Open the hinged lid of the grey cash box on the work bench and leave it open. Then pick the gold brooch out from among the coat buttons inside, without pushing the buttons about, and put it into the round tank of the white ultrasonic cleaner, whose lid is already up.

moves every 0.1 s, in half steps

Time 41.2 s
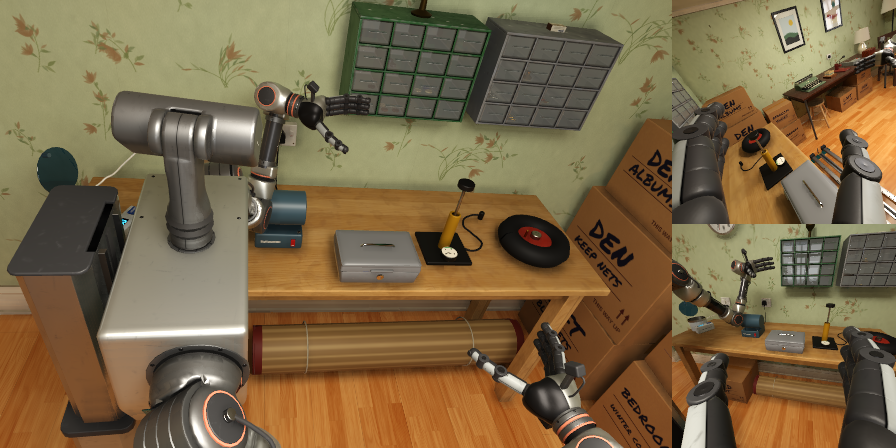C538 R603665380469507595595493532126t500425645i523574647m500574647r477574647e548698301 L528633518594507467467542415126t500576645i523426647m500426647r477426647e465707512

hold
R500496500 L500496500
R500486500e500488500 L500486500e500486500
R500474500e500472500 L500474500e500474498
R500462500e500462500 L500462500e500462498
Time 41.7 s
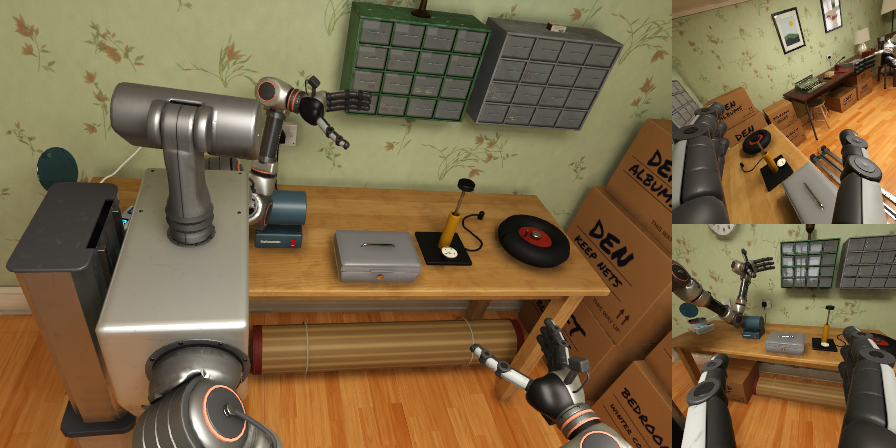C538 R603661380469507595595493532126t500425645i523574647m500574647r477574647e548695301 L528628518594507467467542415126t500576645i523426647m500426647r477426647e465704512

R498454500e502458500 L500454500e501456504
R500450500e502456500 L500450500e501452506
R500452500e502456500 L500452500e499454504
R500456500e500458500 L500458500e500458500
R500460500e500460500 L500460500e500460500
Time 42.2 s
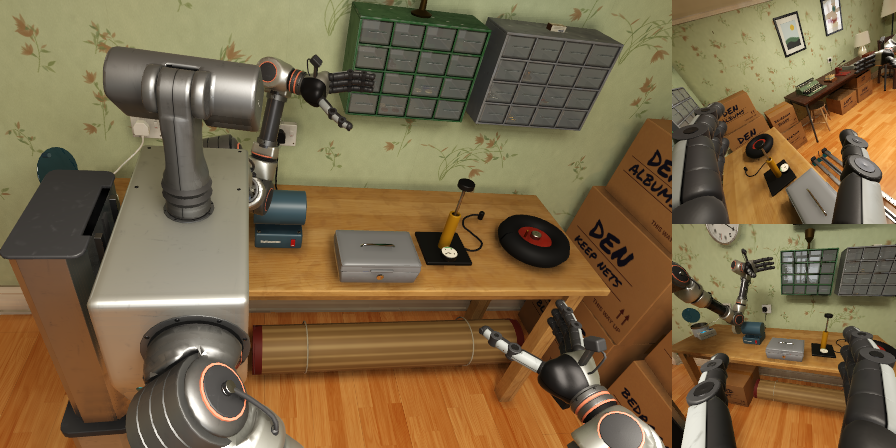C538 R603648380469507595595493532126t500425645i523574647m500574647r477574647e548683301 L528616518594507467467542415126t500576645i523426647m500426647r477426647e466692513

R500460500e500460500 L500458500e500460500
R500458500e500458500 L500458500e500458500
R500458500e500458500 L500460500e500460498
R500460500e500460500 L500462500e500462498
R500464500e500462500 L500464500e500462498
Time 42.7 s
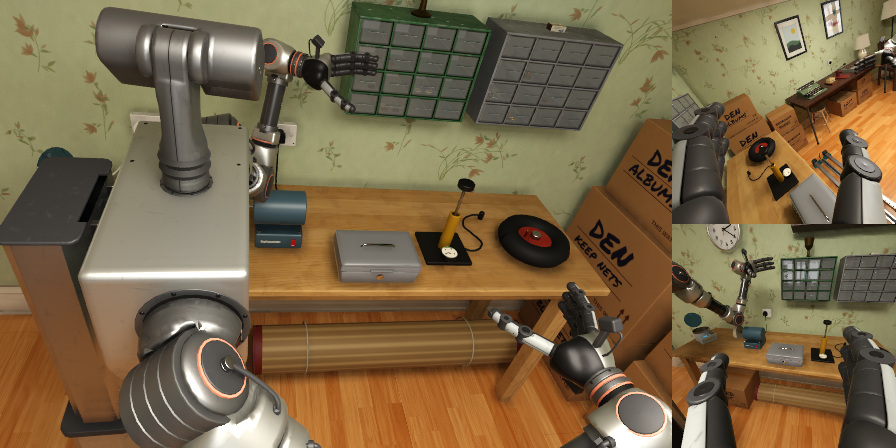C538 R603637380469507595595493532126t500425645i523574647m500574647r477574647e548672301 L528605518594507467467542415126t500576645i523426647m500426647r477426647e465681513

R500462500e500462500 L500462500e500462498
R500462500e500460500 L500460500e500460500
R500460500e500460500 L500460500e500460500
R500464500e498462500 L500464500e501464496
R500474500e496468501 L500476500e500472490
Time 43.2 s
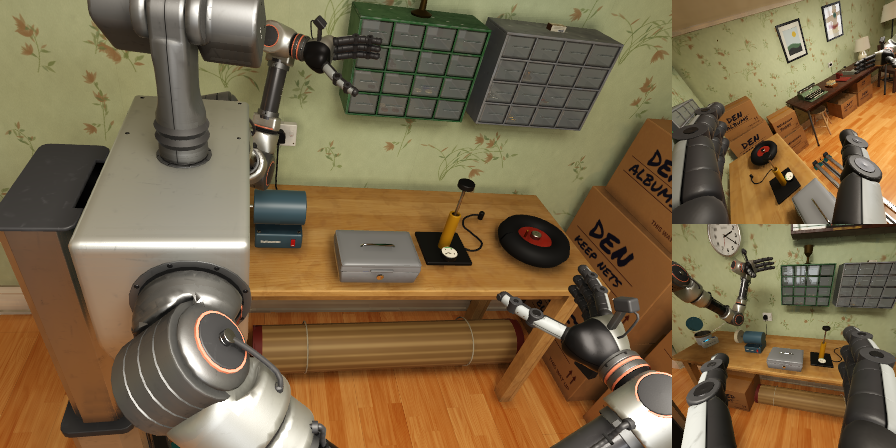C538 R603627380469507595595493532126t500425645i523574647m500574647r477574647e548662301 L528595518594507467467542415126t500576645i523426647m500426647r477426647e466670513

Re496482501 L500488500e498486492
Le500496498
L500500500
hold
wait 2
Li500497499r500497499
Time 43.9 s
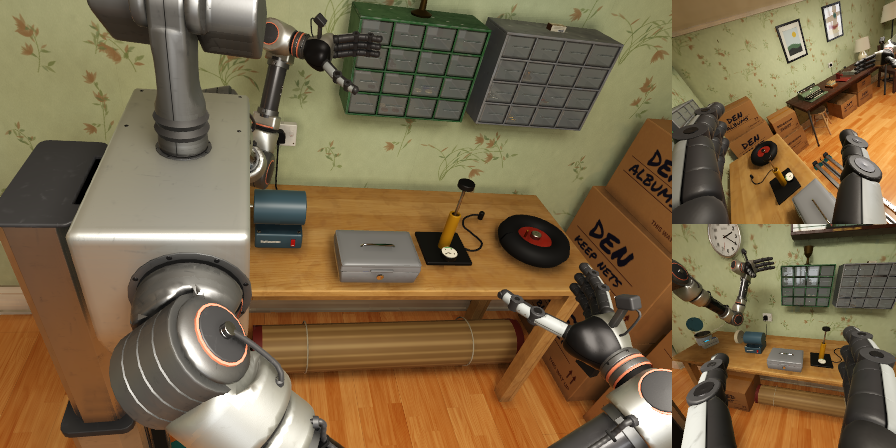C538 R603626380469507595595493532126t500425645i523574647m500574647r477574647e548659301 L528594518594507467467542415126t500576645i523426647m500426647r477426647e465668512

Li500488494r500488494
Li500486493r500486493
Li500481489r500481489
Li500486491r500486491
Li500487491r500487491
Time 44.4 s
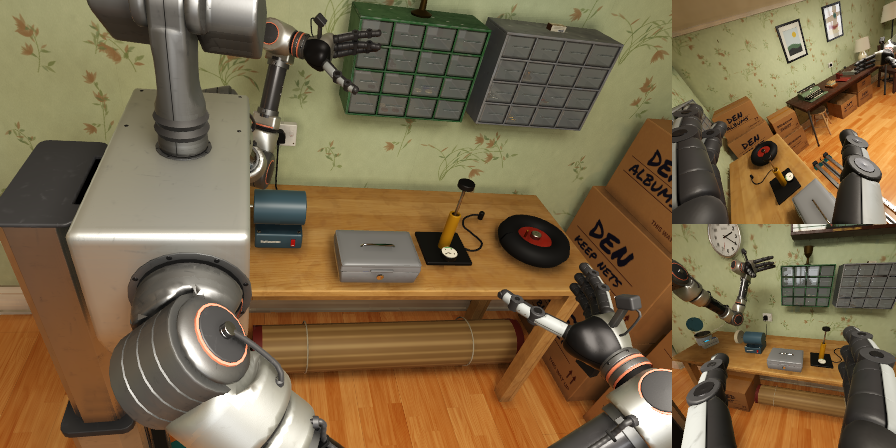C538 R603626380469507595595493532126t500425645i523574647m500574647r477574647e548659301 L528594518594507467467542415126t500576645i523406636m500426647r477406636e465668512

Li500491493r500491493
hold
Lt500498500m500502500
L505496497497500503500t500493500m500507500
L513490493494498508500t500488500m500512500
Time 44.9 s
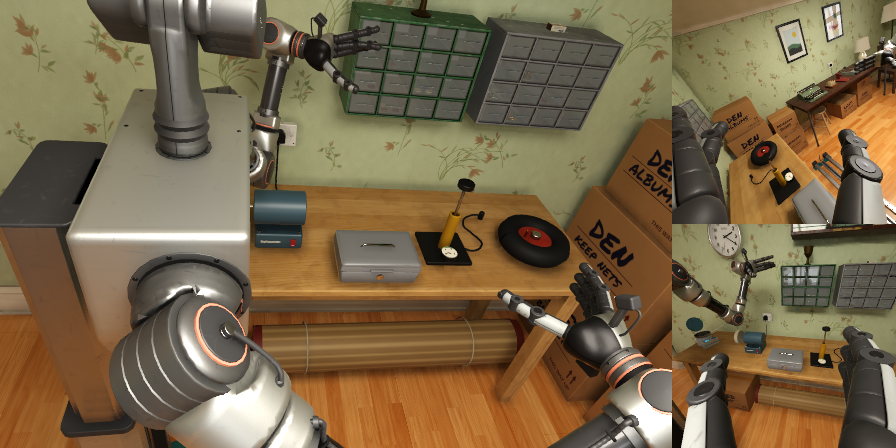C538 R603626380469507595595493532126t500425645i523574647m500574647r477574647e548659301 L528594518594507467467541415126t500573645i523397629m500429647r477397629e465668512

L523482484489496515500t500489500m500511500
L534476478485496522500t500491500m500511500
L543474474482496527500t500493500m500511500
L549474470480496531500t500494500m500511500
L552476468480496531500t500494499m500511499
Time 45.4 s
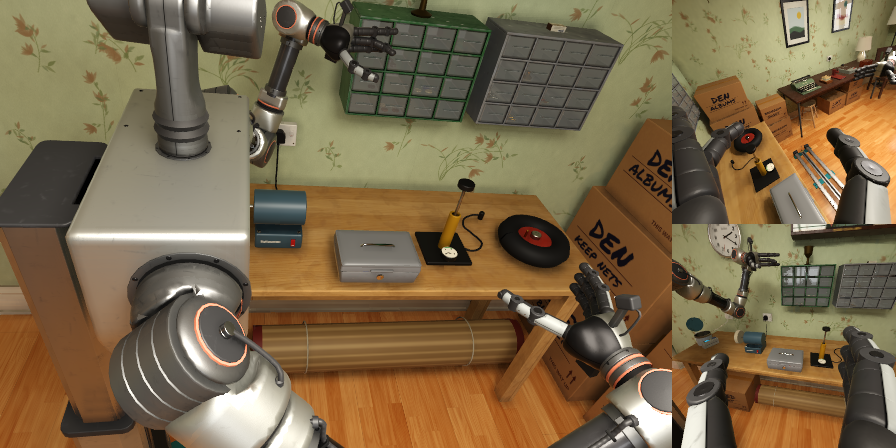C538 R603626380469507595595493532126t500425645i523574647m500574647r477574647e548659301 L537589513593521468464524410097t500560646i523397629m500446647r477397629e464654523

L556478467482494531500t500493499m500511496
L558484466483494533500t500492499m500512491
L557492464483494533500t500492500m500513486
L559500464483494533500t500491499m500508490e500402535
L562510465485494534500t500491495m500504493e504400528
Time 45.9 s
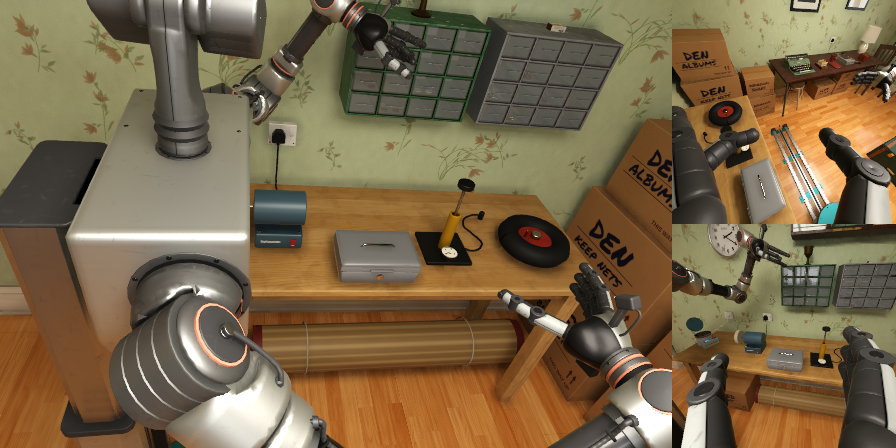C538 R603626380469507595595493532126t500425645i523574647m500574647r477574647e548659301 L554585502582546467466494406065t500549645i523397629m500467634r477397629e464628536

L560522468487494534500t500490492m500502497e517414519
L557532471487492534500t500491489e550450503
L555544473487492534500t500493491e576486491
L555554471490492535500
L549564472492492537500t500498496
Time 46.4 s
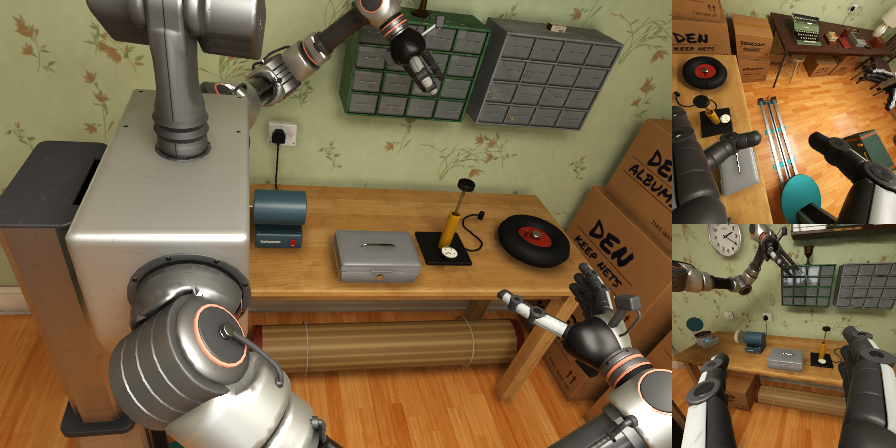C538 R603626380469507595595493532126t500425645i523574647m500574647r477574647e548660301 L569596494565568466479474406049t500535633i523397629m500469631r477397629e478617536

L544570476494492536500t500498496
L538578479496490536500t500499501m500503499
L536584479498488535500t500496501i500502502m500508497r500502502
L534594480502486534500t500499499i500501500m500499500r500501500
L532600480504486534500t500499498m500497501
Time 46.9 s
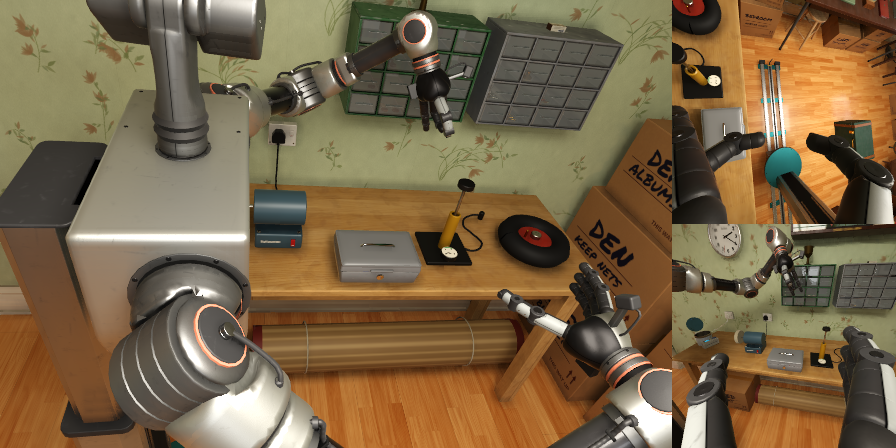C538 R603626380469507595595493532126t500425645i523574647m500574647r477574647e548660301 L579619488542585469499467406042t500532630i523399630m500473629r477399630e494621530

L529604481507484531500i500498498r500498498
L525606482511482528500i500498498r500498498
L521606483512480524500
L519606483515478519500i500496496r500496496
L517608484516474515500i500497498r500497498
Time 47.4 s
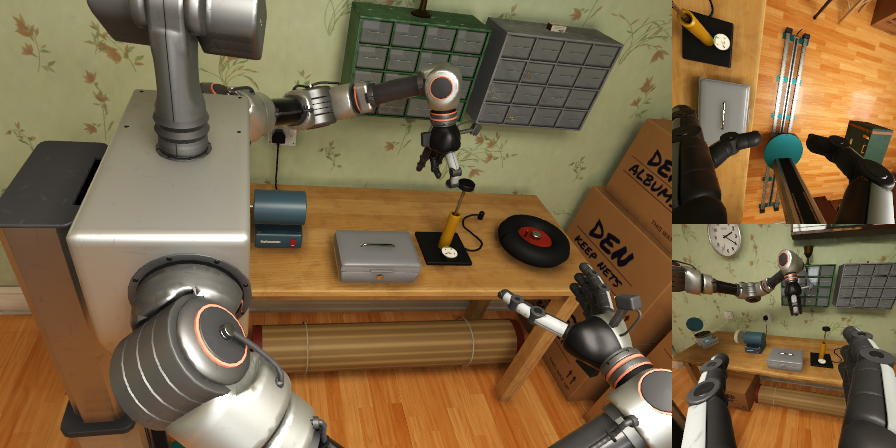C538 R603626380469507595595493532126t500425645i523574647m500574647r477574647e548660301 L585648484523596483523478405046t500533629i523401633m500469631r477401633e503627523

L515608484517472512500
L514608482518470508500i500496496r500496496e518540471
L512606481520470506500i500498498r500498498e518544469
L510604481521468501500
L510600481520466497500
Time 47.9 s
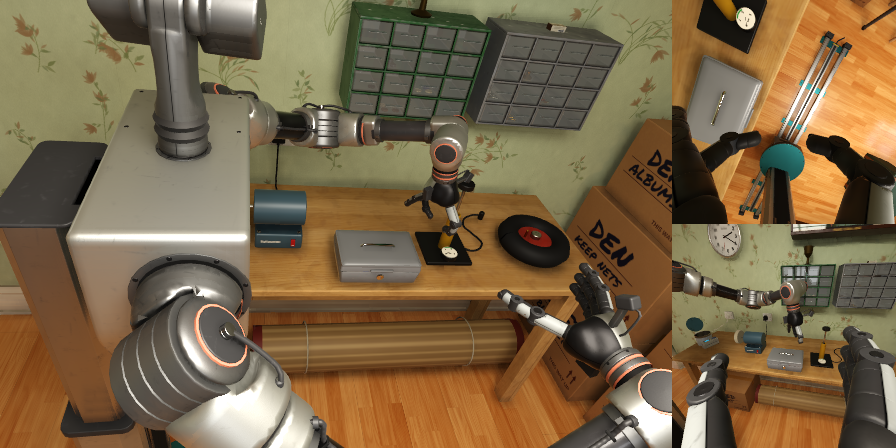C538 R603626380469507595595493532126t500425645i523574647m500574647r477574647e548660301 L588675480517599503547495412046t500533629i523398629m500469631r477398629e508638516

R500498500 L510596481517466494500
L510592479517466492500
L507588478517466492500
L507586478516466490500
L509584477514466489500
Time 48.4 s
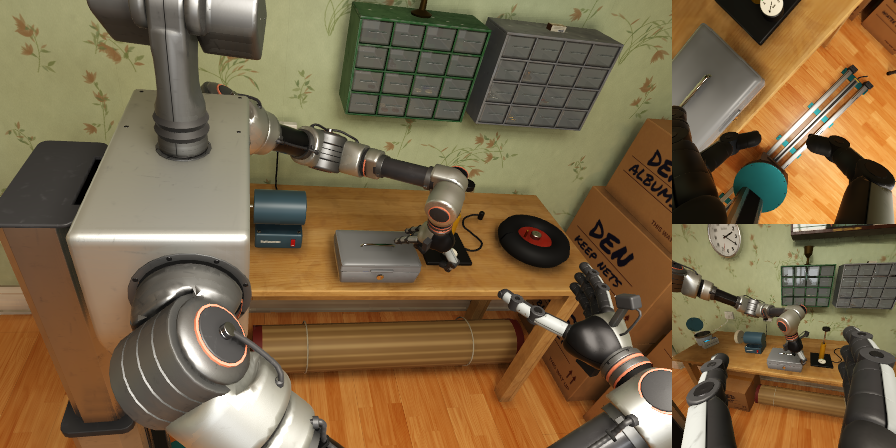C538 R603626380469507595595493532126t500425645i523574647m500574647r477574647e548659301 L591703474517595526575504434046t500533629i523398629m500469631r477398629e512648506

L509580475511466487500
L507574476509470486500e518522461
L507564478509474486500e524502470
L507548484506480490500e523496476
L504530489503486493500e514500482
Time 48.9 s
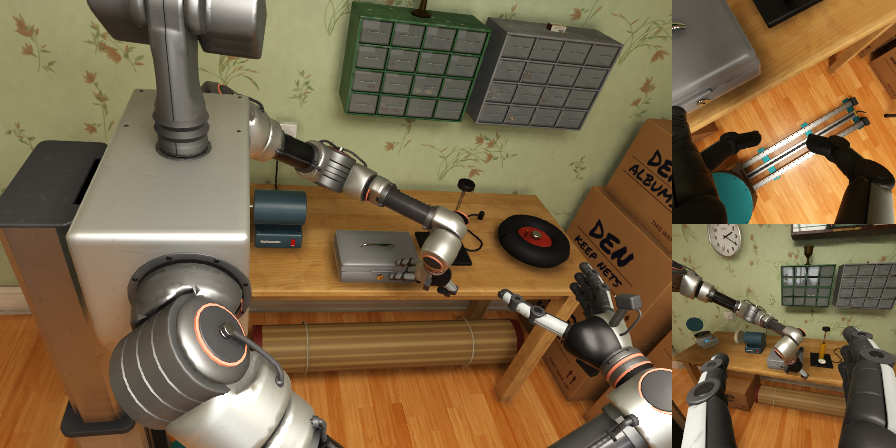C538 R603626380469507595595493532126t500425645i523574647m500574647r477574647e548659301 L593722469519590539590500457046t500533629i523398629m500469631r477398629e517653496

L501516494501492496500e506502490
hold
hold
hold
L499514504
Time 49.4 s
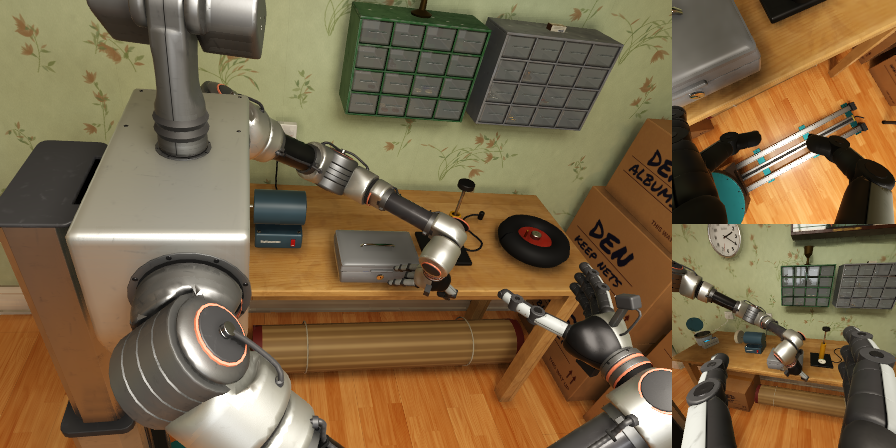C538 R603626380469507595595493532126t500425645i523574647m500574647r477574647e548659301 L593724468519589540592498460046t500533629i523398629m500469631r477398629e518653495

L498532511
L495550515
L492560520e500504498
L493560524500498500500e500502498
L494550526
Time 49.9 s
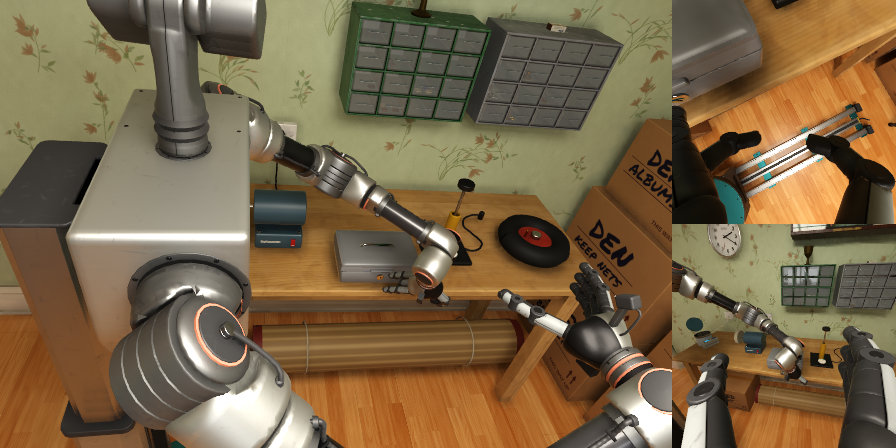C538 R603626380469507595595493532126t500425645i523574647m500574647r477574647e548659301 L592737473519589541592499461046t500533629i523398629m500469631r477398629e517655493

L491536525
L494520526
L496510528
L495504524
L497490513
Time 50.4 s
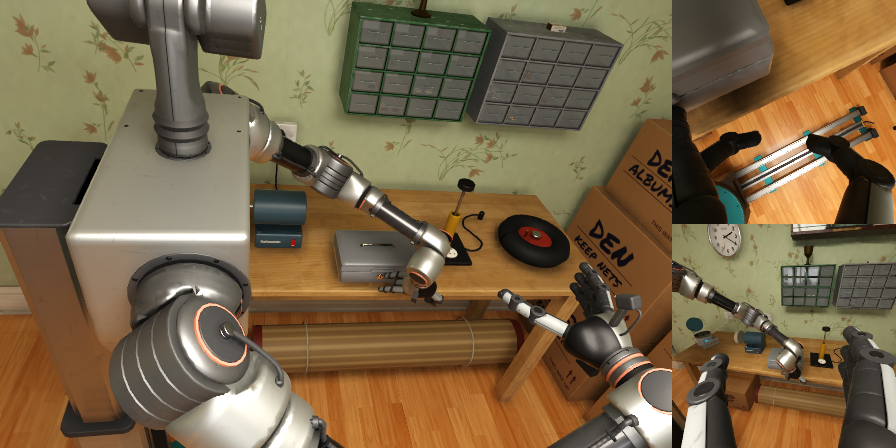C538 R603626380469507595595493532126t500425645i523574647m500574647r477574647e548659301 L591742479519589541592499461046t500533629i523398629m500469631r477398629e515656495

L498478509
L500466508i500498498
L500456508i500496497
L499446513
L500438518500500502500i500495495
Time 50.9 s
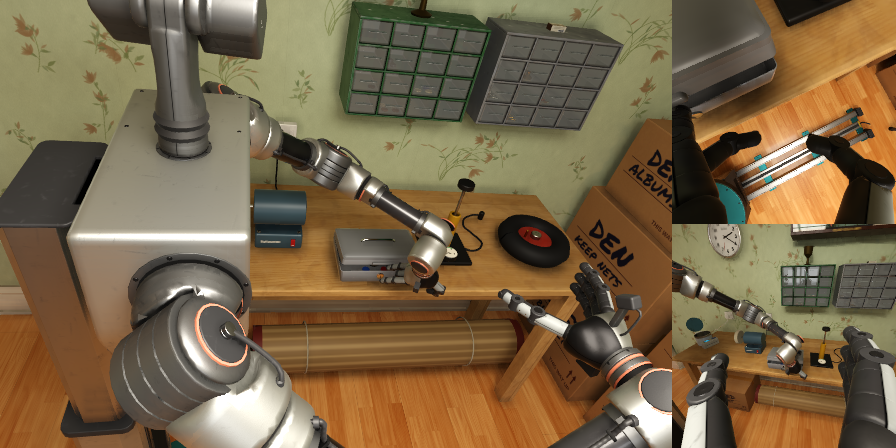C538 R603626380469507595595493532126t500425645i523574647m500574647r477574647e548659301 L591733481519589541592498461046t500533629i523400632m500469631r477398629e513652500

L498430529500496502500i500494495
L499424539500494502500
L499424551500490502500
L499426560498488502500i500496496
L497432568498486500500i500497497
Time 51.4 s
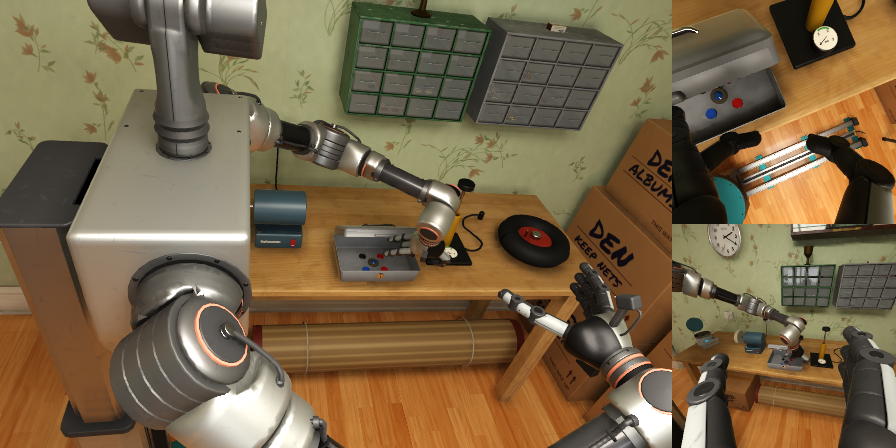C538 R603626380469507595595493532126t500425645i523574647m500574647r477574647e548659301 L590713492515590541595498469046t500533629i523397628m500469631r477398629e511643510

L498438574498484500500
L497450575498482502500
L498460572500484502500
L497468568500486502500i500499499
L496474564500488500500
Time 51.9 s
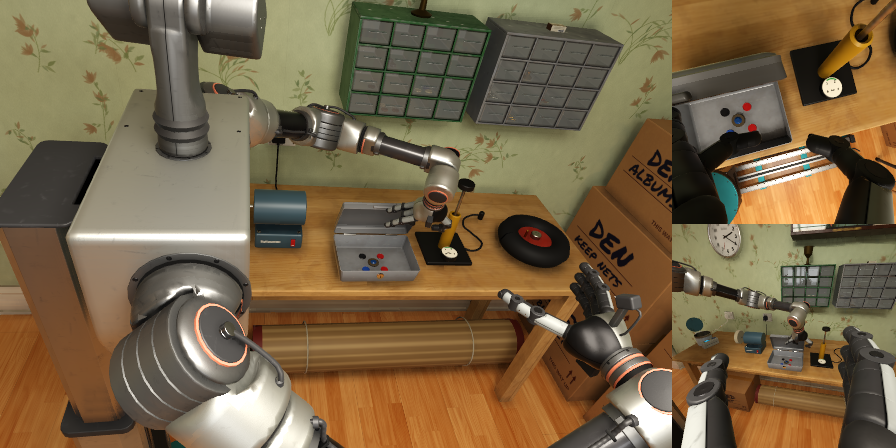C538 R603626380469507595595493532126t500425645i523574647m500574647r477574647e548659301 L590701512509590542599498483046t500533629i523395626m500469631r477398629e507635517

L496482556500490500500i500501501
L494488553500490500500
L488500546498490500500i500502502
L477516534498488500500i500502502
L462540513497488503500
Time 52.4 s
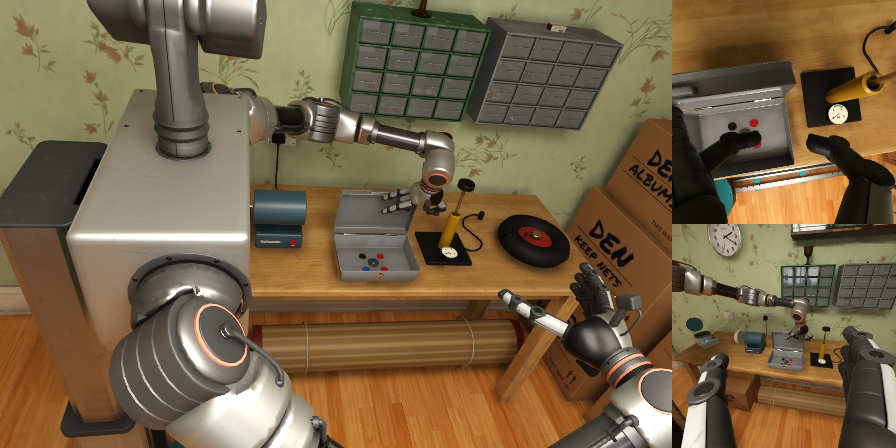C538 R603626380469507595595493532126t500425645i523574647m500574647r477574647e548659301 L586699525504591541600499494046t500533629i523396628m500469631r477398629e504633520

L451558491497488503500
L446568479497488503500
L444570478495486503500
L441572476494486501500
L442572478494486501500
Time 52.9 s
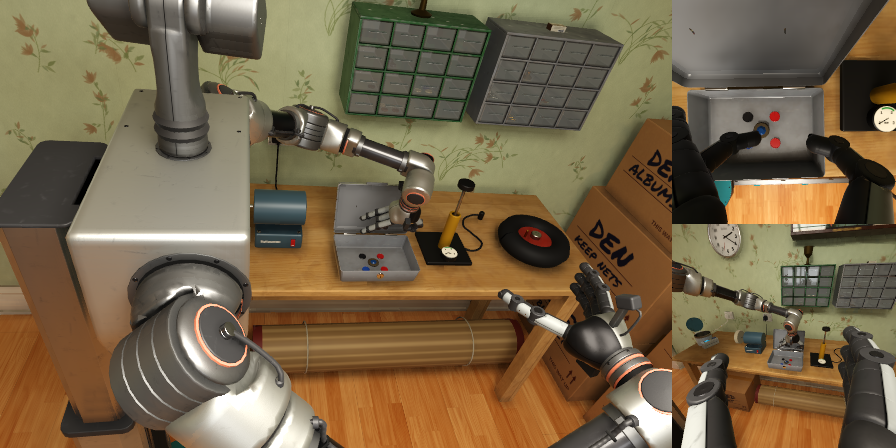C538 R603626380469507595595493532126t500425645i523574647m500574647r477574647e548659301 L572717521497593538600501506046t500533629i523397629m500469631r477398629e496640521

L446566479495488503500
L453558482495490503500
L466542485496492501500
L477528491496494501500
L488514494
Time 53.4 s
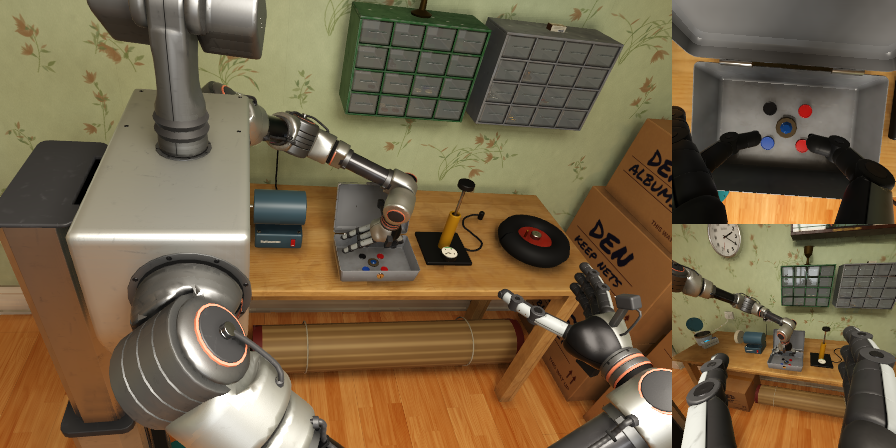C538 R603626380469507595595493532126t500425645i523574647m500574647r477574647e548659301 L561730516493594534599503514046t500533629i523397629m500469631r477398629e491646521

hold
hold
hold
L502514500
L504532499
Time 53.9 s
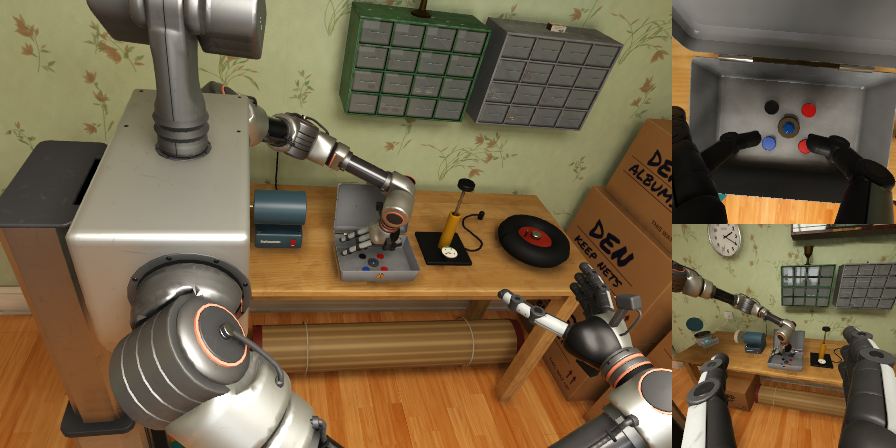C538 R603626380469507595595493532126t500425645i523574647m500574647r477574647e548659301 L560733516492594533599503515046t500533629i523397629m500469631r477398629e491646521

L502544500
L502548500
L500542500
L500534500
L500526500
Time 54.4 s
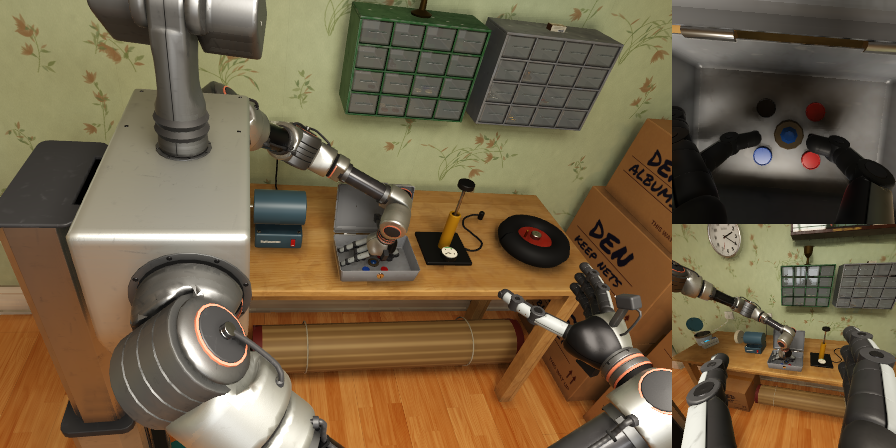C538 R603626380469507595595493532126t500425645i523574647m500574647r477574647e548659301 L560745516492594533599503515046t500533629i523397629m500469631r477398629e494651516

L500520500
L500512500
hold
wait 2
Lt500493500m500506500
Lm500511500
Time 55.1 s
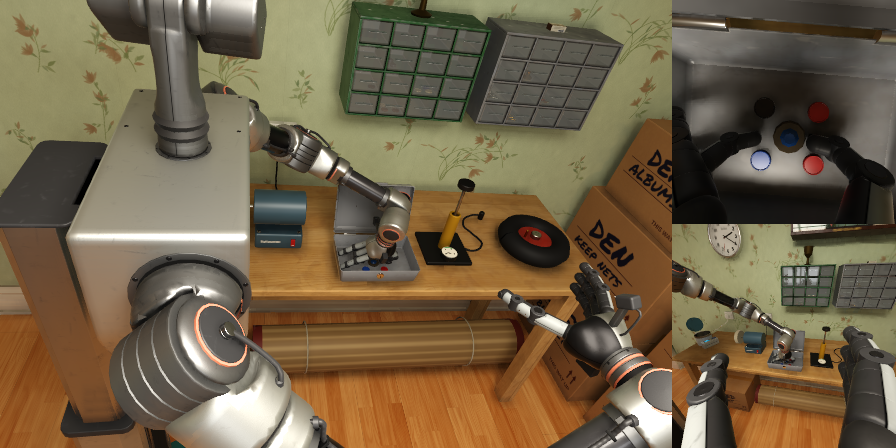C538 R603626380469507595595493532126t500425645i523574647m500574647r477574647e548659301 L560747516492594533599503515044t500532629i523397629m500470631r477398629e494652515

Lm500511500
Lt500496500m500505500
Lt500497500m500503500
Lt500502500
Lt500500499i500502502m500505498r500501501
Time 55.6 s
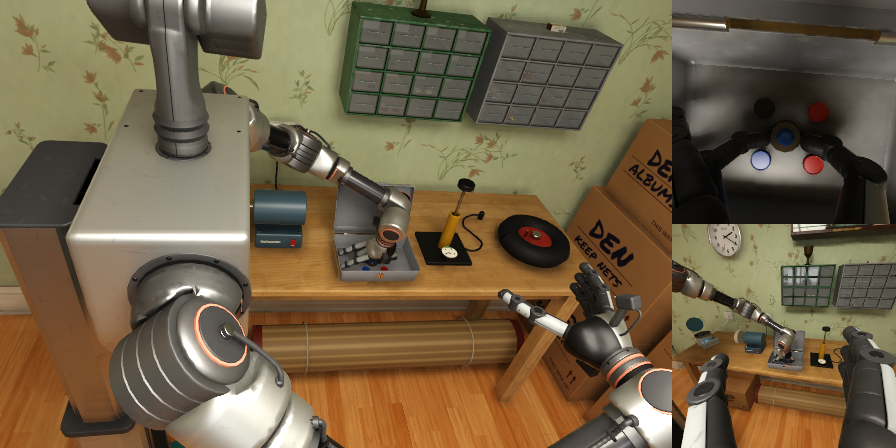C538 R603626380469507595595493532126t500425645i523574647m500574647r477574647e548659301 L560747516492594533599503515030t500526629i523397629m500479631r477398629e494652515

Lt500499498i500506505m500507497r500506505
Lm500505497
Lt500495498i500506505m500507497r500506505
Li500506505m500508497r500506505
Li500506505r500506505
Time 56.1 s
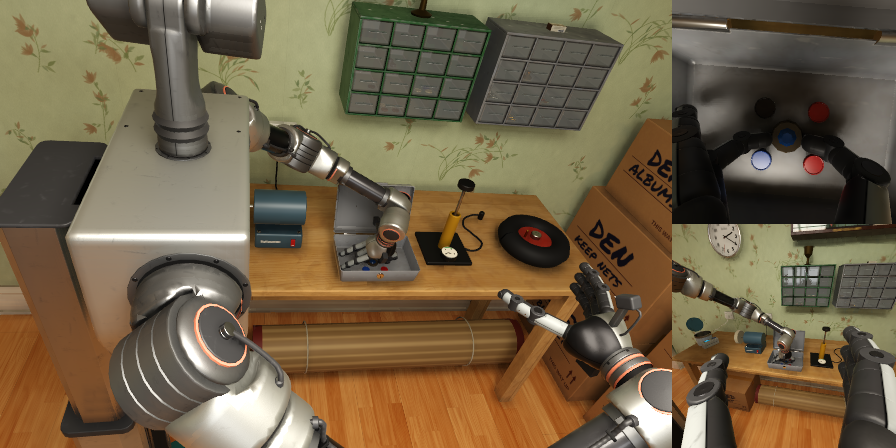C538 R603626380469507595595493532126t500425645i523574647m500574647r477574647e548659301 L560747516492594533599503515029t500527629i523404635m500480630r477402633e494652515

Li500507505r500506505
L500494500
L500480500r500507505
L500462500i500503502r500507505
L500442500
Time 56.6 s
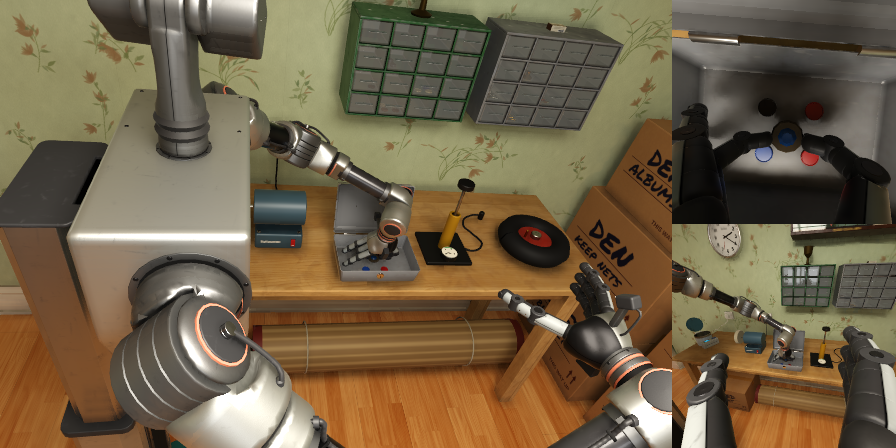C538 R603626380469507595595493532126t500425645i523574647m500574647r477574647e548659301 L560741516492594533599503515029t500527629i523412641m500481631r477409639e493650517

L496422501i500503502r500505503
L492406500i500501500
L483400498
L470400496i500501500r500503502
L456406496i500504502r500504502
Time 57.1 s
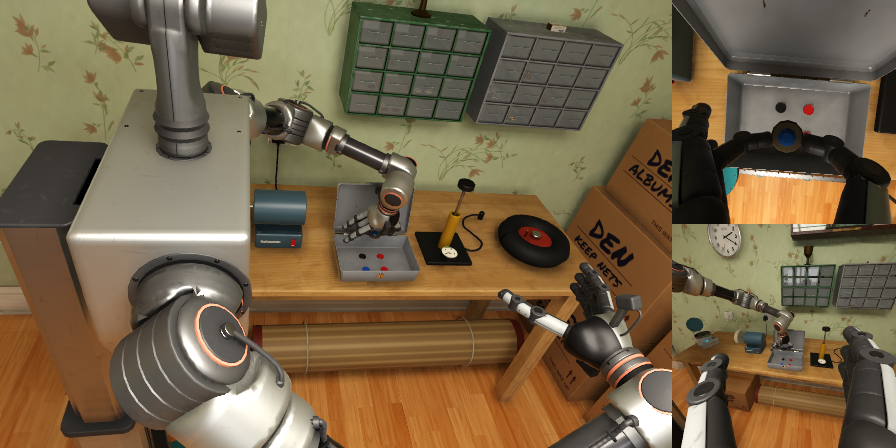C538 R603626380469507595595493532126t500425645i523574647m500574647r477574647e548659301 L557717516493594533599502515029t500527629i523414641m500481631r477414642e487639526

L439414495
L429420496i500505502r500501501
L425426495r500502501
L421432494i500503501r500501500
L416436492i500503501r500498499
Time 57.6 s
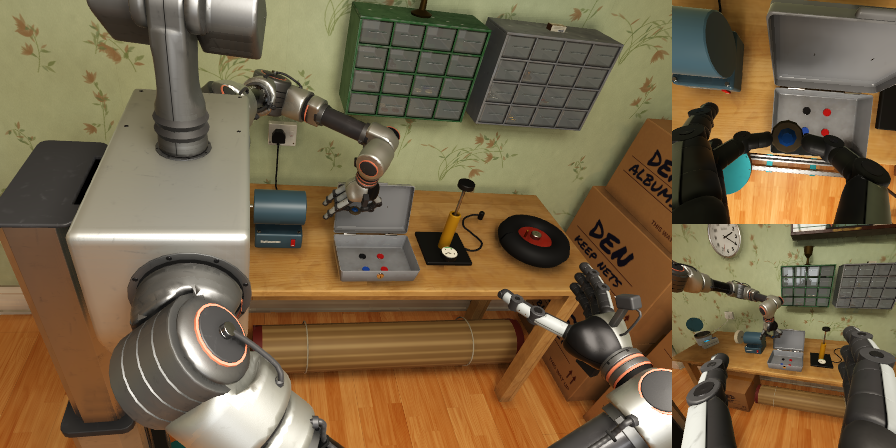C538 R603626380469507595595493532126t500425645i523574647m500574647r477574647e548659301 L536694514493594534599502515029t500527629i523421644m500481631r477418644e471625536

L420440492i500502501r500500499
L429448494
L444460496r500500499
L462472496m500507497r500503501
L479484497
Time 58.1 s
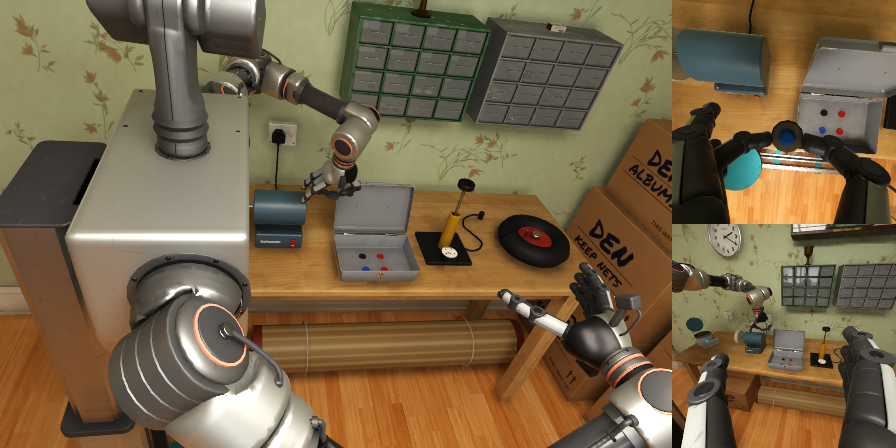C538 R603626380469507595595493532126t500425645i523574647m500574647r477574647e548659301 L520683512493594533599502515029t500527629i523422645m500481631r477419643e458613539

hold
L498500500
hold
hold
B499500503
B497500510
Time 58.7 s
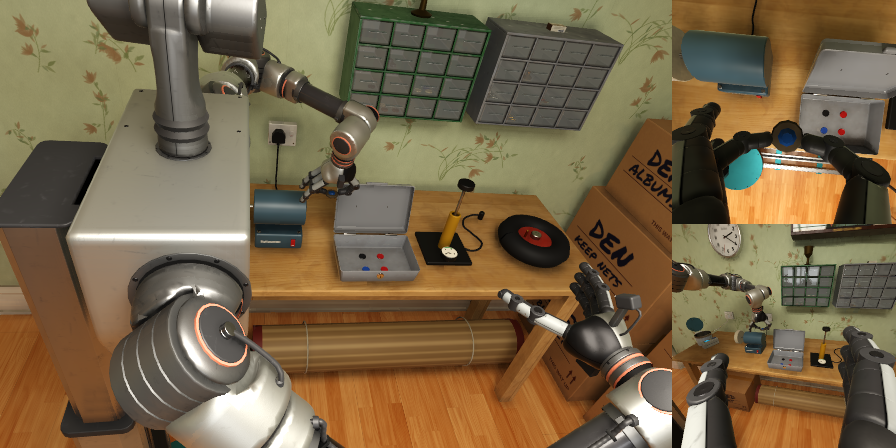C538 R603626380469507595595493532126t500425645i523574647m500574647r477574647e548659301 L519683513492594533599503515029t500527629i523422645m500481631r477421644e456612539

B493500521
B489500533
B485501543
B482502552
B479503560
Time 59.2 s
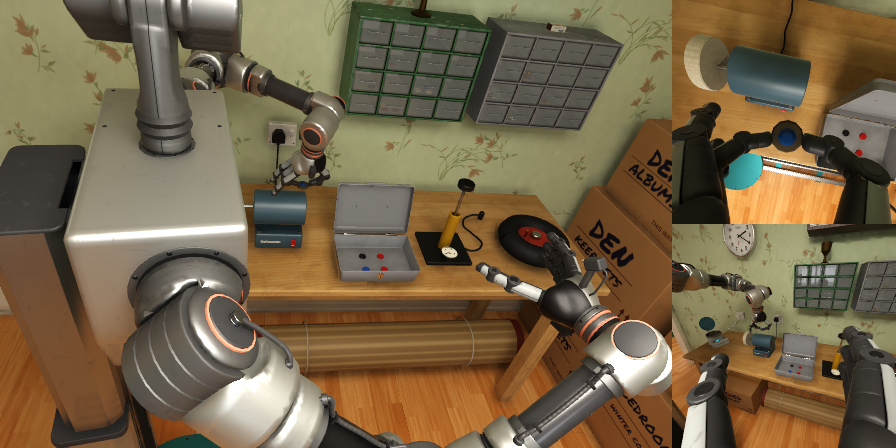C538 R597626397458507591590493542126t500425645i523574647m500574647r477574647e551659314 L499683519488594532596503526029t500527629i523422645m500481631r477421644e429612538

B477504567
B475505573
B474507576
L498500500 B474509578
B474510579
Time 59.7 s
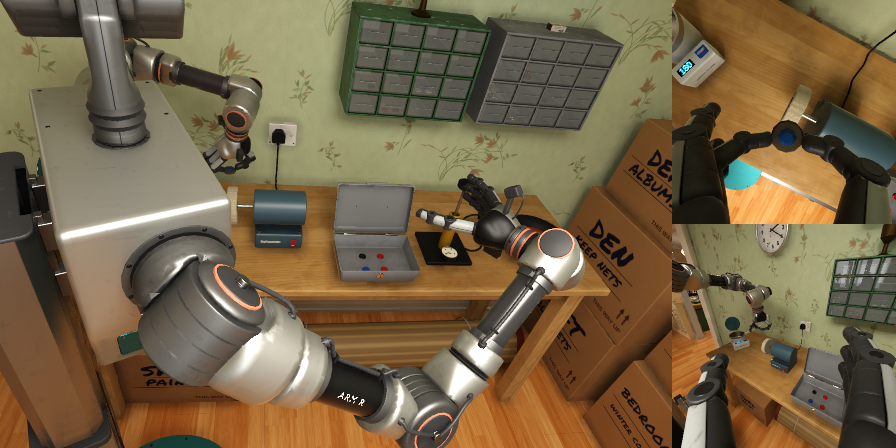C538 R570626439433507574574493567126t500425645i523574647m500574647r477574647e550659345 L440683527480594527585503553029t500527629i523422645m500481631r477421644e371612527

B475511577
B477513574
L502498498500500502500 B480513569
B483512563
B486511556
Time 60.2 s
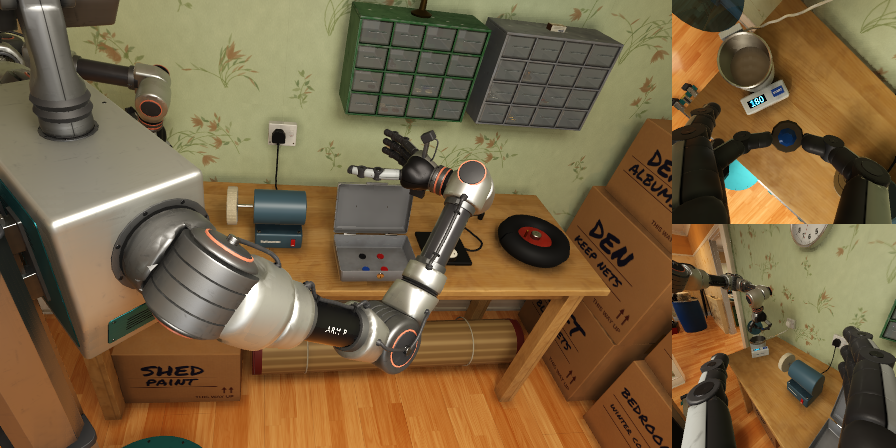C538 R533626473416507553553493585126t500425645i523574647m500574647r477574647e541659377 L385683523473594521567503574029t500527629i523422645m500481631r477421644e320612504

B488510547
B491509537
B494506526
B496503515
hold
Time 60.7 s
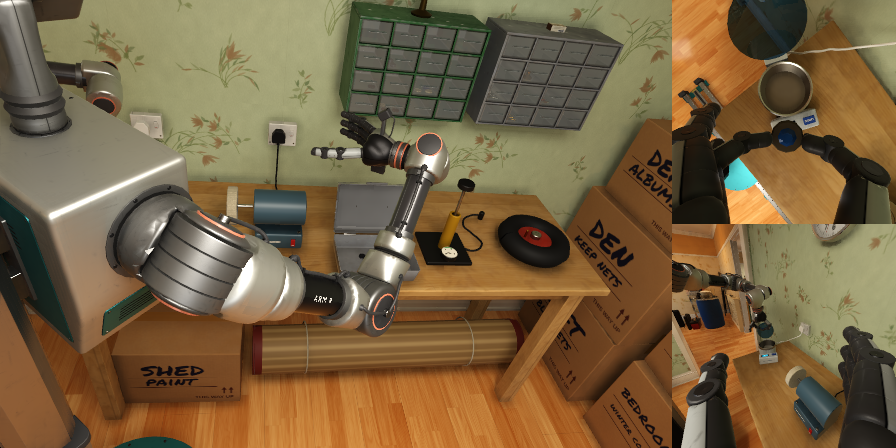C538 R514626487410507543542493590126t500425645i523574647m500574647r477574647e534659392 L361683518470594517557503582029t500527629i523422645m500481631r477421644e298612491

hold
hold
hold
hold
L493508504504500499500
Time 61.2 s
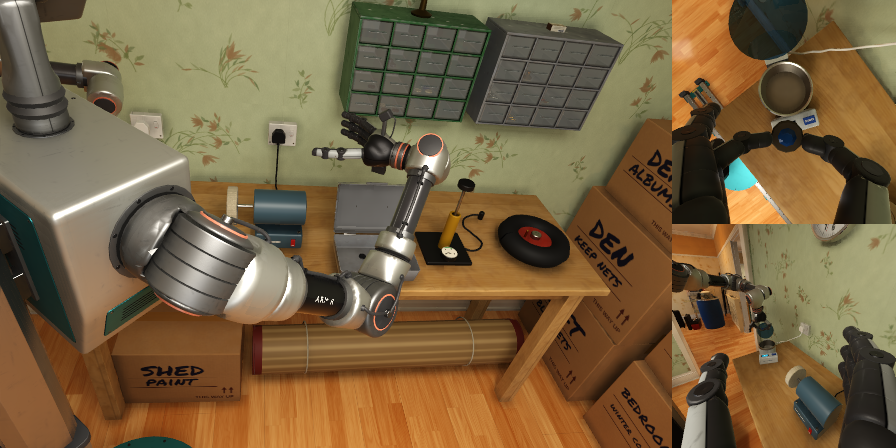C538 R515626487410507542542493590126t500425645i523574647m500574647r477574647e534659392 L361683517470594517557503582029t500527629i523422645m500481631r477421644e298613491

L489516507510502498500
L480526511516502496500
L471538517519502496500
L463554525519502496500
L456566531515502494500
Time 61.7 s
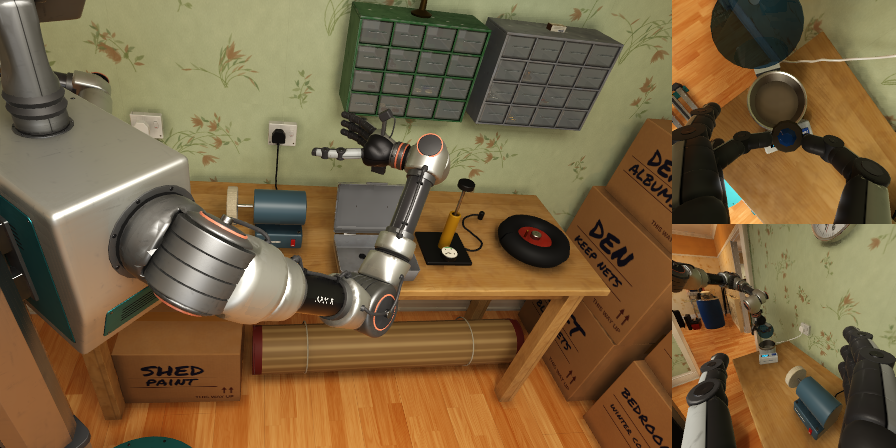C538 R514626487410507542542493590126t500425645i523574647m500574647r477574647e534659392 L354692522473591530558491581029t500527629i523422645m500481631r477421644e294609487

L452570532503498497500
L450566532490492500500
L457554528482492502500
L464540523482492504500
L474528514488496503500
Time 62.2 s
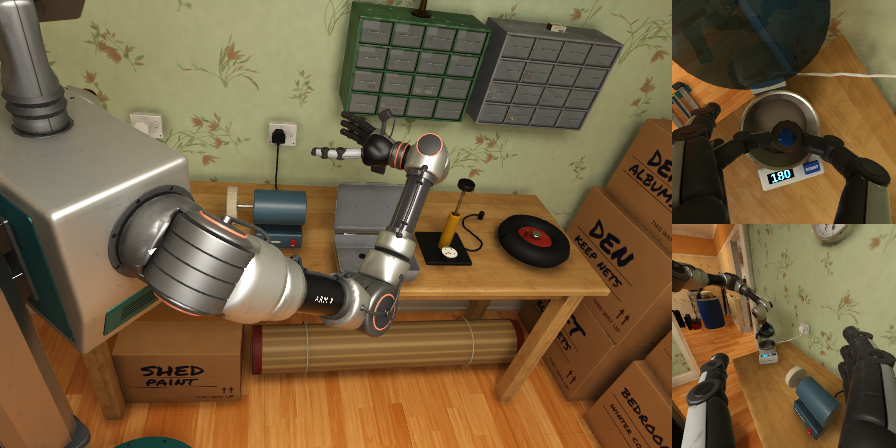C538 R514626487410507542542493590126t500425645i523574647m500574647r477574647e534659392 L343707529471593523554496584029t500527629i523422645m500481631r477421644e294611487

L483520508494498501500
L491508504
L497502503
hold
hold
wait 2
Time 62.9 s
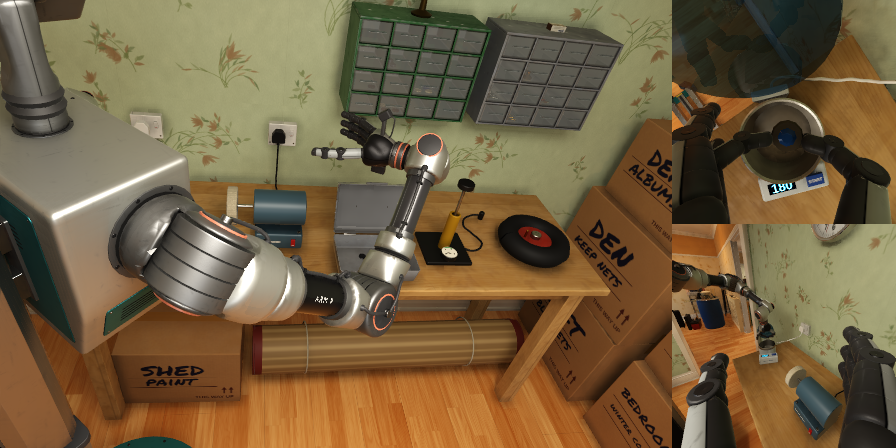C538 R514626487410507542542493590126t500425645i523574647m500574647r477574647e534659392 L340710531470593519553500585029t500527629i523422645m500481631r477421644e295612487

hold
L502500500
hold
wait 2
L503514495
L504528489
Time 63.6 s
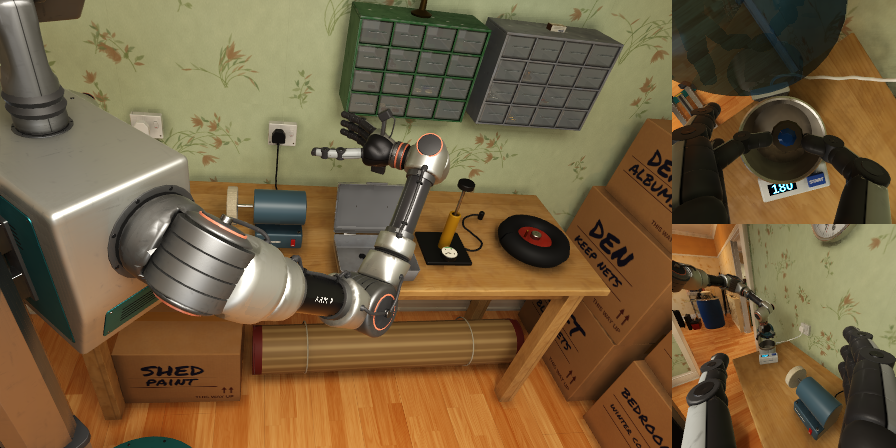C538 R514626487410507542542493590126t500425645i523574647m500574647r477574647e534659392 L340712530470593519553500585029t500527629i523422645m500481631r477421644e295613487

L503540487
L503546487
L502546491
L501542496
L502536498
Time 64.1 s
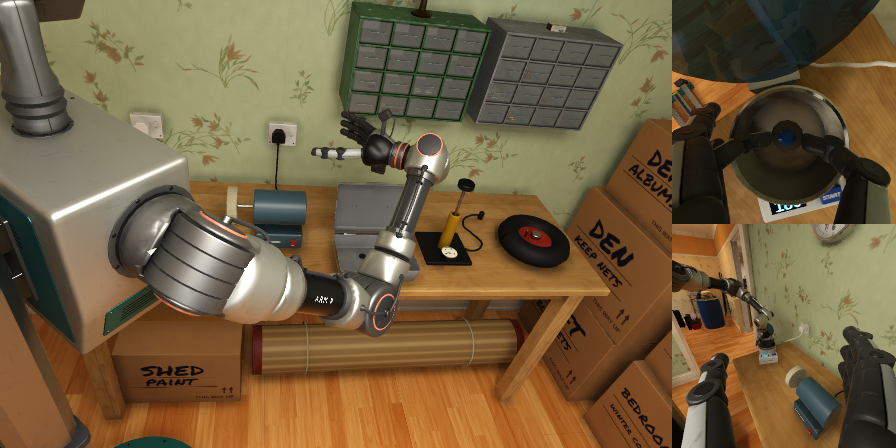C538 R514626487410507542542493590126t500425645i523574647m500574647r477574647e534659392 L341724528470594518553500585029t500527629i523422645m500481631r477421644e298620489

L500528500
L500522500
L500520500
L500512500
hold
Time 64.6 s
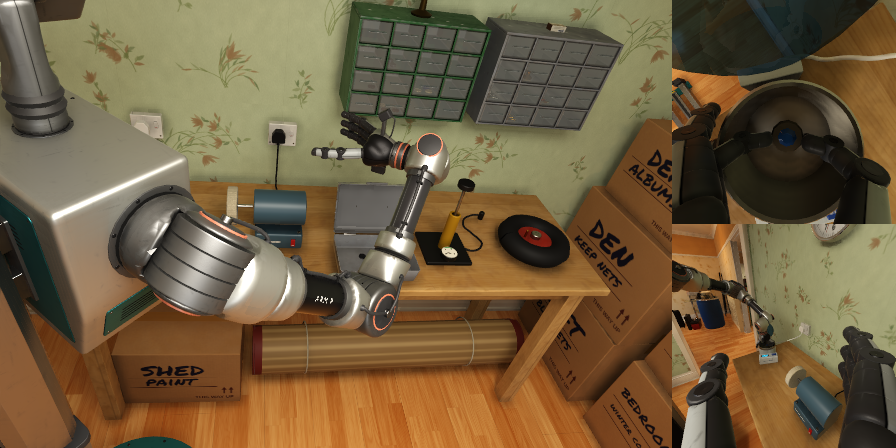C538 R514626487410507542542493590126t500425645i523574647m500574647r477574647e534659392 L341729528470594518553500585029t500527629i523422645m500481631r477421644e299623489

hold
Lt500497499m500504499
Lt500499500m500501500
Lt500501500m500499500
Lt500502500m500498500
Lt500503500m500497500
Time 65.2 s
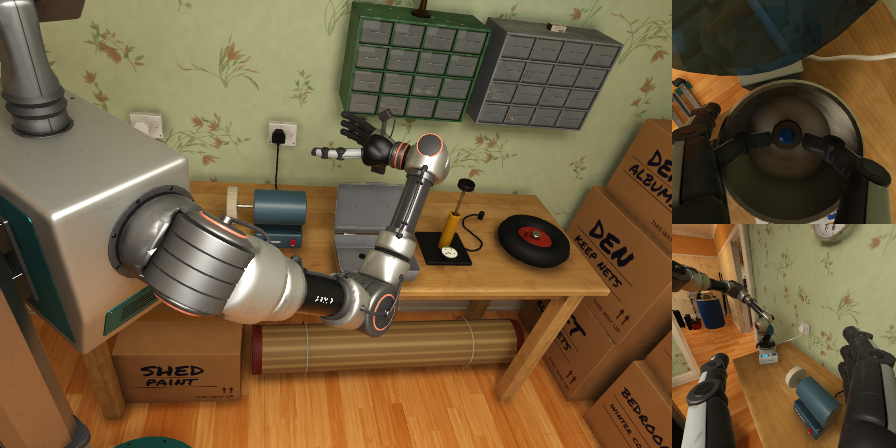C538 R514626487410507542542493590126t500425645i523574647m500574647r477574647e534659392 L341729528470594518553501585030t500528629i523422645m500481631r477421644e299623489

Lt500504500m500495500
Lt500502500m500494500
Lt500500499
Lt500499500m500493501
Lm500493501
Lm500492501
Lm500492502
L497496497m500492502
L497488497
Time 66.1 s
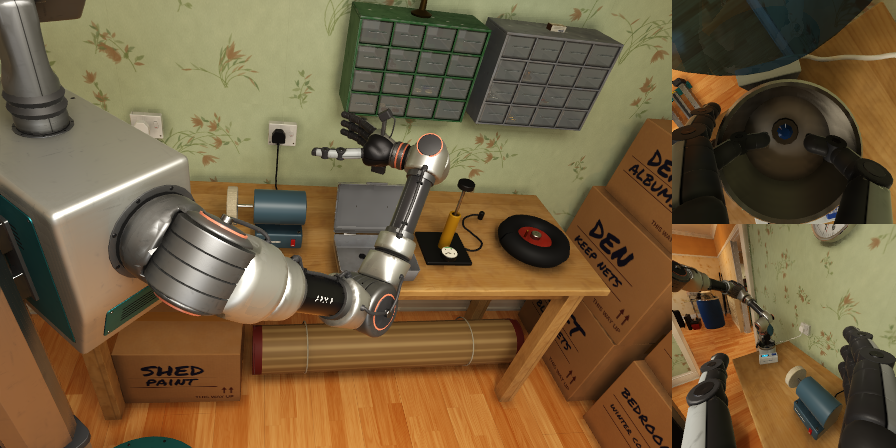C538 R515626487410507542542493590126t500425645i523574647m500574647r477574647e534659392 L341729528470594518553501585034t500530629i523422645m500478630r477420644e299623489

L498474498m500493502r500502501
L500462498
L500448500i500495498r500496498
L500436500t500499500i500487493m500502499r500487493
L502430502t500498500i500486492m500503499r500486492
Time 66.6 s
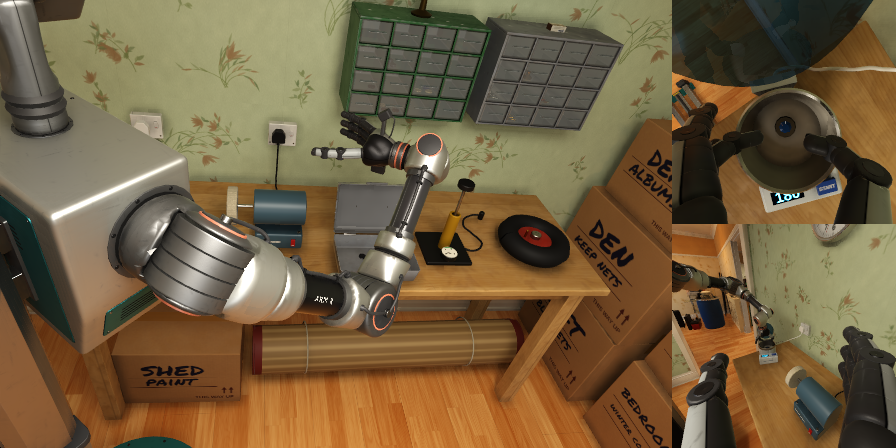C538 R514626487410507542542493590126t500425645i523574647m500574647r477574647e534659392 L341717528470593519553500585041t500530629i523417643m500471632r477417642e296616488

L500428500i500484490r500487491
L500418500i500488491r500488492
L498406500i500491493
L498404500i500496496r500494495
L500412500r500497497
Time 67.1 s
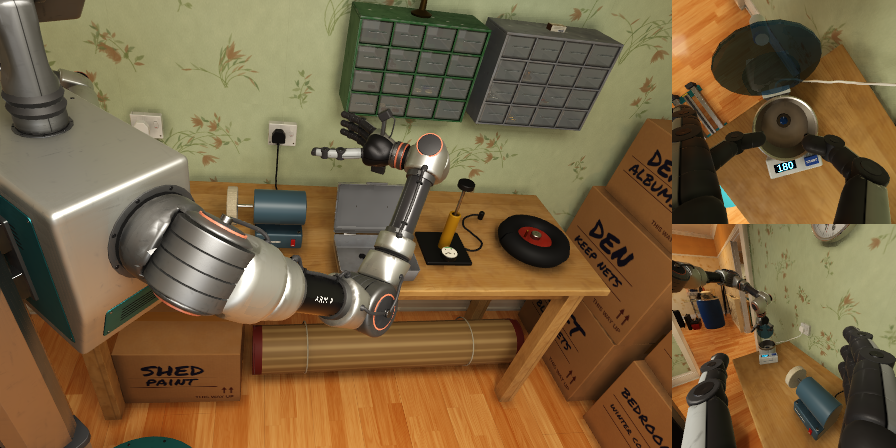C538 R514626487410507542542493590126t500425645i523574647m500574647r477574647e534659392 L341693528470593519553500585037t500528629i523402633m500474631r477400631e291603483

L500430502r500498498
L500450502
L498472502i500493494
hold
L500498500i500496496
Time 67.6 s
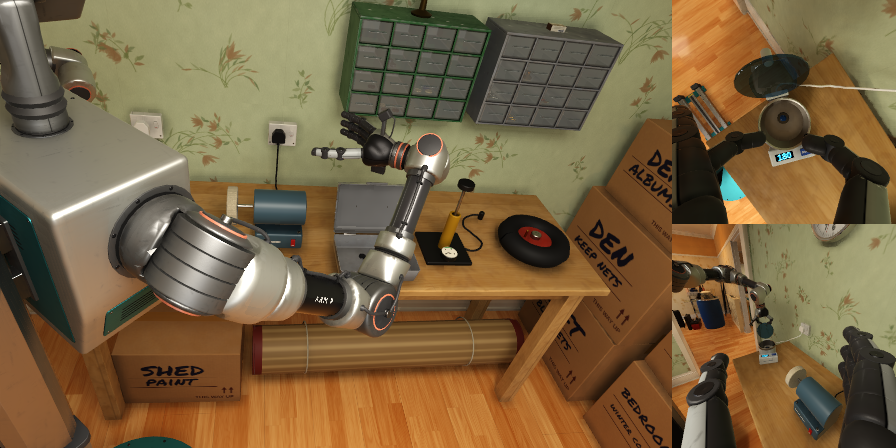C538 R514626487410507542542493590126t500425645i523574647m500574647r477574647e534659392 L341682528470594519553500585037t500528629i523400632m500474631r477398629e289599481

hold
hold
hold
hold
hold
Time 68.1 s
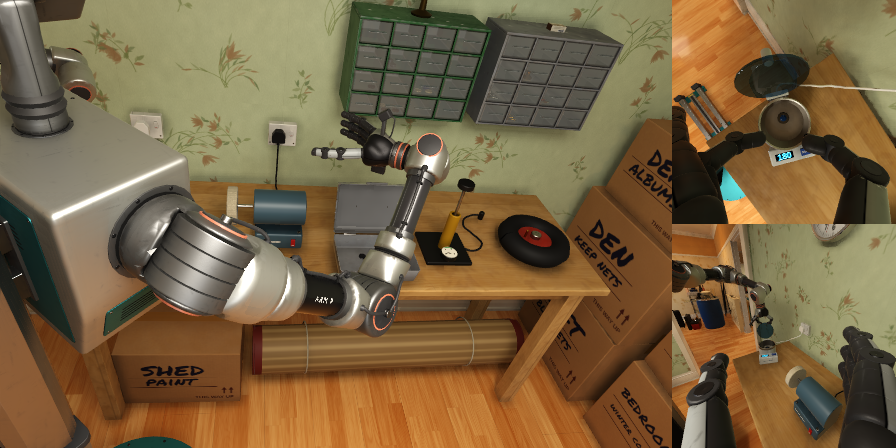C538 R514626487410507542542493590126t500425645i523574647m500574647r477574647e534659392 L341681528470593519553500585037t500528629i523398629m500474631r477398629e289599481

hold
hold
hold
hold
hold
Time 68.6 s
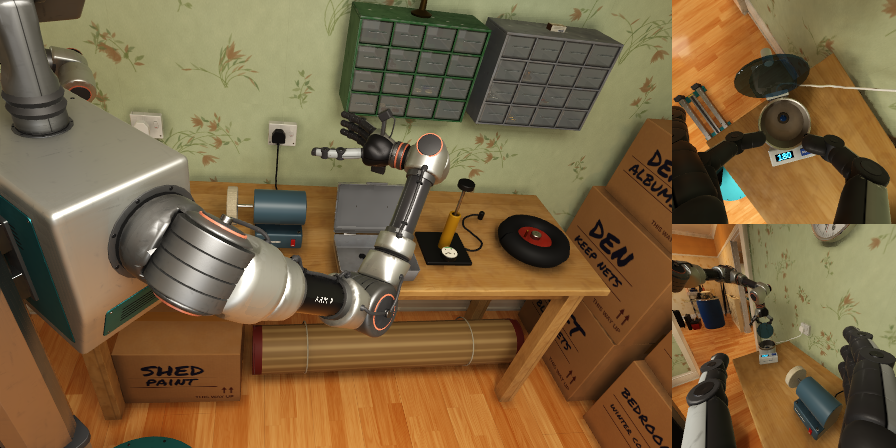C538 R514626487410507542542493590126t500425645i523574647m500574647r477574647e534659392 L341681528470593519553500585037t500528629i523398629m500474631r477398629e289599481

done
